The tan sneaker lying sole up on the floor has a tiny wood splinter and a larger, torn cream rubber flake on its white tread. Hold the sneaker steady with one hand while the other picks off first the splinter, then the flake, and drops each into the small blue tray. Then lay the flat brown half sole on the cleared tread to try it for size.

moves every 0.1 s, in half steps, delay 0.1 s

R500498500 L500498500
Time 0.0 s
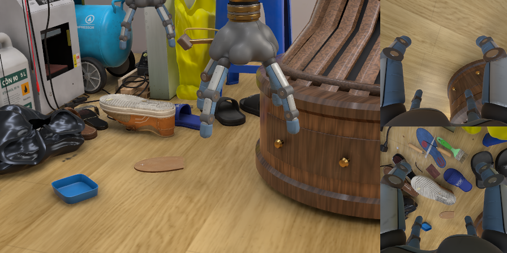C520 R461583694500600500572500431195t500390679i609500679m500609679r391500679e561489684 L521581496500600500428500569196t500610679i610500679m500390679r390500679e622517520

Ri503500499r497500499 L500498500
Ri513500494r487500494
Ri523500489r477500489
Ri526500486r474500486
Ri521500486r479500486
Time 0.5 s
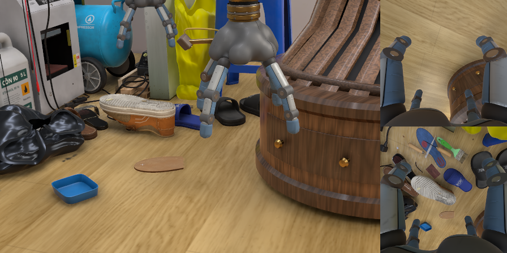C520 R460583694500600500572500431195t500390679i635500667m500609679r365500667e561489684 L521581496500600500428500569196t500610679i610500679m500390679r390500679e622517520

Ri515500489r485500489
R502498499
hold
Rt500501500 Lt500499500i499500500m500501500r501500500
R500506496501508502500t500506500i501500499m500494500r499500499 Lt500494500i494500500m500506500r506500500
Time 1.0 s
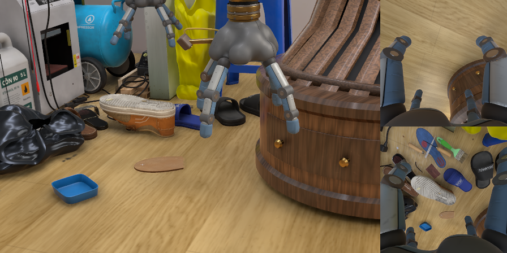C520 R461583694500600500572500431195t500391679i645500658m500609679r355500658e561489684 L521581496500600500428500569196t500610679i610500679m500390679r390500679e622517520

R497516486501520504500t500511500m500489500 Lt500488500i488500500m500512500r512500500
R493530477500534506500t500511500m500489500 Lt500489500i488500500m500512500r512500500
R491542467500548506500t500509500m500489500 Lt500491500i489500500m500511500r511500500
R489550461503554507500t500506500m500489500 Lt500494500i489500500m500511500r511500500
R489552459504558509500t500505500m500489500e501556420 Lt500495500i489500500m500511500r511500500
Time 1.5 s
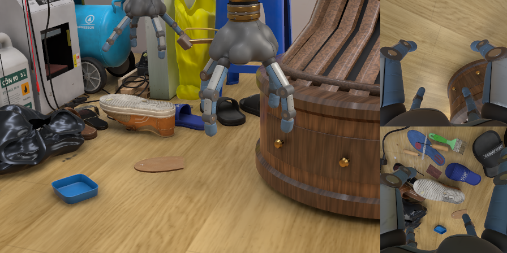C520 R458594686495600502538504408165t500406679i646500657m500591679r354500657e562498673 L521581496500600500428500569164t500593679i590500679m500410679r410500679e622517520

R490552459502558510500t500505500m500489500e500554412 Lt500495500i489500500m500511500r511500500
R489552459500558511500t500507500m500489500e496548413 Lt500493500i490500500m500510500r510500500
R489552459500558511500t500508500m500489500e495542414 Lt500492500i496500500m500504500r504500500
R489552459500558511500t500508500m500489500e492540413 Lt500491500i496500500m500504500r504500500
R489550459498556511500t500508500m500489500e490534414 Lt500501500i498500500m500501500r501500500
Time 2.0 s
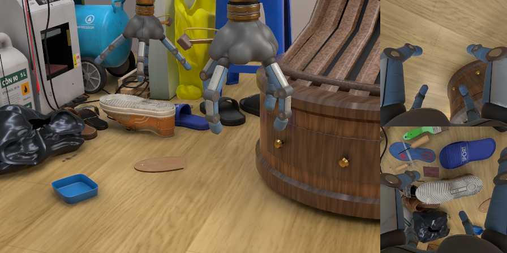C520 R455608676488599506487504401140t500416679i646500657m500576679r354500657e561511649 L521581496500600500428500569144t500583679i581500679m500419679r419500679e622517520

R490550459498554511500t500508500m500489500 Lt500495500i484500499m500516499r516500499
R491540467499546509500t500508500m500490500 Lt500499500i499500500m500501500r501500500
R493528477500534506500t500508500m500495500 Lt500495500i497500500m500503500r503500500
R497516486500520504500t500508500m500496500 Li507500500m500493500r493500500
Rt500511500 Lm500496500r496500500
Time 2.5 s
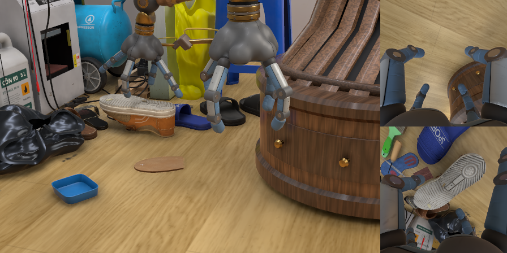C520 R452618668483598510450500413114t500430679i646500657m500564679r354500657e559516633 L521581496500600500428500569136t500579679i576500679m500424679r424500679e622517520

Rt500503499i499500501m500492498r501500501
Rt500512497i494500505m500479495r506500505
Rt500501500i499500500m500499500r501500500
Rt500502501i501500499m500507502r499500499
Rt500498501m500512502
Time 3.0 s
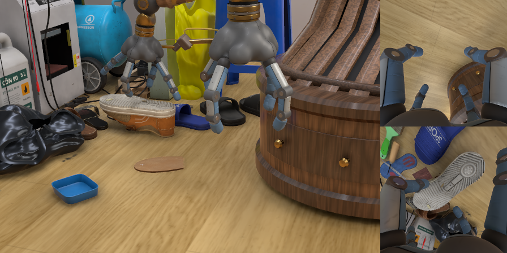C520 R452618668483598510451500413100t500437679i644500659m500557678r356500659e559516633 L521581496500600500428500569138t500579679i578500679m500422679r422500679e622517520

R502496499
hold
Rm500501500
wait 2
R503514501
R503530501
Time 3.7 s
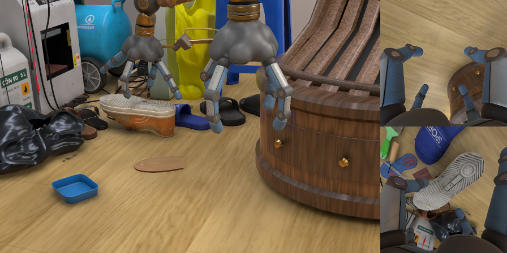C520 R452618668483598510451500413105t500438679i646500658m500563679r354500658e559516633 L521581496500600500428500569138t500579679i578500679m500422679r422500679e622517520

R501542502
R501546502
R503540501
R502530499
R502516499
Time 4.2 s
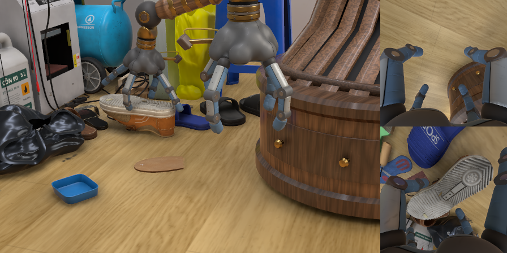C520 R453630669484598509451500413105t500438679i646500658m500563679r354500658e553517630 L521581496500600500428500569138t500579679i578500679m500422679r422500679e622517520

hold
hold
hold
Rt500505500m500495500
Rt500511500m500489500
Rt500512500m500488500
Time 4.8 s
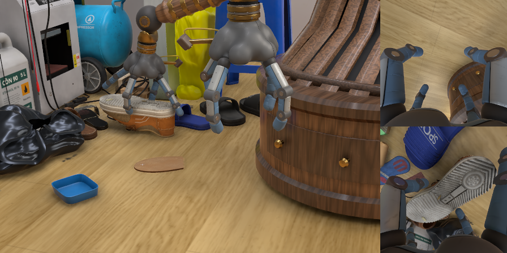C520 R453631669483598510451500413101t500440679i646500658m500560679r354500658e553517630 L521581496500600500428500569138t500579679i578500679m500422679r422500679e622517520

Rt500512500m500488500
Rt500512494m500488495
Rt500501499m500498499
Rt500503499i497500502m500492498r503500502
Rt500508499i492500506m500485497r508500506
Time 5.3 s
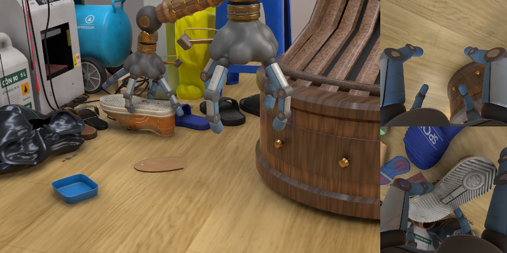C520 R453631669483598509451500413081t500450678i645500658m500551678r355500658e553517630 L521581496500600500428500569138t500579679i578500679m500422679r422500679e622517520

Rt500512497i492500506m500482495r508500506
Ri492500506r508500506
R500492500t500512496i492500506m500484495r508500506 L504506499500498500500
R498480501t500514497i492500506m500481495r508500505 L505516496500496500500
R500468500t500517494i492500506m500479494r508500505e510500498 L509530490500492500500
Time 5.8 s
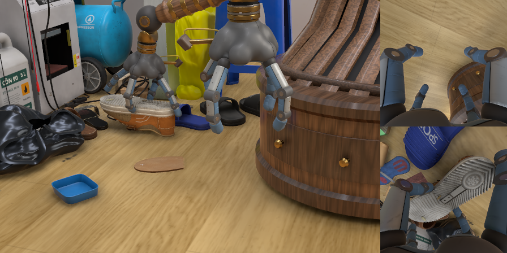C520 R453630669484598509451500413075t500453678i638500663m500547678r366500667e553517630 L521583496500600500427500568138t500579679i578500679m500422679r422500679e622517520

R501462497m501480494r508500505e518500502 L514546486500488500500
R505466485500502500500t500515493i492500506r507500504 L517562483501484502500
R512478470500506500500r507500504 L518572480499482503500
R518488448500510500500r507500504 L518572480498482501500
R525496432500512500500 L517564483500484500500
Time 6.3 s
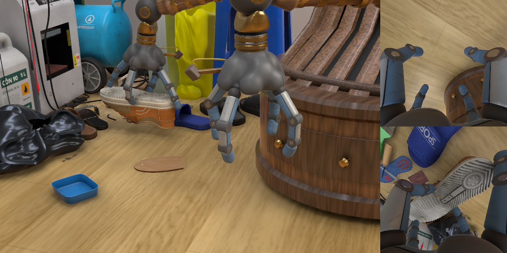C520 R455623662484598511447501415067t500457677i638501664m499544678r378500674e561516632 L525600491501600500417501556138t500579679i578500679m500422679r422500679e624517520

R528498418498514501500t500512495i492499506m502483494r506500503 L515548488501488502500
R535498407498518501500 L510532492499492503500
R536496400500518500500 L507518495
R536496398500518500500
R534498399498518501500 L502500499
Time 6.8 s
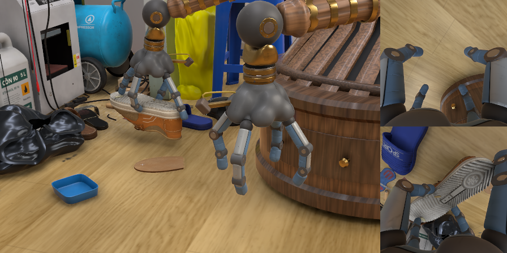C520 R465623637486598513434501425064t500457676i639501663m499541678r384500677e571515634 L528609489500600500414500551138t500579679i578500679m500422679r422500679e625517519

R534498401497518499500
R536496400499518498500
R534496399500518500500
R534498401500518500500
R534496401500518500500
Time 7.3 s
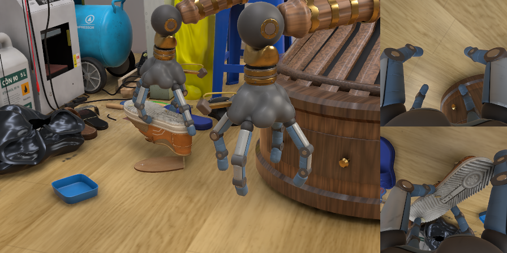C520 R473624612488598515422500437062t500458676i639501664m499540677r384500677e573515631 L528609489500600500414500551138t500579679i578500679m500422679r422500679e625517519

R536496398500520500500
R536496398499520498500
R534496401497518499500
R534496401498518501500
R536498400500518500500
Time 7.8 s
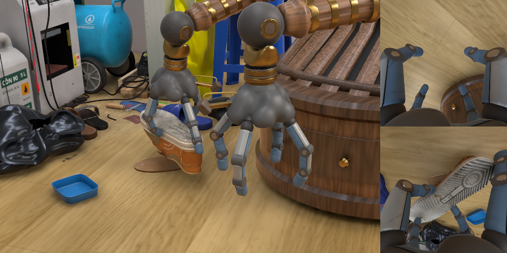C520 R483623584491598517412500452061t500459676i638500664m499540677r384500677e570516625 L527609489500600500414500551138t500579679i578500679m500422679r422500679e625517519

R536498398499518498500
R533496403499518498500m503488494
R531496409500518500500
R529496420500516500500
R524496435499512498500
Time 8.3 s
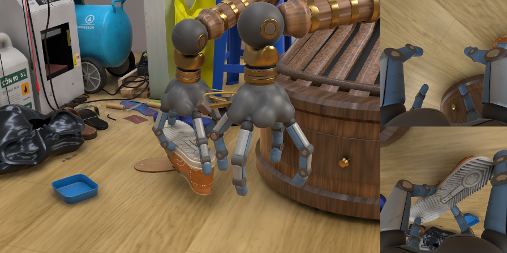C520 R493624558494598519405500469060t500459676i638500664m499539677r384500677e563518616 L528609489500600500414500551138t500579679i578500679m500422679r422500679e625517519

R516502453499508498500
R510510470500506500500
R506516483
R504520494
R501520497
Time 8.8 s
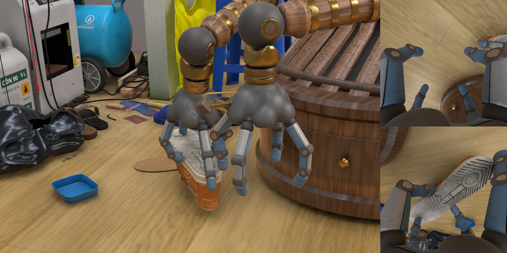C520 R496627548495598519403500475059t500460675i638500664m500539676r384500677e558519611 L528609489500600500414500551138t500579679i578500679m500422679r422500679e625517519

R500518500
R500514500
hold
L500498500500498500500
hold
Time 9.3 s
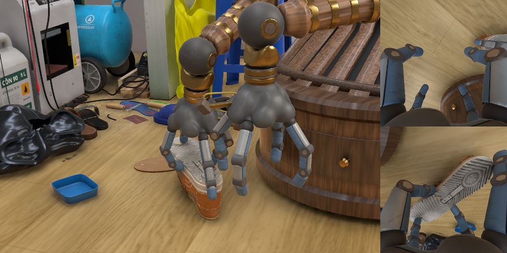C520 R496631548495598519403500475059t500460675i638500664m500539676r384500677e557519610 L528609489500600500414500551138t500579679i578500679m500422679r422500679e625517519

R500496500500500500500
hold
hold
R501500502t500506497i494500504m503491496
Rt500502499i498500501m501497499
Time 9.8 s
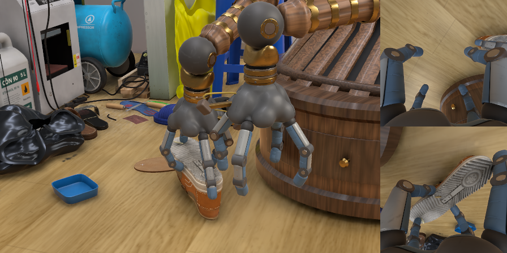C520 R496631548495598518403500475059t500460675i637500664m500539676r384500677e558519610 L527609489500600500413500550138t500579679i578500679m500422679r422500679e625517519

Rt500499501i501500500m500500501
Rt500499502m500501501
R500496500t500498502i499500501m500502501
Rt500499501m500502500
Rt500494501i495500503m500506501r494500497
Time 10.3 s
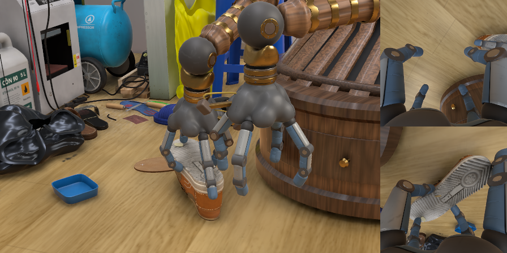C520 R496631548495598518403500475065t500456678i639500664m500541678r384500677e558519610 L527609489500600500413500550138t500579679i578500679m500422679r422500679e625517519

Rt500487501i505500496m500515501r483500491
Rt500480500i508500493m500521500r480500488
Rt500485500i511500491m500515500r481500487
Rt500494500i508500493r487500491
Rt500501500i505500496r492500494
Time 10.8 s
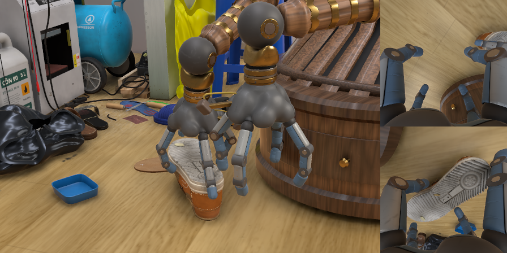C520 R496631548495598519403500475105t500436679i642500661m500561678r362500664e558519610 L527609489500600500413500550138t500579679i578500679m500422679r422500679e625517519

R500496500i502500498r494500496
R500486500i501500499
R500472500
R500458500r499500499
R500450500
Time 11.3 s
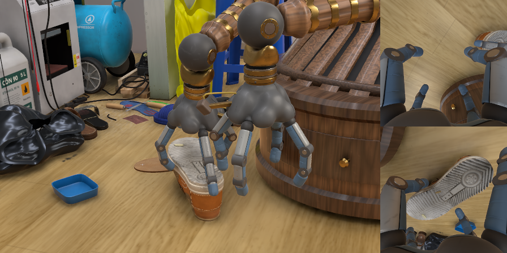C520 R496627548495598518403500474104t500438679i646500658m500562678r355500658e559519612 L527609489500600500413500550138t500579679i578500679m500422679r422500679e625517519

R500456500
R500468500
R500484500
R500494500
hold
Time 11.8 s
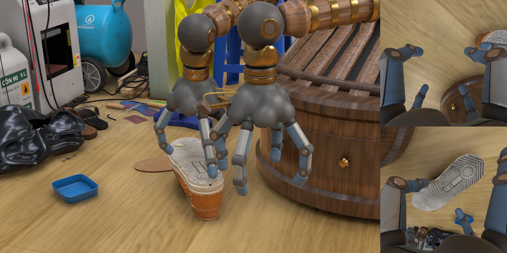C520 R496618548495598519403500475104t500438679i646500658m500562678r354500658e561518613 L527609489500600500413500550138t500579679i578500679m500422679r422500679e625517519

hold
hold
hold
R500500500
R499500498
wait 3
R505492502496474495500t500506500m500495500
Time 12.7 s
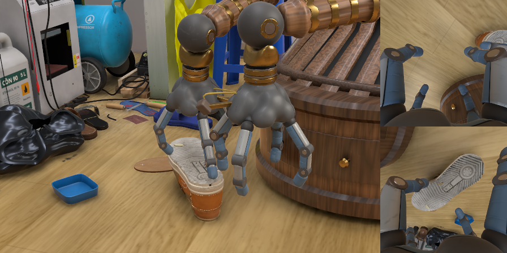C520 R496619548495598519403500475104t500438679i646500658m500562678r354500658e561518613 L527609489500600500413500550138t500579679i578500679m500422679r422500679e625517519

R510486503494446490500t500511500m500489500
R513484501494436490500t500512500m500489500
R513484501494436490500t500512498m500489500 L499500503
R514486503492436490500t500512493m500489495 L492506512504500500500
R513484501492434490500t500511490m500489492 L481512522508502503500
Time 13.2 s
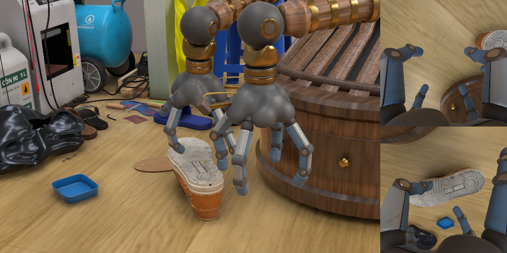C520 R499615548497599511428505430076t500453678i646500658m500549678r354500658e565518619 L527609489500600500413500550138t500579679i578500679m500422679r422500679e624517519

R514484503493434492500t500510489m500490489 L466522539512502504500
R511484502492436495500t500512491m500489489 L455530554517502504500
R512486504492438495500t500510494m500488492 L446536564521502505500
R511488502492444497500m500489496 L443538567523500508500
R507492502495466498500t500503499 L446536564523500508500
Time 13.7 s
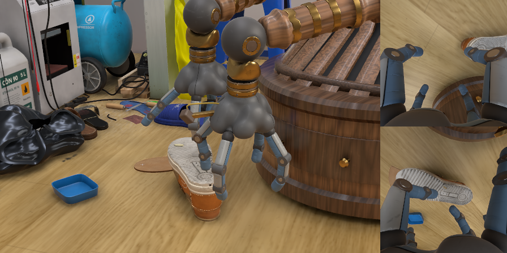C520 R503611548499600501487501401037t500472663i646500658m500529663r354500658e567517626 L514618505496598517414488550138t500579679i578500679m500422679r422500679e612515517

R503496501t500502500 L452532559520502507500
Rt500503500m500498500 L463522542515500505500
R500498500500500500500t500494502i499500501m500497498r501500501 L477514528510500503500
Rt500493500i500500499m500499500r499500500 L490506513
Rt500500499 L497500503
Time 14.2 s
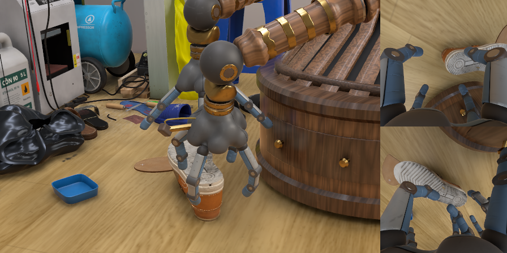C520 R503611549500600500493500400034t500471664i646500658m500524662r354500658e567516627 L505624516494596529415480549138t500579679i578500679m500422679r422500679e601511515

Rt500505498i500500499m500499500r501500500
Rt500508497i497500503m500494496r503500503 L500498500501500502500
R502500499t500504500i501500500m500501500r499500499
Rt500501500i500500501m500498499r497500498
Rt500500501i502500499m500504502r496500496
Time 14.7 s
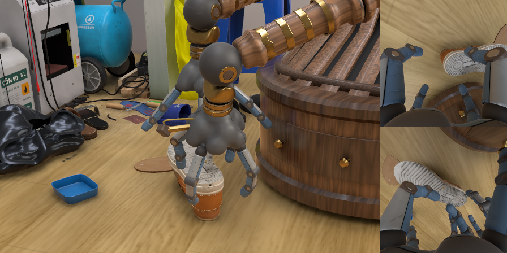C520 R503611549500600500493500400027t500475662i646500658m500522661r356500660e567516627 L505624516493595529415479549138t500579679i578500679m500422679r422500679e601511515

R500500500t500500501r498500498 L502506499
R500506500 L501518502
R500514500m500501501 L499528503
R500518500i502500498 L498532501
R500518500 L500530500
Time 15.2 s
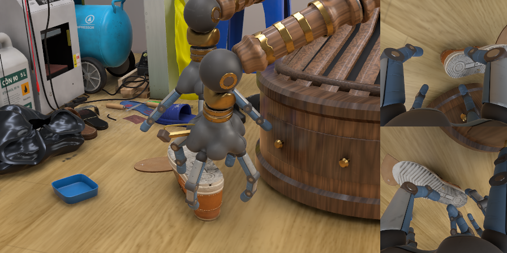C520 R503613548500600500493500400030t500475663i644500659m500525663r354500658e567517626 L505629516493595529415479549138t500579679i578500679m500422679r422500679e597509514

R499514498 L503526501
R500508500 L500518500
hold
Ri503500497
hold
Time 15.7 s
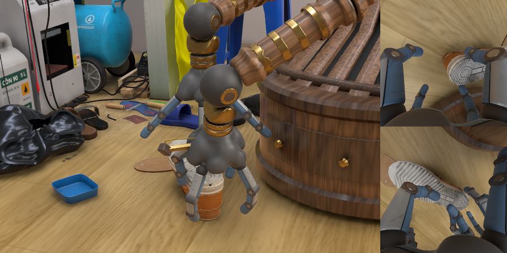C520 R503616548500600500493500400030t500475663i644500660m500525663r354500658e566517626 L505634516493595529415479549138t500579679i578500679m500422679r422500679e593507513

R500498500
hold
hold
L500496500
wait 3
Lt500495500i494500500m500505500r505500500
Lt500489500i488500500m500511500r511500500
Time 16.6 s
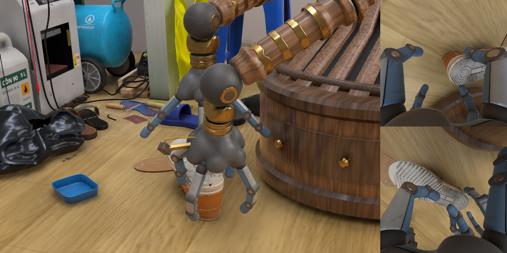C520 R503616548500600500493500400030t500475663i644500660m500525663r354500658e566517626 L505634516493595529415479549136t500578679i577500679m500422679r422500679e593507513

Lt500489500i488500500m500512500r512500500
Lt500489500i488500500m500512500r512500500
Lt500502499i488500500m500512500r506500500
Lt500499499i499500500m500501500r501500500
Lt500496499i498500499m500502499r506501499
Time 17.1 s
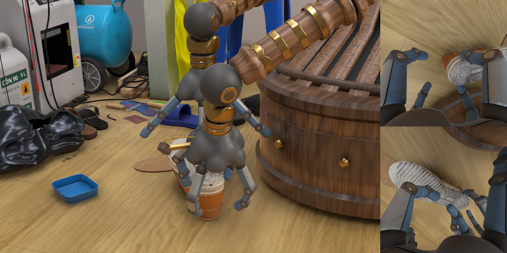C520 R503616548500600500493500400030t500475663i644500660m500525663r354500658e566517626 L505634516493595529415479549111t500569679i561500679m500439679r433499679e593507513

Li499500499m500501499r505501499
Lt500493499i496500499m500504499r507501499
Lt500494500m500504500r507501499
Lr507502499
hold
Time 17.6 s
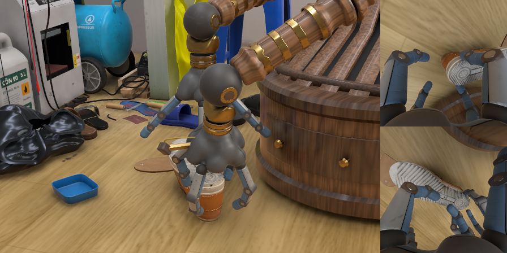C520 R503616548500600500493500400030t500475663i644500660m500525663r354500658e566517626 L505634516493595529415479549105t500566679i559500678m500441678r434498679e593507513

hold
hold
R502512499
R502528499
R502540499
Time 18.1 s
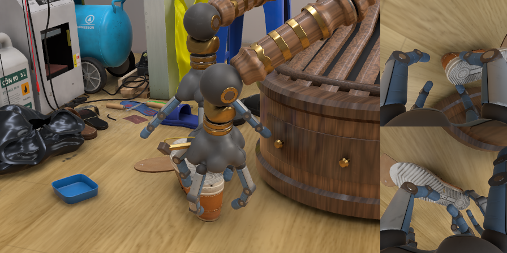C520 R503619548500600500493500400030t500475663i644500660m500525663r354500658e566517625 L505634516493595529415479549103t500565679i558500678m500442678r436499678e594507513

R502546499 Lt500494499i496500500m500503499r508503499
R502542499
R502532499
R502524499
R501520502
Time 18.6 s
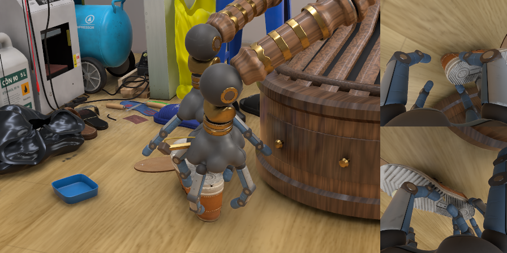C520 R503630548500600500493500400030t500475663i644500660m500525663r354500658e563518622 L505634516493595529415479549099t500563679i555500678m500445677r438499678e594507513

R500510500
hold
hold
Rt500499501
Rt500504501i502500498m500496501
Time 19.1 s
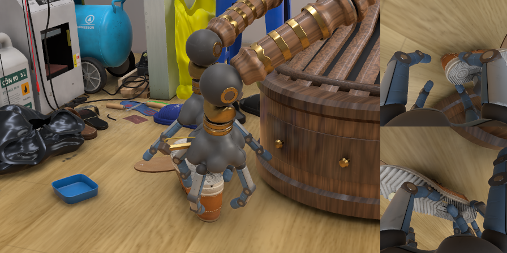C520 R503631548500600500493500400029t500476662i644500660m500524662r354500658e563518622 L505634516493595529415479549098t500563678i555500678m500445677r438499678e593507513

hold
Rt500504501m500496501 Lr506504500
Rt500504500m500496500
Rt500504500m500496500
Rt500504501m500496501
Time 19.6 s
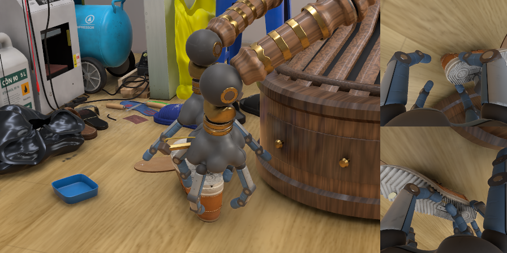C520 R503631548500600500493500400017t500482662i643500661m500519662r354500658e563518622 L505634516493595529415479549098t500562678i555500678m500445677r439499679e593507513

Rt500504501m500496501
Rt500504501m500496501
Rt500504501m500496501
Rt500504501m500496501
Rt500504501m500496501
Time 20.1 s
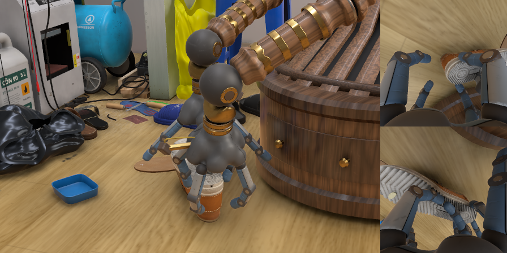C520 R503631548500600500493500400002t500490662i643500661m500511662r354500658e563518622 L505634516493595529415479549098t500562678i555500678m500445677r439499679e593507513

Rt500504501m500496501
Rm500496501
Rt500500499m500498498r501500501
Rt500502497i499500501m500496496r507500506
Ri495500504
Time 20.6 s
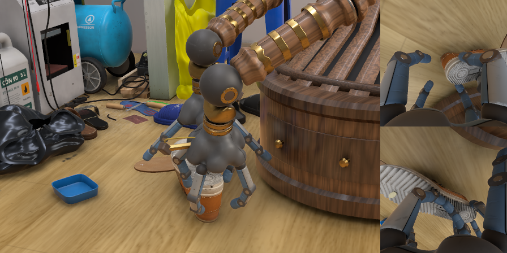C520 R503631548500600500493500400000t500492662i642500661m500509662r356500659e563518622 L505634516493595529415479549098t500562678i555500678m500445677r439499679e594507513

R501498502t500503498i493500505m500495497r508500506
R501492502i493500505r508500506
R501482502i493500505r508500506
R500472500i492500505r508500505
R500460500i492500505r508500505
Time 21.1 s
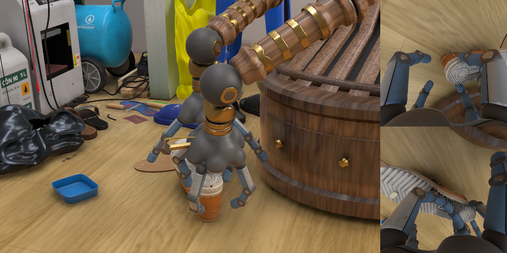C520 R503628548500600500493500400000t500493662i633500668m500508662r367500668e564517623 L505634516493595529415479549098t500562678i555500678m500445677r440500679e593507513

R502448499r507500504
R502446499i495500503r507500504
R500458500
R500474500
Ri497500501r502500501
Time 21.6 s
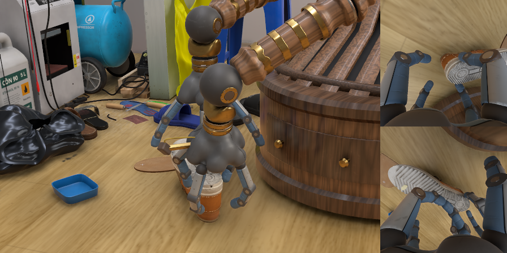C520 R503616548500600500492500400000t500493662i624500673m500508662r377500674e566517626 L505634516493595529415479549097t500562678i555500678m500445677r440500679e593507513

hold
Lt500494500i498500500m500503500r506502499
R500498500
R492500501500504500500
R476502505499510503500
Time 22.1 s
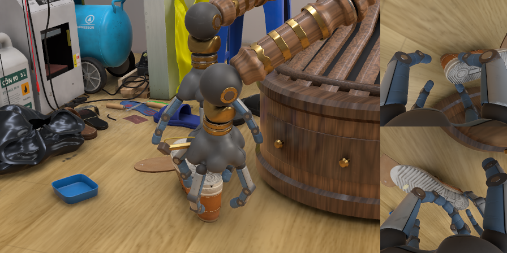C520 R503616548500600500492500400000t500493662i622500674m500508662r378500674e566517625 L505634516493595529415479549093t500560679i553500678m500447677r440500679e593507513

R456504508499518503500
R435506510497526503500
R421508511498532505500
R416508516498534505500
R413508514496536506500
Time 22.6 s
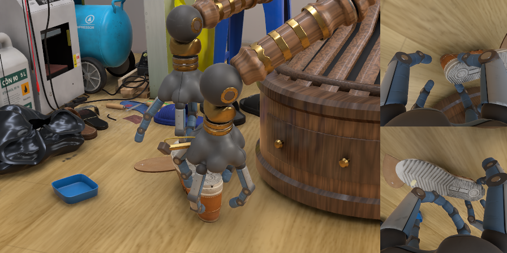C520 R487618551497600499470498405000t500493662i622500674m500508662r378500674e561518619 L505634516493595529415479549092t500559679i553500678m500448677r441499679e594508513

R413510514496536506500
R413512514497536508500
R413512514497536508500
R411512515497532508500
R408514517497522508500
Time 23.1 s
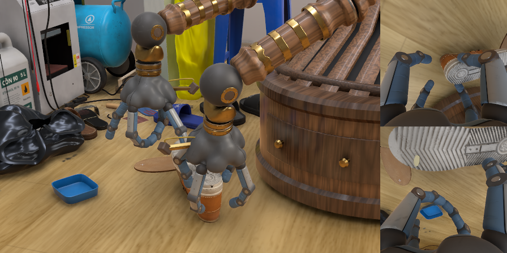C520 R460622555491600497438492422000t500493662i622500674m500508662r378500674e551519608 L505634516493595529415479549092t500559679i553500678m500448677r441499678e594508513

R403518516497514508500
R400520518497514508500
R400520518497514508500
R401520517497512508500
R407526515497512508500
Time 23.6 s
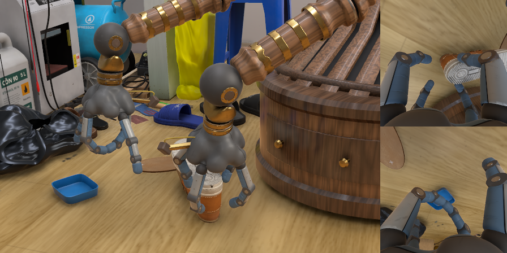C520 R435628559486599495429486431000t500493662i622500674m500508662r378500674e532516596 L505634516493595529415479549092t500559679i553500678m500448677r442499678e594508513

R417538513497512508500
R440548511498510505500
R468554506
R488554502
R498544501
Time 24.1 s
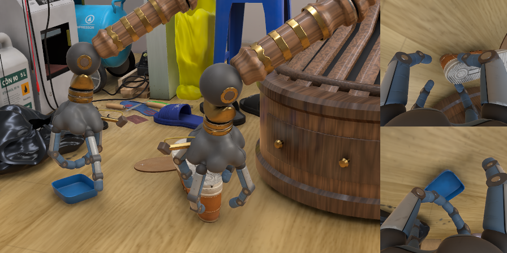C520 R418643562482598493424482438000t500493662i622500674m500508662r378500674e509507588 L505634516493595529415479549092t500559679i553500678m500448677r442499678e594508513

R500530500
R502512499
hold
R503496501
hold
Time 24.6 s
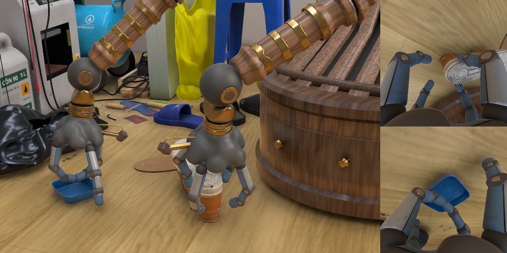C520 R418647562481598494424482437000t500493662i622500674m500508662r378500674e501503587 L505634516493595529415479549092t500559679i553500678m500448677r442499678e594508513

Rt500502499m500497498
Rt500501500m500499500
Rt500499500m500501500
Rt500498500m500502500
Rt500497500m500503500
Rt500493500i510500494m500507500r490500494
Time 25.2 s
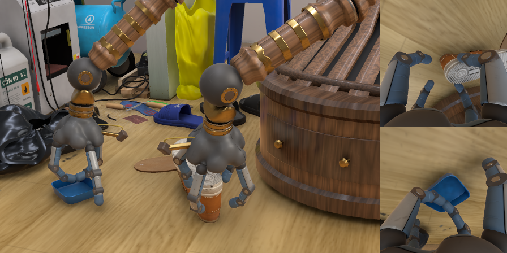C520 R418647562481598494424482437000t500491662i622500674m500509662r378500674e501503587 L505634516493595529415479549092t500559679i553500678m500448677r442499678e594508513

Rt500488501i517500490m500512501r484500490
Rt500488501i519500488m500512501r484500489
Ri513500490r486500490
Ri507500494r490500492
Ri504500496
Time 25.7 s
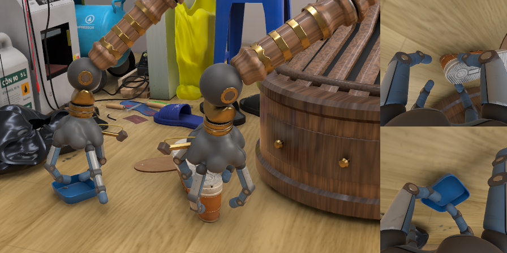C520 R418647562481598494424482437025t500478663i640500663m500522663r358500661e501503587 L505634516493595529415479549092t500559679i553500678m500448677r442499678e594508513

Ri503500497r497500497
R500494500
R500480500502498499500r499500499
R503462501502494499500i503500497
R510448503501492497500i503500497
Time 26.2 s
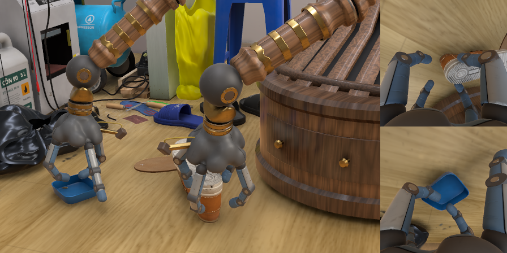C520 R418642562482598494426483435025t500478663i638500665m500523663r355500658e508506587 L505634516493595529415479549092t500559679i553500678m500448677r442499678e594508513

R514438503503490497500i504500497
R534438504503488497500
R559444509503486497500
R580454514502486495500i505500496
R592462516504486494500i505500496
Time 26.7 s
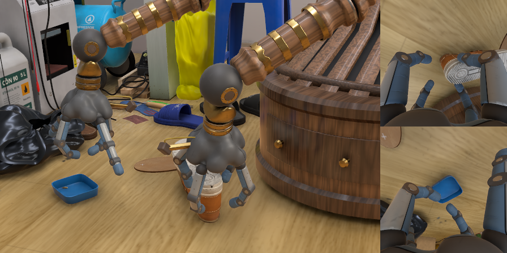C520 R430628564486599495432487427025t500478663i642500661m500523663r355500658e531516596 L505634516493595529415479549092t500559679i553500678m500448677r442499678e594508513

R599470517504484494500i504500496
R603474516504484494500
R603474516503484492500i503500497
R602476518503482492500i503500497
R603480518503478492500
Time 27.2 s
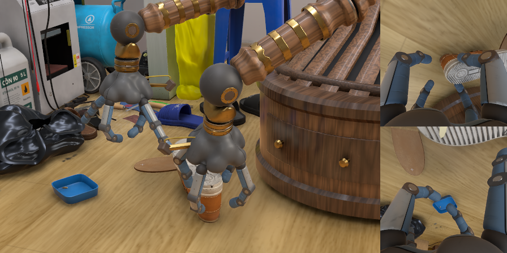C520 R458620569492600498444493418025t500478663i643500661m500523663r355500658e554519611 L505634516493595529415479549092t500559679i553500678m500448677r442499678e594508513

R603482518503478490500
R596482516503480490500i503500497
R588486515503482492500
R571490511503486492500i503500497
R548492507502490495500
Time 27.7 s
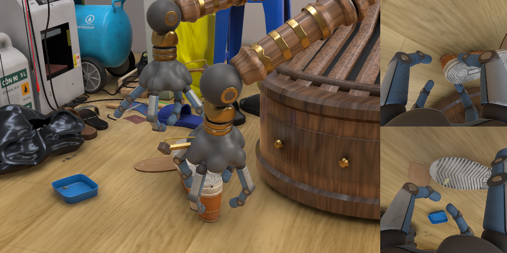C520 R483616573499600500460499409025t500478663i641500662m500523663r355500658e569517624 L505634516493595529415479549092t500559679i553500678m500448677r442499678e594507513

R527494504500494496500i503500497
R511498502i503500497
Ri503500497
Ri507500494
hold
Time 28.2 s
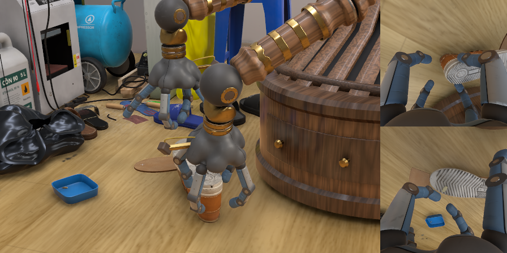C520 R485616574500600500461500408025t500478663i639500663m500523663r355500658e571516626 L505634516493595529415479549092t500559679i553500678m500448677r442499678e594507513

R502506499500498500500i508500493
R504520499500496500500i503500497
R506536500501494502500
R508546499501490502500
R508544499500492500500
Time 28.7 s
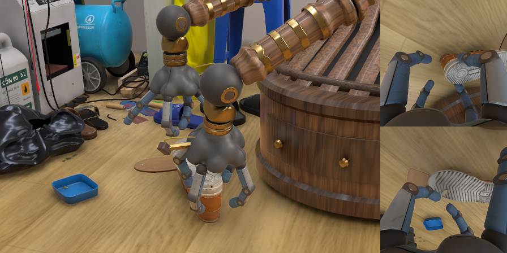C520 R487623574500600501466500406025t500478663i646500658m500523663r355500658e569516625 L505634516493595529415479549092t500559679i553500678m500448677r442499678e594507513

R504534500500496500500
R503526501
R503522501
R502514499
R500506500
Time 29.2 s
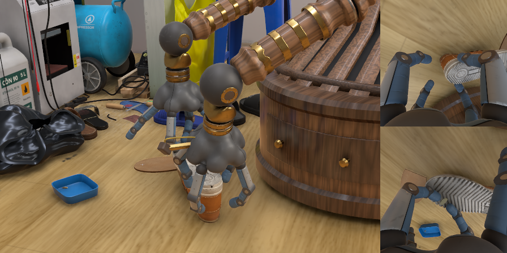C520 R487631574500600500468500405025t500478662i646500657m500522662r355500658e567517624 L505634516493595529415479549092t500559679i553500678m500448677r442499678e594507513

R500502500
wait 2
Rt500504501m500496501
hold
Rt500504501m500496501
Rt500505500m500496500
Rm500496500
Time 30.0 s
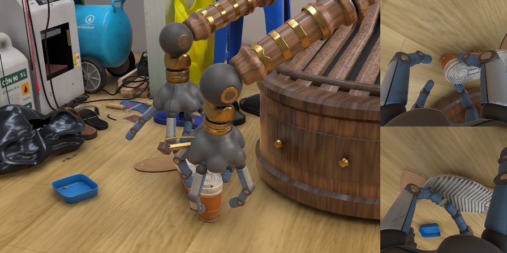C520 R487631573500600500468500405015t500483662i646500657m500518662r355500658e567517623 L505634516493595529415479549092t500559679i553500678m500448677r442499678e593507513

Rt500504501m500496501
Rt500504501m500496501
Rt500504501m500496501
Rt500499500m500499500
Rt500502498i497500503m500497497r503500503
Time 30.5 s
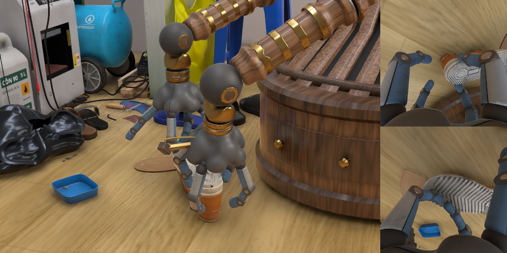C520 R487631573500600500468500405006t500488663i646500657m500514663r355500658e567517624 L505634516493595529415479549092t500559679i553500678m500448677r441499678e593507513

Rt500503497i493500506m500495496r506500505
Rt500503498i493500506m500496497r508500506
R503498501i492500506r508500506
R503490501i492500506r508500506
R500482500i492500506r508500505
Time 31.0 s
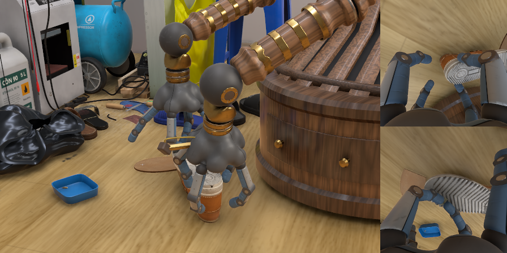C520 R487630574500600500468501405006t500488662i638500664m500514662r363500664e568517624 L505634516493595529415479549092t500559679i553500678m500448677r442499678e594507513

R499472498i492500505r508500505
R500460500i493500505r508500505
R500448500i494500504
R500448500i495500503r505500503
R500460500i498500501r505500503
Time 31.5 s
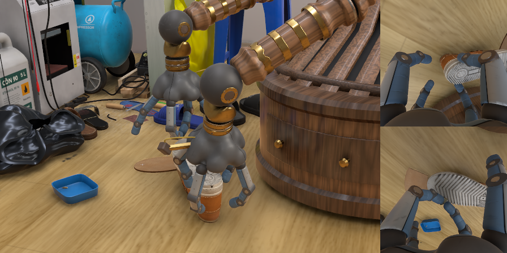C520 R487619573500600500468500405006t500488662i626500672m500514662r375500672e571516627 L505634516493595529415479549092t500559679i553500678m500448677r442499678e594507513

R500476500
Ri499500500r503500502
hold
Ri498500501
Ri497500501 Lr503504500
R490500497498502501500
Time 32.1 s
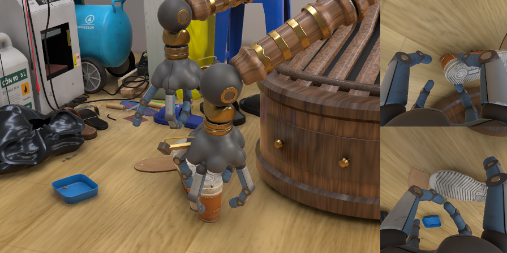C520 R487616573500600501468501405006t500488662i624500673m500514662r379500675e571516627 L505634516493595529415479549092t500559679i553500678m500448677r442499678e594507513

R474502495499504503500
R454506492499510503500
R431508488498516505500
R412512485497520508500
R403514482497522508500
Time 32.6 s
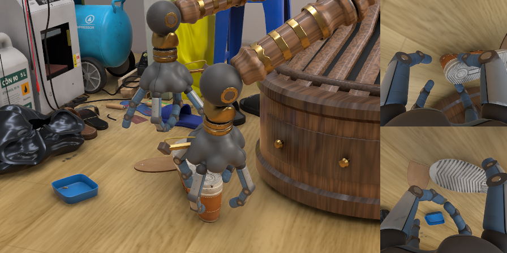C520 R475618571497600499459498409006t500488662i621500674m500514662r379500675e562518619 L505634516493595529415479549092t500559679i553500678m500448677r442500679e594507513

R401514483497524508500
R398516482497524508500
R400520481497522508500
R401522483495522508500
R401524483495522508500
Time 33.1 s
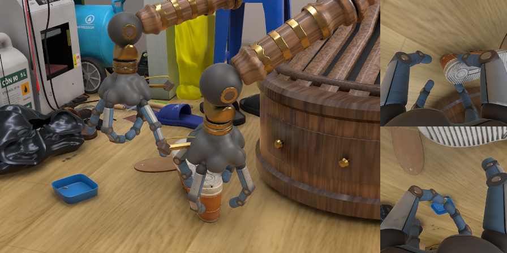C520 R444625566490599496439491422006t500488662i621500674m500514662r379500675e542518603 L505634516493595529415479549092t500559679i553500678m500448677r442500679e594508513

R401526483495522508500
R410534484497522508500
R424544487497520508500
R447550491498514507500
R473554496
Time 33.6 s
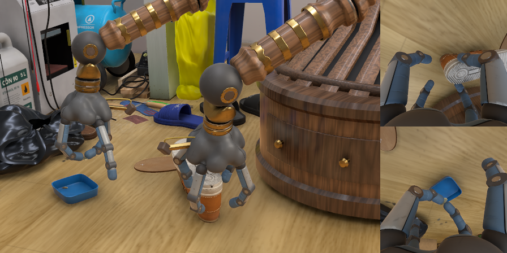C520 R422635562485599494427485434006t500488662i621500674m500514662r379500675e517511589 L505634516493595529415479549092t500559679i553500678m500448677r442500679e594508513

R489554498
R497544499
R500530500
R503514501
hold
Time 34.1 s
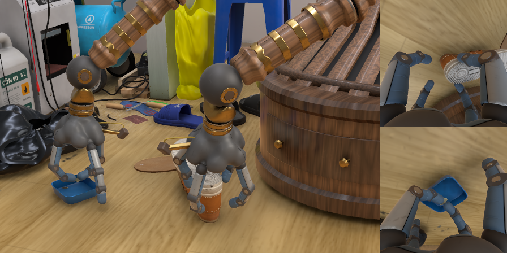C520 R419647561483598495426484435006t500488663i621500674m500514662r379500675e500502586 L505634516493595529415479549092t500559679i553500678m500448677r442500679e594508513

hold
hold
hold
hold
R502494499498500501500
hold
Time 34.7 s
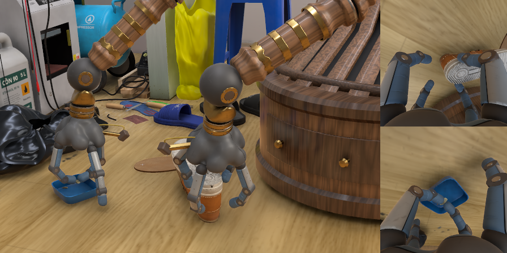C520 R420647561483598494426484435006t500488663i621500674m500514662r379500675e501503586 L505634516493595529415479549092t500559679i553500678m500448677r441500679e594508513

R503494501
hold
hold
Rt500502498m500497498
Rt500501500m500499500
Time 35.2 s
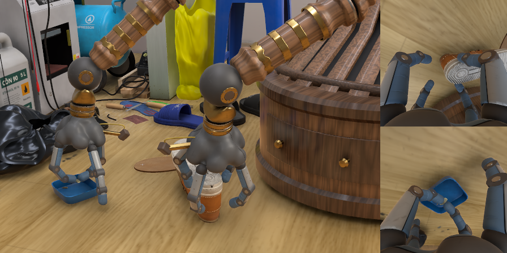C520 R420647561483598494426483435006t500488662i621500674m500514662r379500675e503504586 L505634516493595529415479549092t500559679i553500678m500448677r441500679e594508513

Rt500499500m500501500
Rt500498500m500502500
Rt500497500m500503500
Rt500492500i511500494m500507500r489500493
Rt500489500i515500491m500511500r484500490
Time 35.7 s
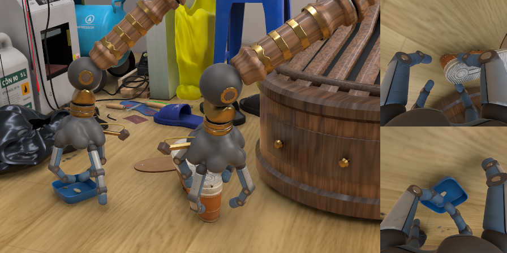C520 R420647561483598494426483435013t500484663i623500673m500517662r377500674e503504586 L505634516493595529415479549092t500559679i553500678m500448677r441500679e594508513

Ri516500490r484500489
Ri513500490r487500491
Ri511500492m500502501r490500493
R500494500t500499500r493500494
R500482500i504500497
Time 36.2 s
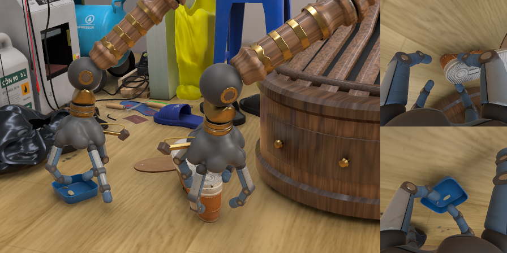C520 R420647561483598494426483435031t500475663i645500658m500526663r356500659e503504586 L505634516493595529415479549092t500559679i553500678m500448677r441500679e594508513

R501464502r498500498
R503446501
R502438499
R501446497
R500462500
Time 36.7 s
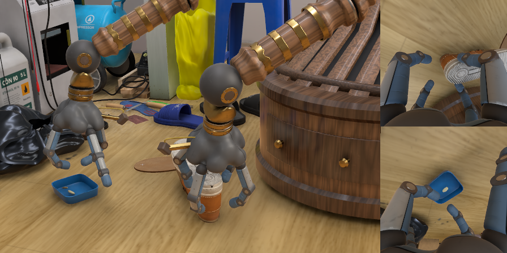C520 R420634561483598494426483435032t500474662i646500658m500526663r354500657e518511590 L505634516493595529415479549092t500559679i553500678m500448677r441500679e594508513

R500482500
R500494500 Lr504502499
hold
hold
hold
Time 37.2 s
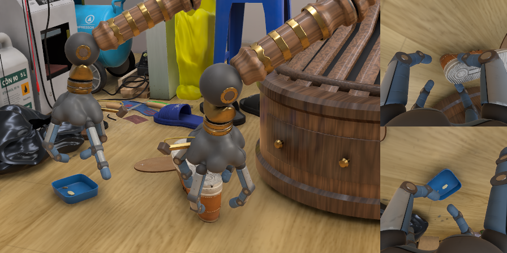C520 R420632561483598494426483435032t500474662i646500658m500526663r354500657e519512590 L505634516493595529415479549092t500559679i553500678m500448677r442500678e594508513

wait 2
R499498498
hold
R500498500
R501498502
Rt500499500m500501500
Rt500494500m500506500 Lt500499500r502501500
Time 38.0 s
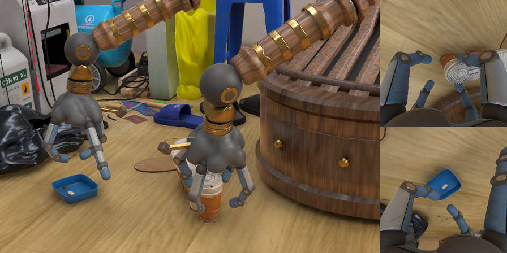C520 R420632561483598494426483435032t500474663i646500658m500526663r354500657e519512590 L505634516493595529415479549092t500559679i553500678m500448677r442500678e594508513

Rt500490504m500512505 Lt500501500r499500500
Rt500486511m500516512 Li501500500m500499500
Rt500484515m500514513 Lt500502500i502500500m500498500r498500500
Rt500483511m500518511 Lt500502500i503500500m500497500r498501500
Rt500484505m500518505 Lt500504500i504500500m500496500r497501500
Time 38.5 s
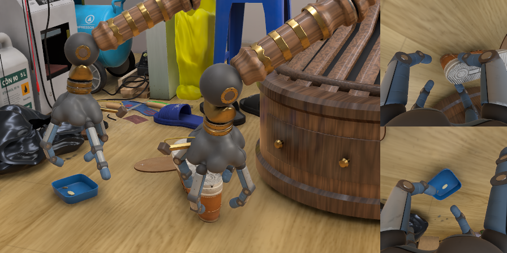C520 R420632561483598494426483435068t500456676i646500658m500544675r354500657e519512590 L505634516493595529415479549095t500561679i554500678m500447677r440499678e594508513

Rt500485501m500517502 Lt500510500i512500501m500487501r490501500
Lt500514500i518500501m500482501r484501500
Rt500494500 Lt500516500i521500501m500479501r482500500
Rm500502500 Lt500516500i520500500m500480500r482500500
Lt500516500i519500500m500480500r483500500
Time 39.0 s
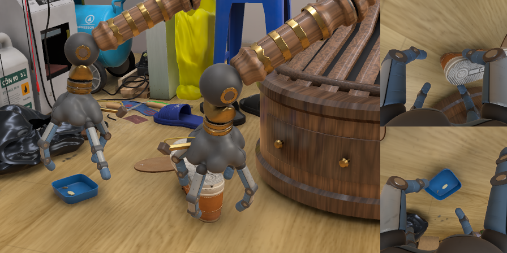C520 R420632561483598494426483435104t500438679i646500658m500562679r354500657e519512590 L505634516493595529415479549133t500578679i574500679m500426679r423500679e594508513

Li514500500r489500500
Li508500500
hold
hold
hold
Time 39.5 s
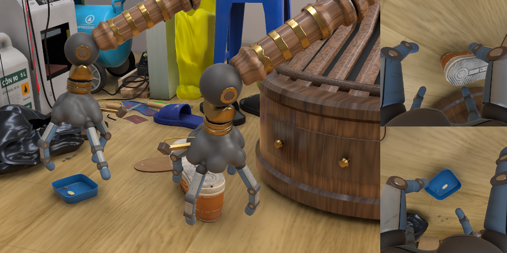C520 R420632561483598494426483435105t500438679i646500658m500562679r354500657e519512590 L505634516493595529415479549162t500591679i591500679m500410679r409500679e594508513

hold
hold
R510494498502502499500 L501496497
R522488496502504499500 L503494492
R542482492502508499500 L505490490
R562476489503512497500 L504484488
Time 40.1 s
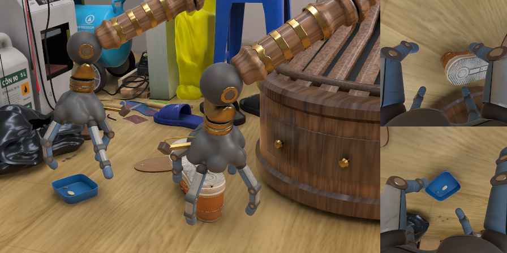C520 R426629560484599496423485438105t500438679i646500658m500563679r354500657e525514592 L505633514493595529415479549162t500591679i591500679m500409679r409500679e595508513

R580472484505514496500 L502476489
R590470482507516495500 L503470490
R596472482507516495500 L502468495
R598474481507516495500 L503466497
R600478481507518495500 L511458489
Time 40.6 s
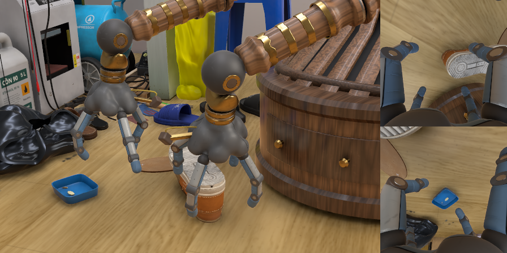C520 R449622556487599504415491449105t500438679i646500658m500563679r354500657e544518602 L506625513493595529415479549162t500591679i591500679m500409679r409500679e601511514

R600480481507518495500 L527448476
R600482481507518495500 L546448463
R600484481507518495500 L560452449
R602488482507518495500 L567456442
R602490480507518495500 L569458439
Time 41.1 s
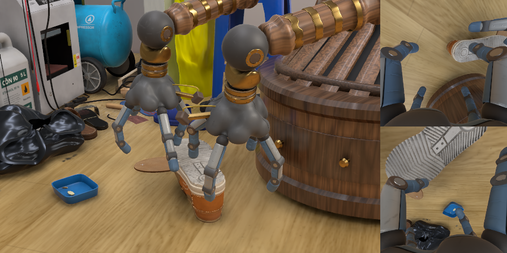C520 R476618551491599512407496464105t500438679i646500658m500563679r354500657e555519611 L519612502493595529415479549162t500591679i591500679m500409679r409500679e618516516

R594494483507516495500 L564460443
R584496484507516495500 L558464450
R566498487506512498500 L545472461
R546498491504508499500 L532482472
R526500496503504497500 L518490485
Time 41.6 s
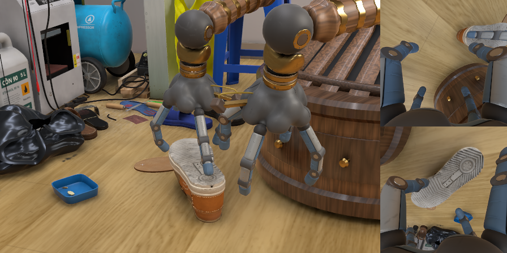C520 R497617547495598518403499477105t500438679i646500658m500563679r354500657e559518615 L533603489493595529415479549162t500591679i591500679m500409679r409500679e628518518

R510500498
L502498499
hold
hold
R500508500
R502524499
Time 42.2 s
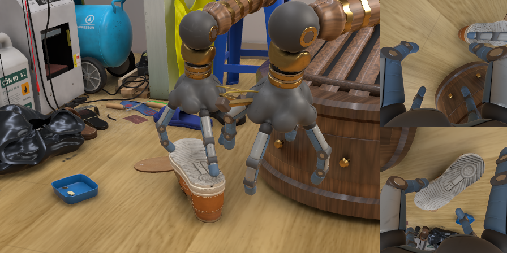C520 R498617547496598519403500477105t500438679i646500658m500563679r354500657e559518615 L533603489493595529415479549162t500591679i591500679m500409679r409500679e628518518

R504538499
R504548500
R504546500
R502536499
R500522500
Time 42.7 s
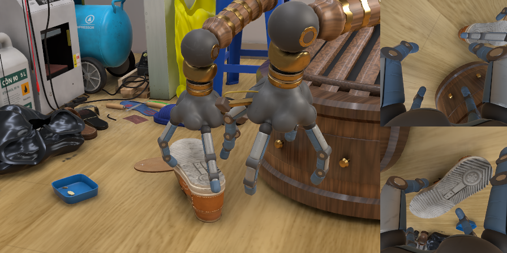C520 R498629547496598519403501477105t500438679i646500658m500563679r354500657e556519611 L533603489493595529415479549162t500591679i591500679m500409679r409500679e628518518

hold
R500500500
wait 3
Rt500503500m500497500
Rt500509500m500491500
Rt500512500m500488500
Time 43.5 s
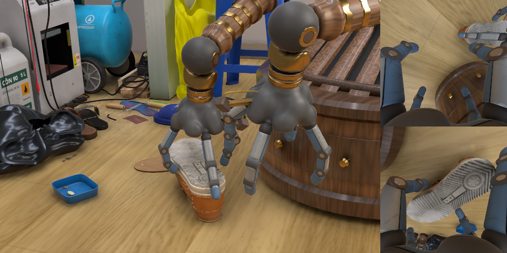C520 R498630547496598519403500477099t500441679i646500658m500560679r354500657e556519611 L533603489493595529415479549162t500591679i591500679m500409679r409500679e628518518

Rt500512500m500488500
Rt500512496m500501500
Rt500512491
Rt500501500m500492498r501500501
Rt500501502i497500503m500480495r506500505
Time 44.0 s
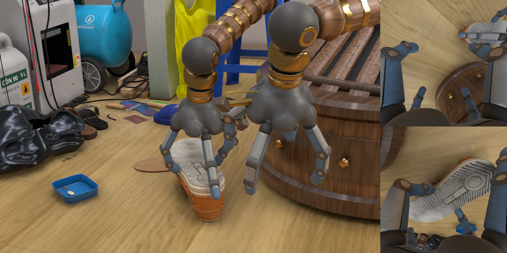C520 R498631547496598519403500477082t500456674i646500658m500558679r354500658e556519611 L533603489493595529415479549162t500591679i591500679m500409679r409500679e628518518

Rt500503502i492500506m500472492r508500506
Rt500511497i491500508m500480494r508500506
R500496500t500514496i492500506m500485496r508500506
R500486500t500518496i492500506m500483496r508500506
R501474502r508500505
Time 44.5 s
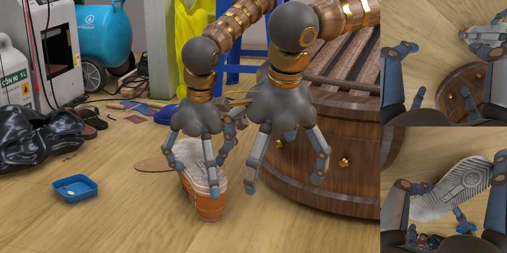C520 R498629547496598519403500477074t500454679i638500664m500548678r367500667e556519611 L533603489493595529415479549162t500591679i591500679m500409679r409500679e628518518

R499466503t500514496i492500506m500482495r508500505
R497464510m500481494r508500505
R490474525500496500500r508500505
R483488545500490500500r508500504
R477496563501486502500t500513493r509500504e514496535
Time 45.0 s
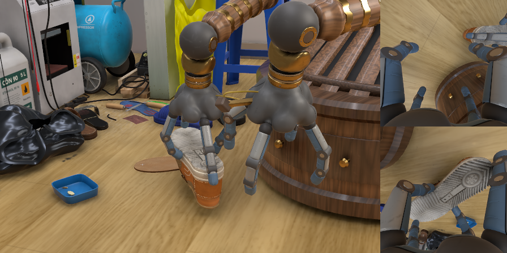C520 R496623553496598518404501473068t500456679i638501664m499544678r378500674e560518617 L533603489493595529415479549162t500591679i591500679m500409679r409500679e628518518

R471496575501484502500
R466496590503484501500
R463498598503482501500
R464498600501480502500
R464496600501480502500
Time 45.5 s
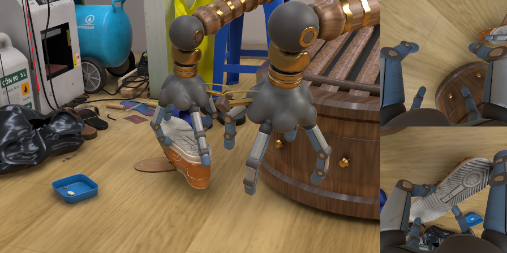C520 R487623577492598517410500457064t500458676i638501664m499542678r384500676e566516628 L533603489493595529415479549162t500591679i591500679m500409679r409500679e628518518

R464496602503482501500
R464498602503482501500
R464498600501480502500
R464496600501480502500e506490536
R464496600501482502500
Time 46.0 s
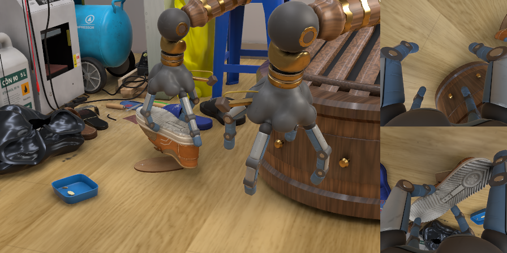C520 R477623605490598515419500441062t500459676i638501664m499541677r384500676e570514638 L533603489493595529415479549162t500591679i591500679m500409679r409500679e628518518

R464496602501482502500
R464496600501480502500
R464496600503480501500
R464496600503482503500
R464496600501482504500m502487495
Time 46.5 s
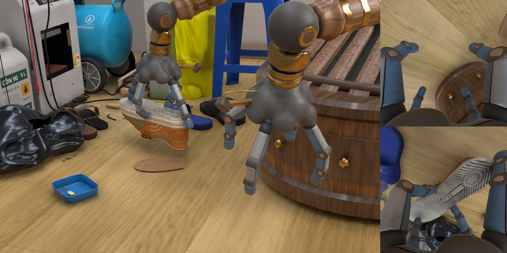C520 R466623633487598513432500427061t500459676i638501664m499540677r384500676e568512644 L533603489493595529415479549162t500591679i591500679m500409679r409500679e628518518

R464496602501480502500
R464496600501480502500e475492529
R465496593501482502500e474490532
R469496585503484503500e473490530
R473496573503488503500e476490527
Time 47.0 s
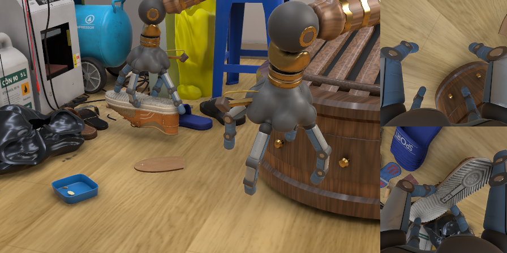C520 R456623659485598510446500416060t500460676i638501664m499539677r384500676e561510652 L533603489493595529415479549162t500591679i591500679m500409679r409500679e628518518

R479498557501490502500
R487504539501492502500
R492512524
R495518510
R501520502
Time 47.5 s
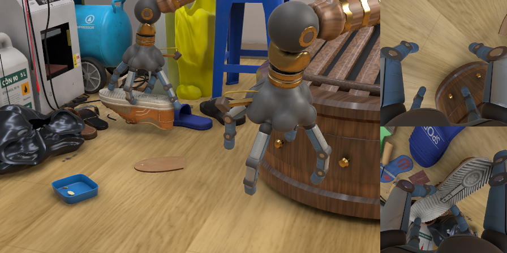C520 R453627669484598509451500413059t500460676i638501664m499539677r384500676e555508655 L533603489493595529415479549162t500591679i591500679m500409679r409500679e628518518

R502520499
R502516499
R502508499
R500498500
hold
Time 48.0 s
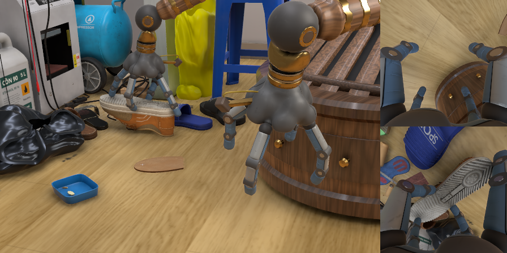C520 R453631669484598509451500413059t500460675i638501664m499538677r384500676e554509654 L533603489493595529415479549162t500591679i591500679m500409679r409500679e628518518

hold
R500498500t500506498i494499504m502492497
Rt500502499i498500501m500498499
Rt500499501i501500500m500501501
Rt500499502i499500501m500501501
Rt500498502m500502500
Rt500498501i499500501m500502500
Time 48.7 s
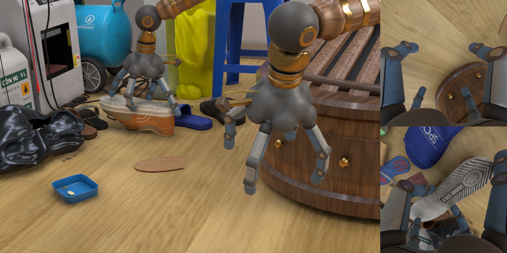C520 R453631669484598509451500413064t500457678i639501664m500540678r384500676e554509654 L533603489493595529415479549162t500591679i591500679m500409679r409500679e628518518

Rt500493500i502500499m500508500r491500496
Rt500485501i504500496m500516501r484500492
Rt500480500i506499495m500520501r483500490
Ri504499496m500517501r484500489
Rt500492500i505499496r486500490
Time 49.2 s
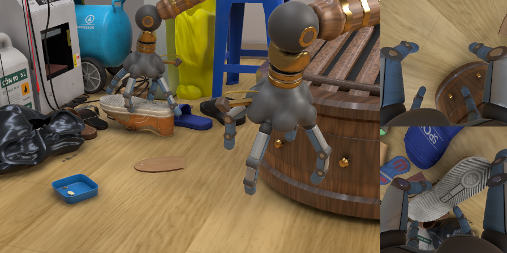C520 R453631669484598509451500413104t500437678i642500661m500560679r366500667e554509654 L533603489493595529415479549162t500591679i591500679m500409679r409500679e628518518

Ri505500496m500505500
Ri503500497r493500495
Ri503500497r496500497
R500494500500498500500i501500499
R501480497500496500500
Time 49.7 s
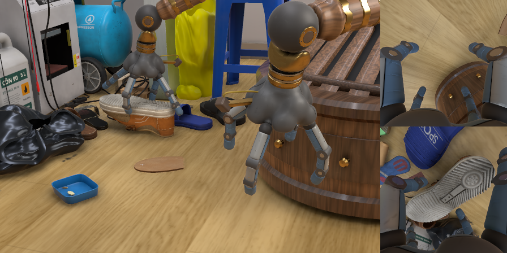C520 R453631669484598509451500413111t500434679i645500658m500565679r354500658e554509654 L533603489493595529415479549162t500591679i591500679m500409679r409500679e628518518

R503464490499492498500
R510458464500486496500
R517464433499480492500
R524480411499480492500
R527496397499480492500
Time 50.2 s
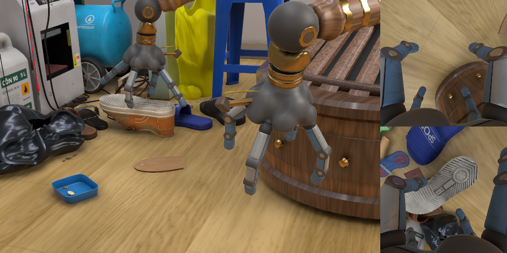C520 R456622658487599508462502407111t500434679i646500658m500565679r354500658e559507657 L533603489493595529415479549162t500591679i591500679m500409679r409500679e628518518

R527502393499480492500
R526502391497478493500
R526502391496478491500
R529502392496476491500
R527500393496474491500
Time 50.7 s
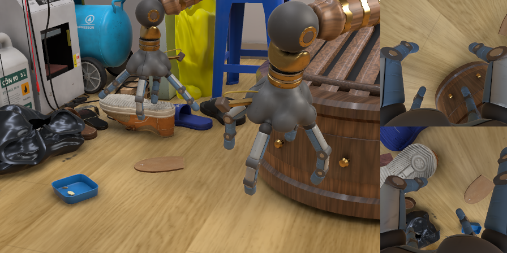C520 R463623629493600504482503402111t500434679i646500658m500565679r354500658e558509653 L533603489493595529415479549162t500591679i591500679m500409679r409500679e628518518

R528502397496474491500
R526510402495476491500
R522520414495478493500
R515536440498486494500
R508548467499494498500
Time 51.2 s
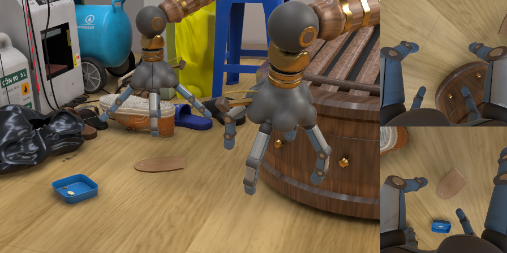C520 R470627603499600501505501400111t500434679i646500658m500565679r354500658e553512646 L533603489493595529415479549162t500591679i591500679m500409679r409500679e628518518

R504546488
R500534496498500501500
R500516500
hold
hold
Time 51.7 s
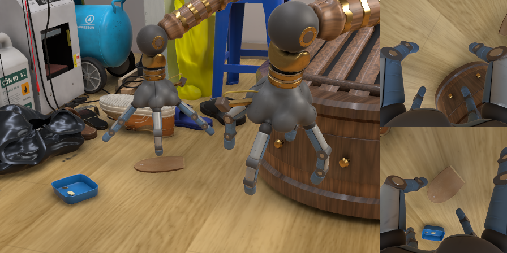C520 R471636600500600500506500400111t500434679i646500658m500565679r354500658e551514641 L533603489493595529415479549162t500591679i591500679m500409679r409500679e628518518

hold
R502512499
R502528499
R502536499
R504538499
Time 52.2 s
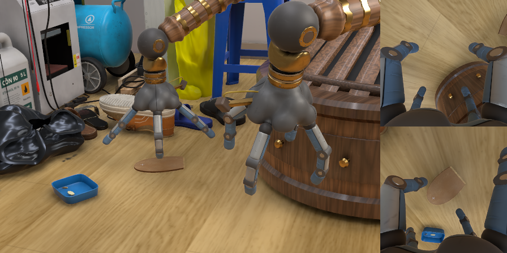C520 R471640600500600500506500400111t500434679i646500658m500565679r354500658e550515637 L533603489493595529415479549162t500591679i591500679m500409679r409500679e628518518

R502536499
R501532502
R501526502
R500522500
R499512498
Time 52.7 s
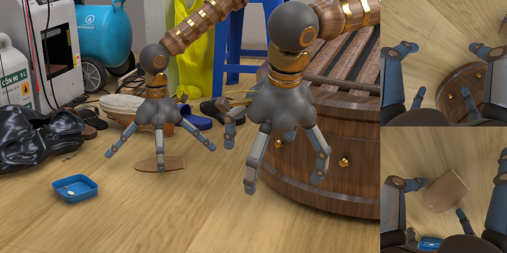C520 R472650600500600500506500400111t500434679i646500658m500565679r354500658e548516630 L533603489493595529415479549162t500591679i591500679m500409679r409500679e628518518

hold
Rm500501500
hold
Rt500503500m500498500
Rt500505500m500495500
hold
Rt500505500
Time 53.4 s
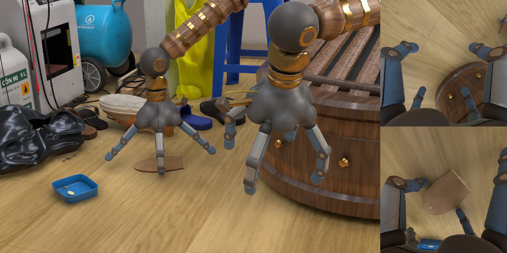C520 R471651600500600500506500400106t500438679i646500658m500564679r354500658e548516630 L533603489493595529415479549162t500591679i591500679m500409679r409500679e628518518

Rt500505500m500495500
Rt500505500
Rt500505500
Rt500505500m500495500
Rt500505500
Rt500506500m500495500
Rt500506500m500495500
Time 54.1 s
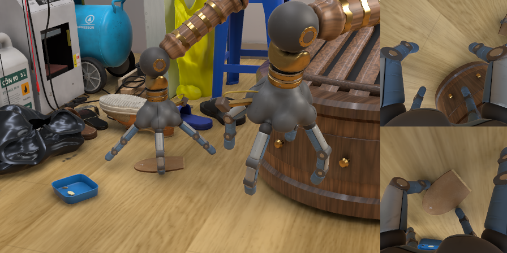C520 R471651600500600500506500400096t500444679i646500658m500560679r354500658e548516630 L533603489493595529415479549162t500591679i591500679m500409679r409500679e628518518

Rt500506499
Rt500506499m500495500
Rt500502499
Rt500499500m500495500
Rt500499500
Rt500506499i499500501m500492499r501500500
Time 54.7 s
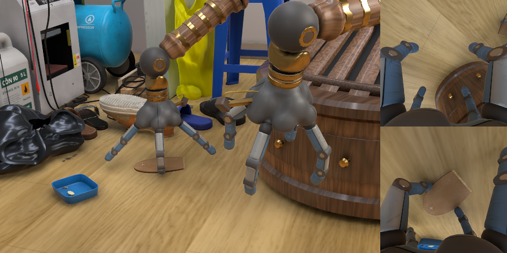C520 R471651600500600499506499400089t500448679i646500658m500557679r354500658e548516630 L533603489493595529415479549162t500591679i591500679m500409679r409500679e628518518

Rt500506499i496500503r502500502
Ri495500504r502500502
Rt500505499i495500504m500491498
Ri497500503r501500500
Rr501500501
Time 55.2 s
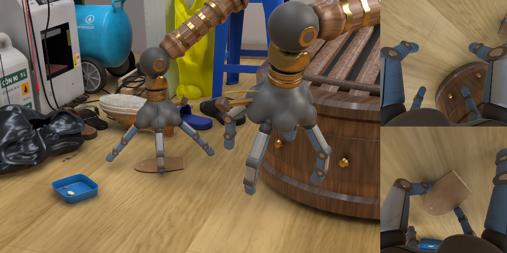C520 R471651600500600500506500400086t500451678i641500662m500556679r358500661e548516630 L533603489493595529415479549162t500591679i591500679m500409679r409500679e628518518

Ri498500502
Ri499500500r503500502
R501498502i501500499r501500501
R501494502i500500499
R501488502i499500500r501500501
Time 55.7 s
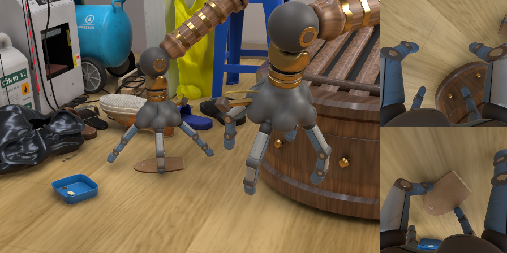C520 R472651600500600500506500400084t500452678i639500663m500555678r359500662e548516630 L533603489493595529415479549162t500591679i591500679m500409679r409500679e628518518

R501482502t500505499i499500501m500492499r500500499
R501478502t500507499i499500501m500492499r500500499
R499476498t500511492i498500502m500488498r501500500
R499478498t500501496i507500494m500494495r494500495
Rt500500495m500496494
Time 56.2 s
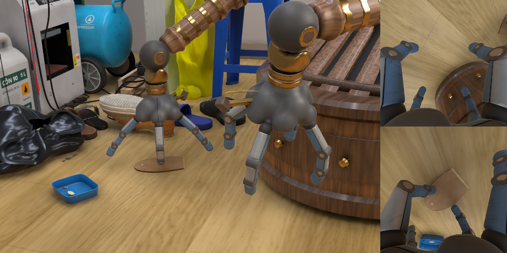C520 R471645600500600500506500400058t500462672i641500662m500539674r357500660e549515635 L533603489493595529415479549162t500591679i591500679m500409679r409500679e628518518

Rt500500495m500499494
R500498500t500504493m500497494
Rt500504494m500496494
Rm500495494
Rt500501498m500495496
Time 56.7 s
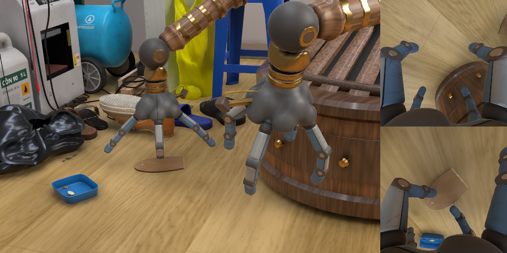C520 R471645600500600500506500400049t500466664i645500658m500534664r354500658e549515635 L533603489493595529415479549162t500591679i591500679m500409679r409500679e628518518

Rt500501498m500496498
Rt500502499m500496500
Rt500503500m500495500
Rt500503500m500495500
Rt500503500m500494500
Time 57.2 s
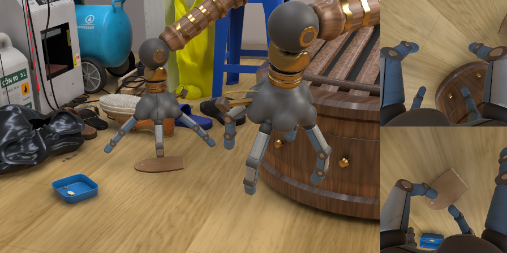C520 R471645600500600500506500400040t500468663i645500658m500528663r354500658e549515635 L533603489493595529415479549162t500591679i591500679m500409679r409500679e628518518

Rm500494500
Rt500504500m500494500
Rt500506500m500494500
Rm500494500
Rt500505500m500494500
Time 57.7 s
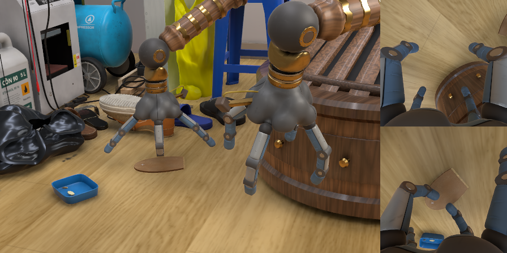C520 R471645600500600500506500400025t500475663i645500658m500520664r354500658e549515635 L533603489493595529415479549162t500591679i591500679m500409679r409500679e628518518

Rt500505499m500494499
Rt500505500m500494499
Rt500505500m500494499
Rt500505500m500495500
Rt500505500m500495500
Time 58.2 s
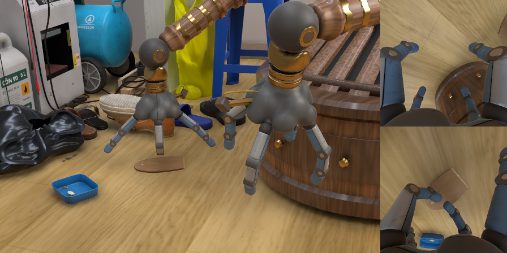C520 R471645600500600500506500400009t500483663i645500658m500511663r354500658e549515635 L533603489493595529415479549162t500591679i591500679m500409679r409500679e628518518

Rt500505500m500495500
Rt500505500
Rt500499500m500507500
Rt500492500m500514500
Rt500486500m500519500
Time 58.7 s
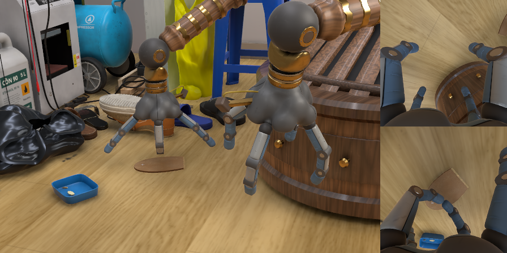C520 R471645600500600500506500400014t500482663i645500658m500516663r354500658e549515635 L533603489493595529415479549162t500591679i591500679m500409679r409500679e628518518

Rt500483500m500519500
Rt500484503m500519505
Rt500484511m500519513
Rt500485515m500515513
Rt500484511m500518511
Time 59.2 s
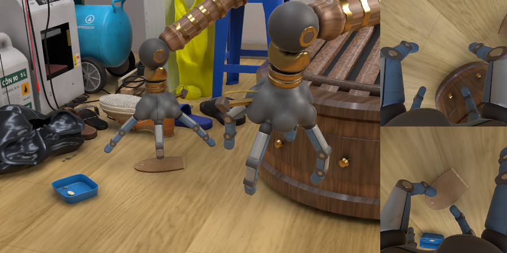C520 R471645600500600500506500400064t500459674i645500658m500542674r354500658e549515635 L533603489493595529415479549162t500591679i591500679m500409679r409500679e628518518

Rt500484505m500518505
Rt500484501m500517502
hold
Rt500493500
hold
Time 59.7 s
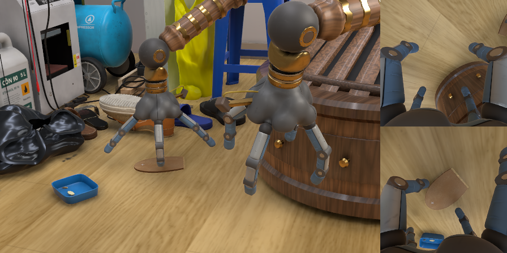C520 R471645600500600500506500400105t500437679i645500658m500563679r354500658e549515635 L533603489493595529415479549162t500591679i591500679m500409679r409500679e628518518

hold
R500500500
R499508498
R499516498498502501500
R499520498
R500520500500502500500
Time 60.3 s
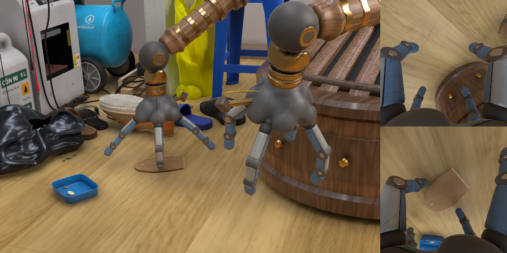C520 R471648600500600499505499400106t500437679i645500658m500563679r354500658e549516632 L533603489493595529415479549162t500591679i591500679m500409679r409500679e628518518

R501518497
R502514499
R500508500
hold
hold
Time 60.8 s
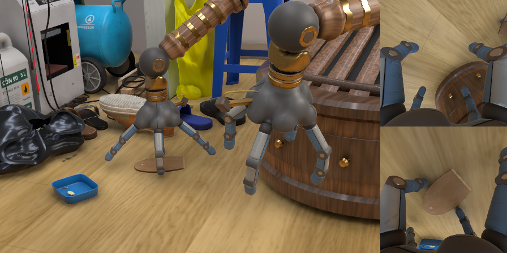C520 R471651600500600500504500400106t500437679i645500658m500563678r354500658e548516629 L533603489493595529415479549162t500591679i591500679m500409679r409500679e628518518

Rt500503500m500498501
Rt500505500m500496501
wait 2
Rt500505500m499495500
hold
Rm499500500
Rt500505500
hold
Rt500505500
Rt500505500m499500501
Rt500506500
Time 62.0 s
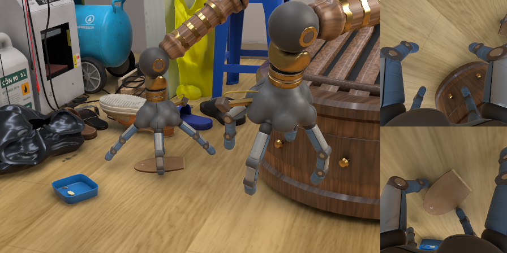C520 R471651600500600500504500400105t500440679i645500658m501564679r354500658e548516629 L533603489493595529415479549162t500591679i591500679m500409679r409500679e628518518

hold
hold
Rt500506499
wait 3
Rt500505500
hold
hold
Rt500506499
hold
hold
Rt500505500
hold
hold
Rt500506500
hold
hold
Rt500507499
hold
hold
Rt500506499
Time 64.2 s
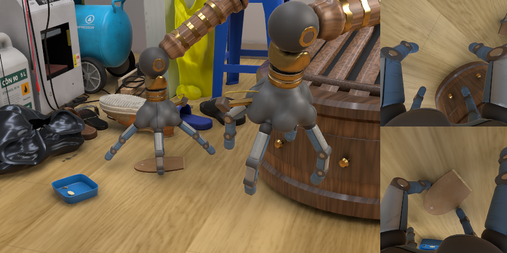C520 R471651600500600500504500400100t500445679i645500658m501564679r354500658e548516629 L533603489493595529415479549162t500591679i591500679m500409679r409500679e628518518

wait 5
Rt500502500m499499500
Rt500514496i497500503m499480496r504500503
Rt500526491i494500505m499463489r507500506
Rt500533487i492500506m500453483r508500506
Rt500528490i492500506m500462486r508500506
Rt500532477i492500506m500456483r508500506
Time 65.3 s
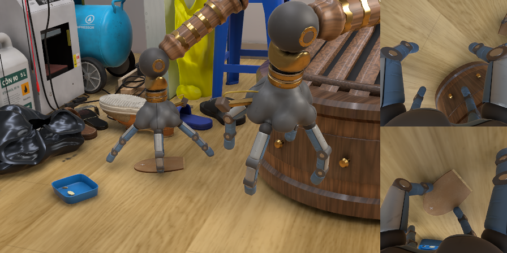C520 R471651600500600500505500400077t500455676i639500663m500551676r362500663e548517629 L533603489493595529415479549162t500591679i591500679m500409679r409500679e628518518

Rt500532476i492500505m500454482r508500505
Rt500533476i492500505m501453481r508500505
R502504499t500532479i492500505m501452479r508500505
R501502497i492500504m501450477r508500505
R500498496t500530482i492500504r508500504
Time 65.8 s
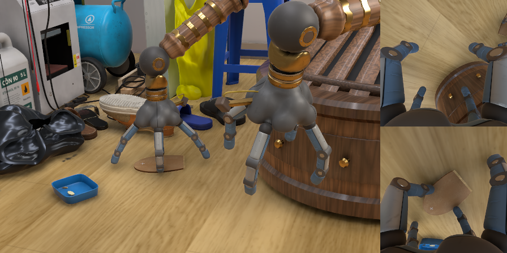C520 R471651600500600498505498400076t500457671i627500671m499553679r373500671e548516630 L533603489493595529415479549162t500591679i591500679m500409679r409500679e628518518

R500492496t500529483i493500504r509500504
R500486496
R500478500t500527485i495500503m502448474r504500503
R501474502
R501470502
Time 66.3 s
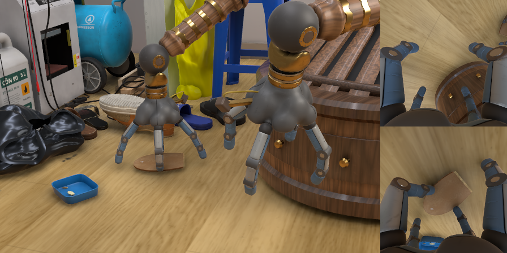C520 R471646600500600500504500400076t500458670i617500676m499554680r383500677e549516633 L533603489493595529415479549162t500591679i591500679m500409679r409500679e628518518

R500470500
R500472500t500526486i499500501m502447473r501500500
R499476498
R501486502
hold
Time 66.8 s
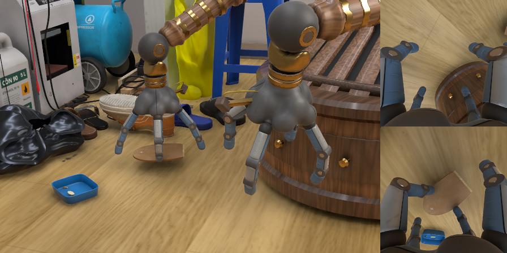C520 R471640600500600500504500400076t500458671i616500677m499553680r385500677e551515638 L533603489493595529415479549162t500591679i591500679m500409679r409500679e628518518

Rm503447472
hold
hold
R500496500
R500482500t500526487m502447471
R500464500
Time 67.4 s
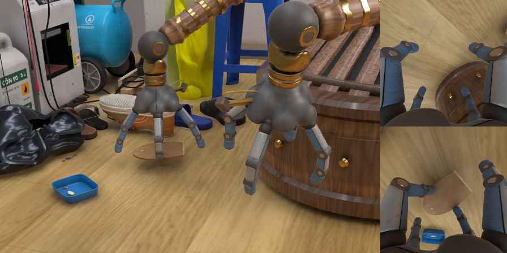C520 R471639600500600500504500400076t500457671i616500677m499553680r385500677e551514639 L533603489493595529415479549162t500591679i591500679m500409679r409500679e628518518

R500440500
R499424503
R494420513500502500500
R488424530500504500500m503448470
R475448557499512498500
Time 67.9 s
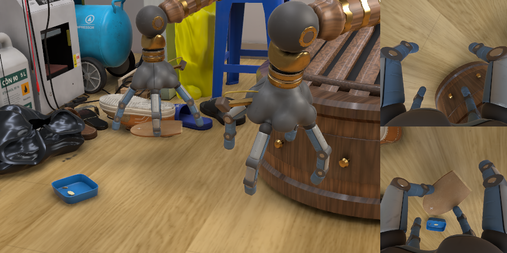C520 R470620603499600500503500400076t500456672i616500677m499552679r385500677e555511649 L533603489493595529415479549162t500591679i591500679m500409679r409500679e628518518

R462476584499518498500
R457492598500520500500e492496507
R457496600500520500500e488498507
R457498598501520502500t500527486m502448469
R457498598501520502500
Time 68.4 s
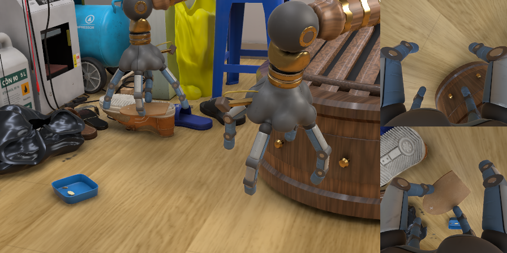C520 R457617631500600499483499402076t500456672i616500677m500551679r385500677e553510651 L533603489493595529415479549162t500591679i591500679m500409679r409500679e628518518

R457498598503520501500
R457498598503520501500
R457498598503520501500
R457498600503520501500
R457498600503520501500
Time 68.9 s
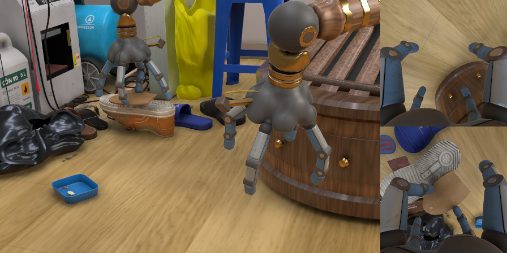C520 R447617655501600499466500406076t500455672i616500677m500551679r385500677e543509653 L533603489493595529415479549162t500591679i591500679m500409679r409500679e628518518

R457498598501520504500
R458498591501518504500
R465496580501516502500
R473496558501512502500
R483496539503508503500
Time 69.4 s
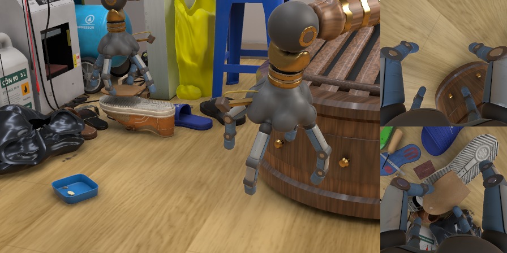C520 R436617678501600499451500413076t500455672i616500677m500551679r384500677e528501663 L533603489493595529415479549162t500591679i591500679m500409679r409500679e628518518

R492496518
hold
hold
hold
hold
R500508500500502500500
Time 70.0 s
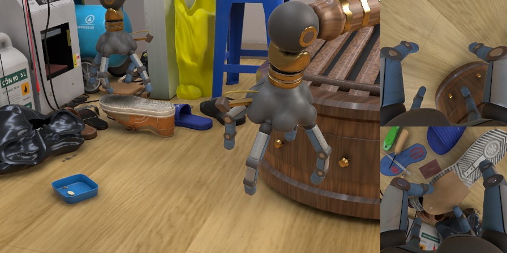C520 R435617680500600500450500413076t500455672i616500677m500551679r384500677e527500664 L533603489493595529415479549162t500591679i591500679m500409679r409500679e628518518

R500520500500504500500
R500524500500506500500
R498522501
R498518501
R499514498
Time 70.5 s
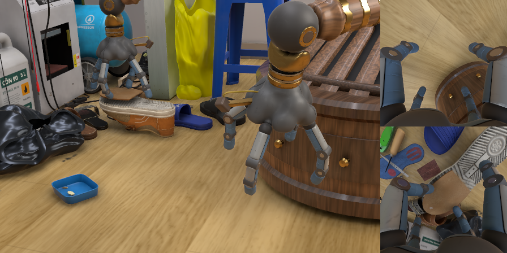C520 R435624681500600500447500415076t500455672i616500677m500551679r384500677e522500662 L533603489493595529415479549162t500591679i591500679m500409679r409500679e628518518

hold
R500500500
hold
hold
Rt500522492m502459480
Rt500508497m501485495
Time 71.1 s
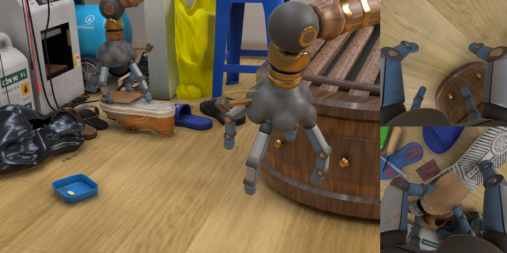C520 R435625680500600500447500415076t500455672i616500677m500551679r384500677e522499662 L533603489493595529415479549162t500591679i591500679m500409679r409500679e628518518

Rt500500501m500501500
Rt500499501m500502500
Rt500498503m500503501
Rt500495505i506500497m500505500r494500497
Rt500488504i517500491m500510500r483500491
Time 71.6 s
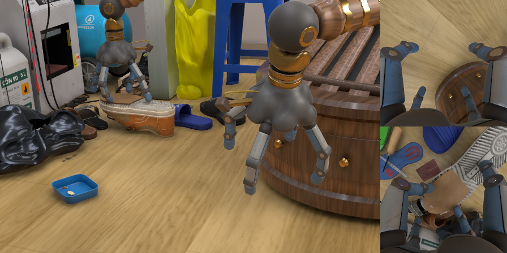C520 R435625680500600500447500415080t500453675i616500677m500552679r384500677e522500662 L533603489493595529415479549162t500591679i591500679m500409679r409500679e628518518

Rt500485503i521500487m500514500r483500491
Rt500484501i520500486m500517500r484500490
Rt500488500i512500491r486500489
Ri509500493m500506500r488500490
Ri505500495m501500500
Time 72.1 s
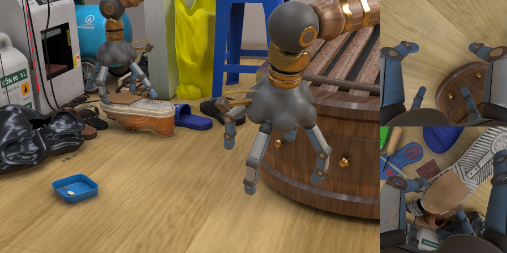C520 R435625680500600500447500415119t500432679i641500662m500571679r361500663e522500662 L533603489493595529415479549162t500591679i591500679m500409679r409500679e628518518

R502496499i503500497m500497500r495500496
R502484499
R500470500t500501500
R502452499e527506504
R506438498e536508505
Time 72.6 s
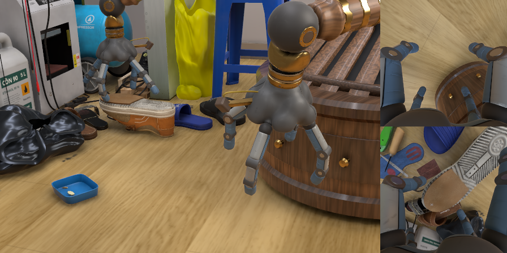C520 R435621680500600501447500415118t500431679i645500658m500569679r354500657e526500663 L533603489493595529415479549162t500591679i591500679m500409679r409500679e628518518

R509426495e543508507
R512420491
R515424490
R516432492
R512450493
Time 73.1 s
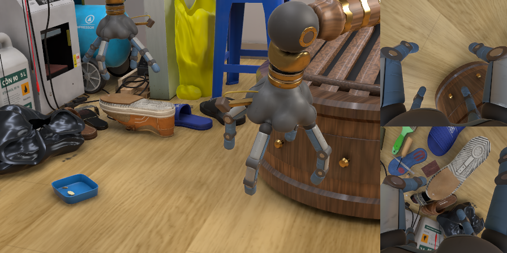C520 R438601679499600501447500415118t500431679i645500658m500569679r354500657e539502665 L533603489493595529415479549162t500591679i591500679m500409679r409500679e628518518

R507466495
R504482499
hold
hold
hold
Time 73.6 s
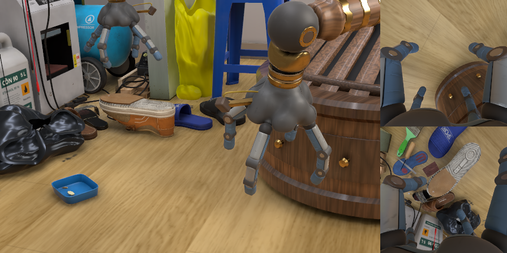C520 R439595678500600500447500415118t500431679i645500658m500569679r354500657e540502665 L533603489493595529415479549162t500591679i591500679m500409679r409500679e628518518

hold
hold
hold
hold
hold
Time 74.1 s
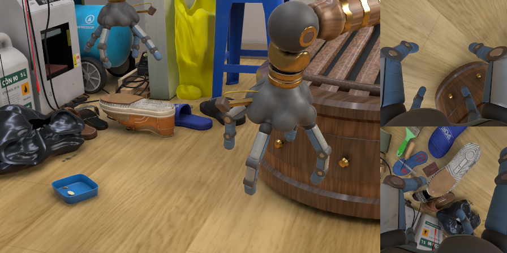C520 R439595678500600500447500415118t500431679i645500658m500569679r354500657e540502665 L533603489493595529415479549162t500591679i591500679m500409679r409500679e628518518

hold
hold
hold
hold
hold
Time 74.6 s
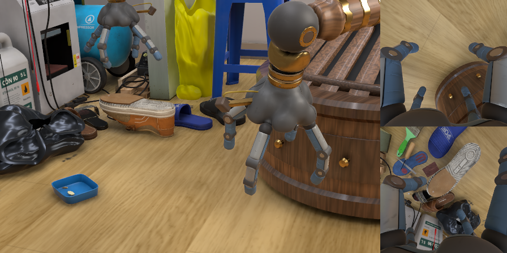C520 R439595678500600500447500415118t500431679i645500658m500569679r354500657e540502665 L533603489493595529415479549162t500591679i591500679m500409679r409500679e628518518

done
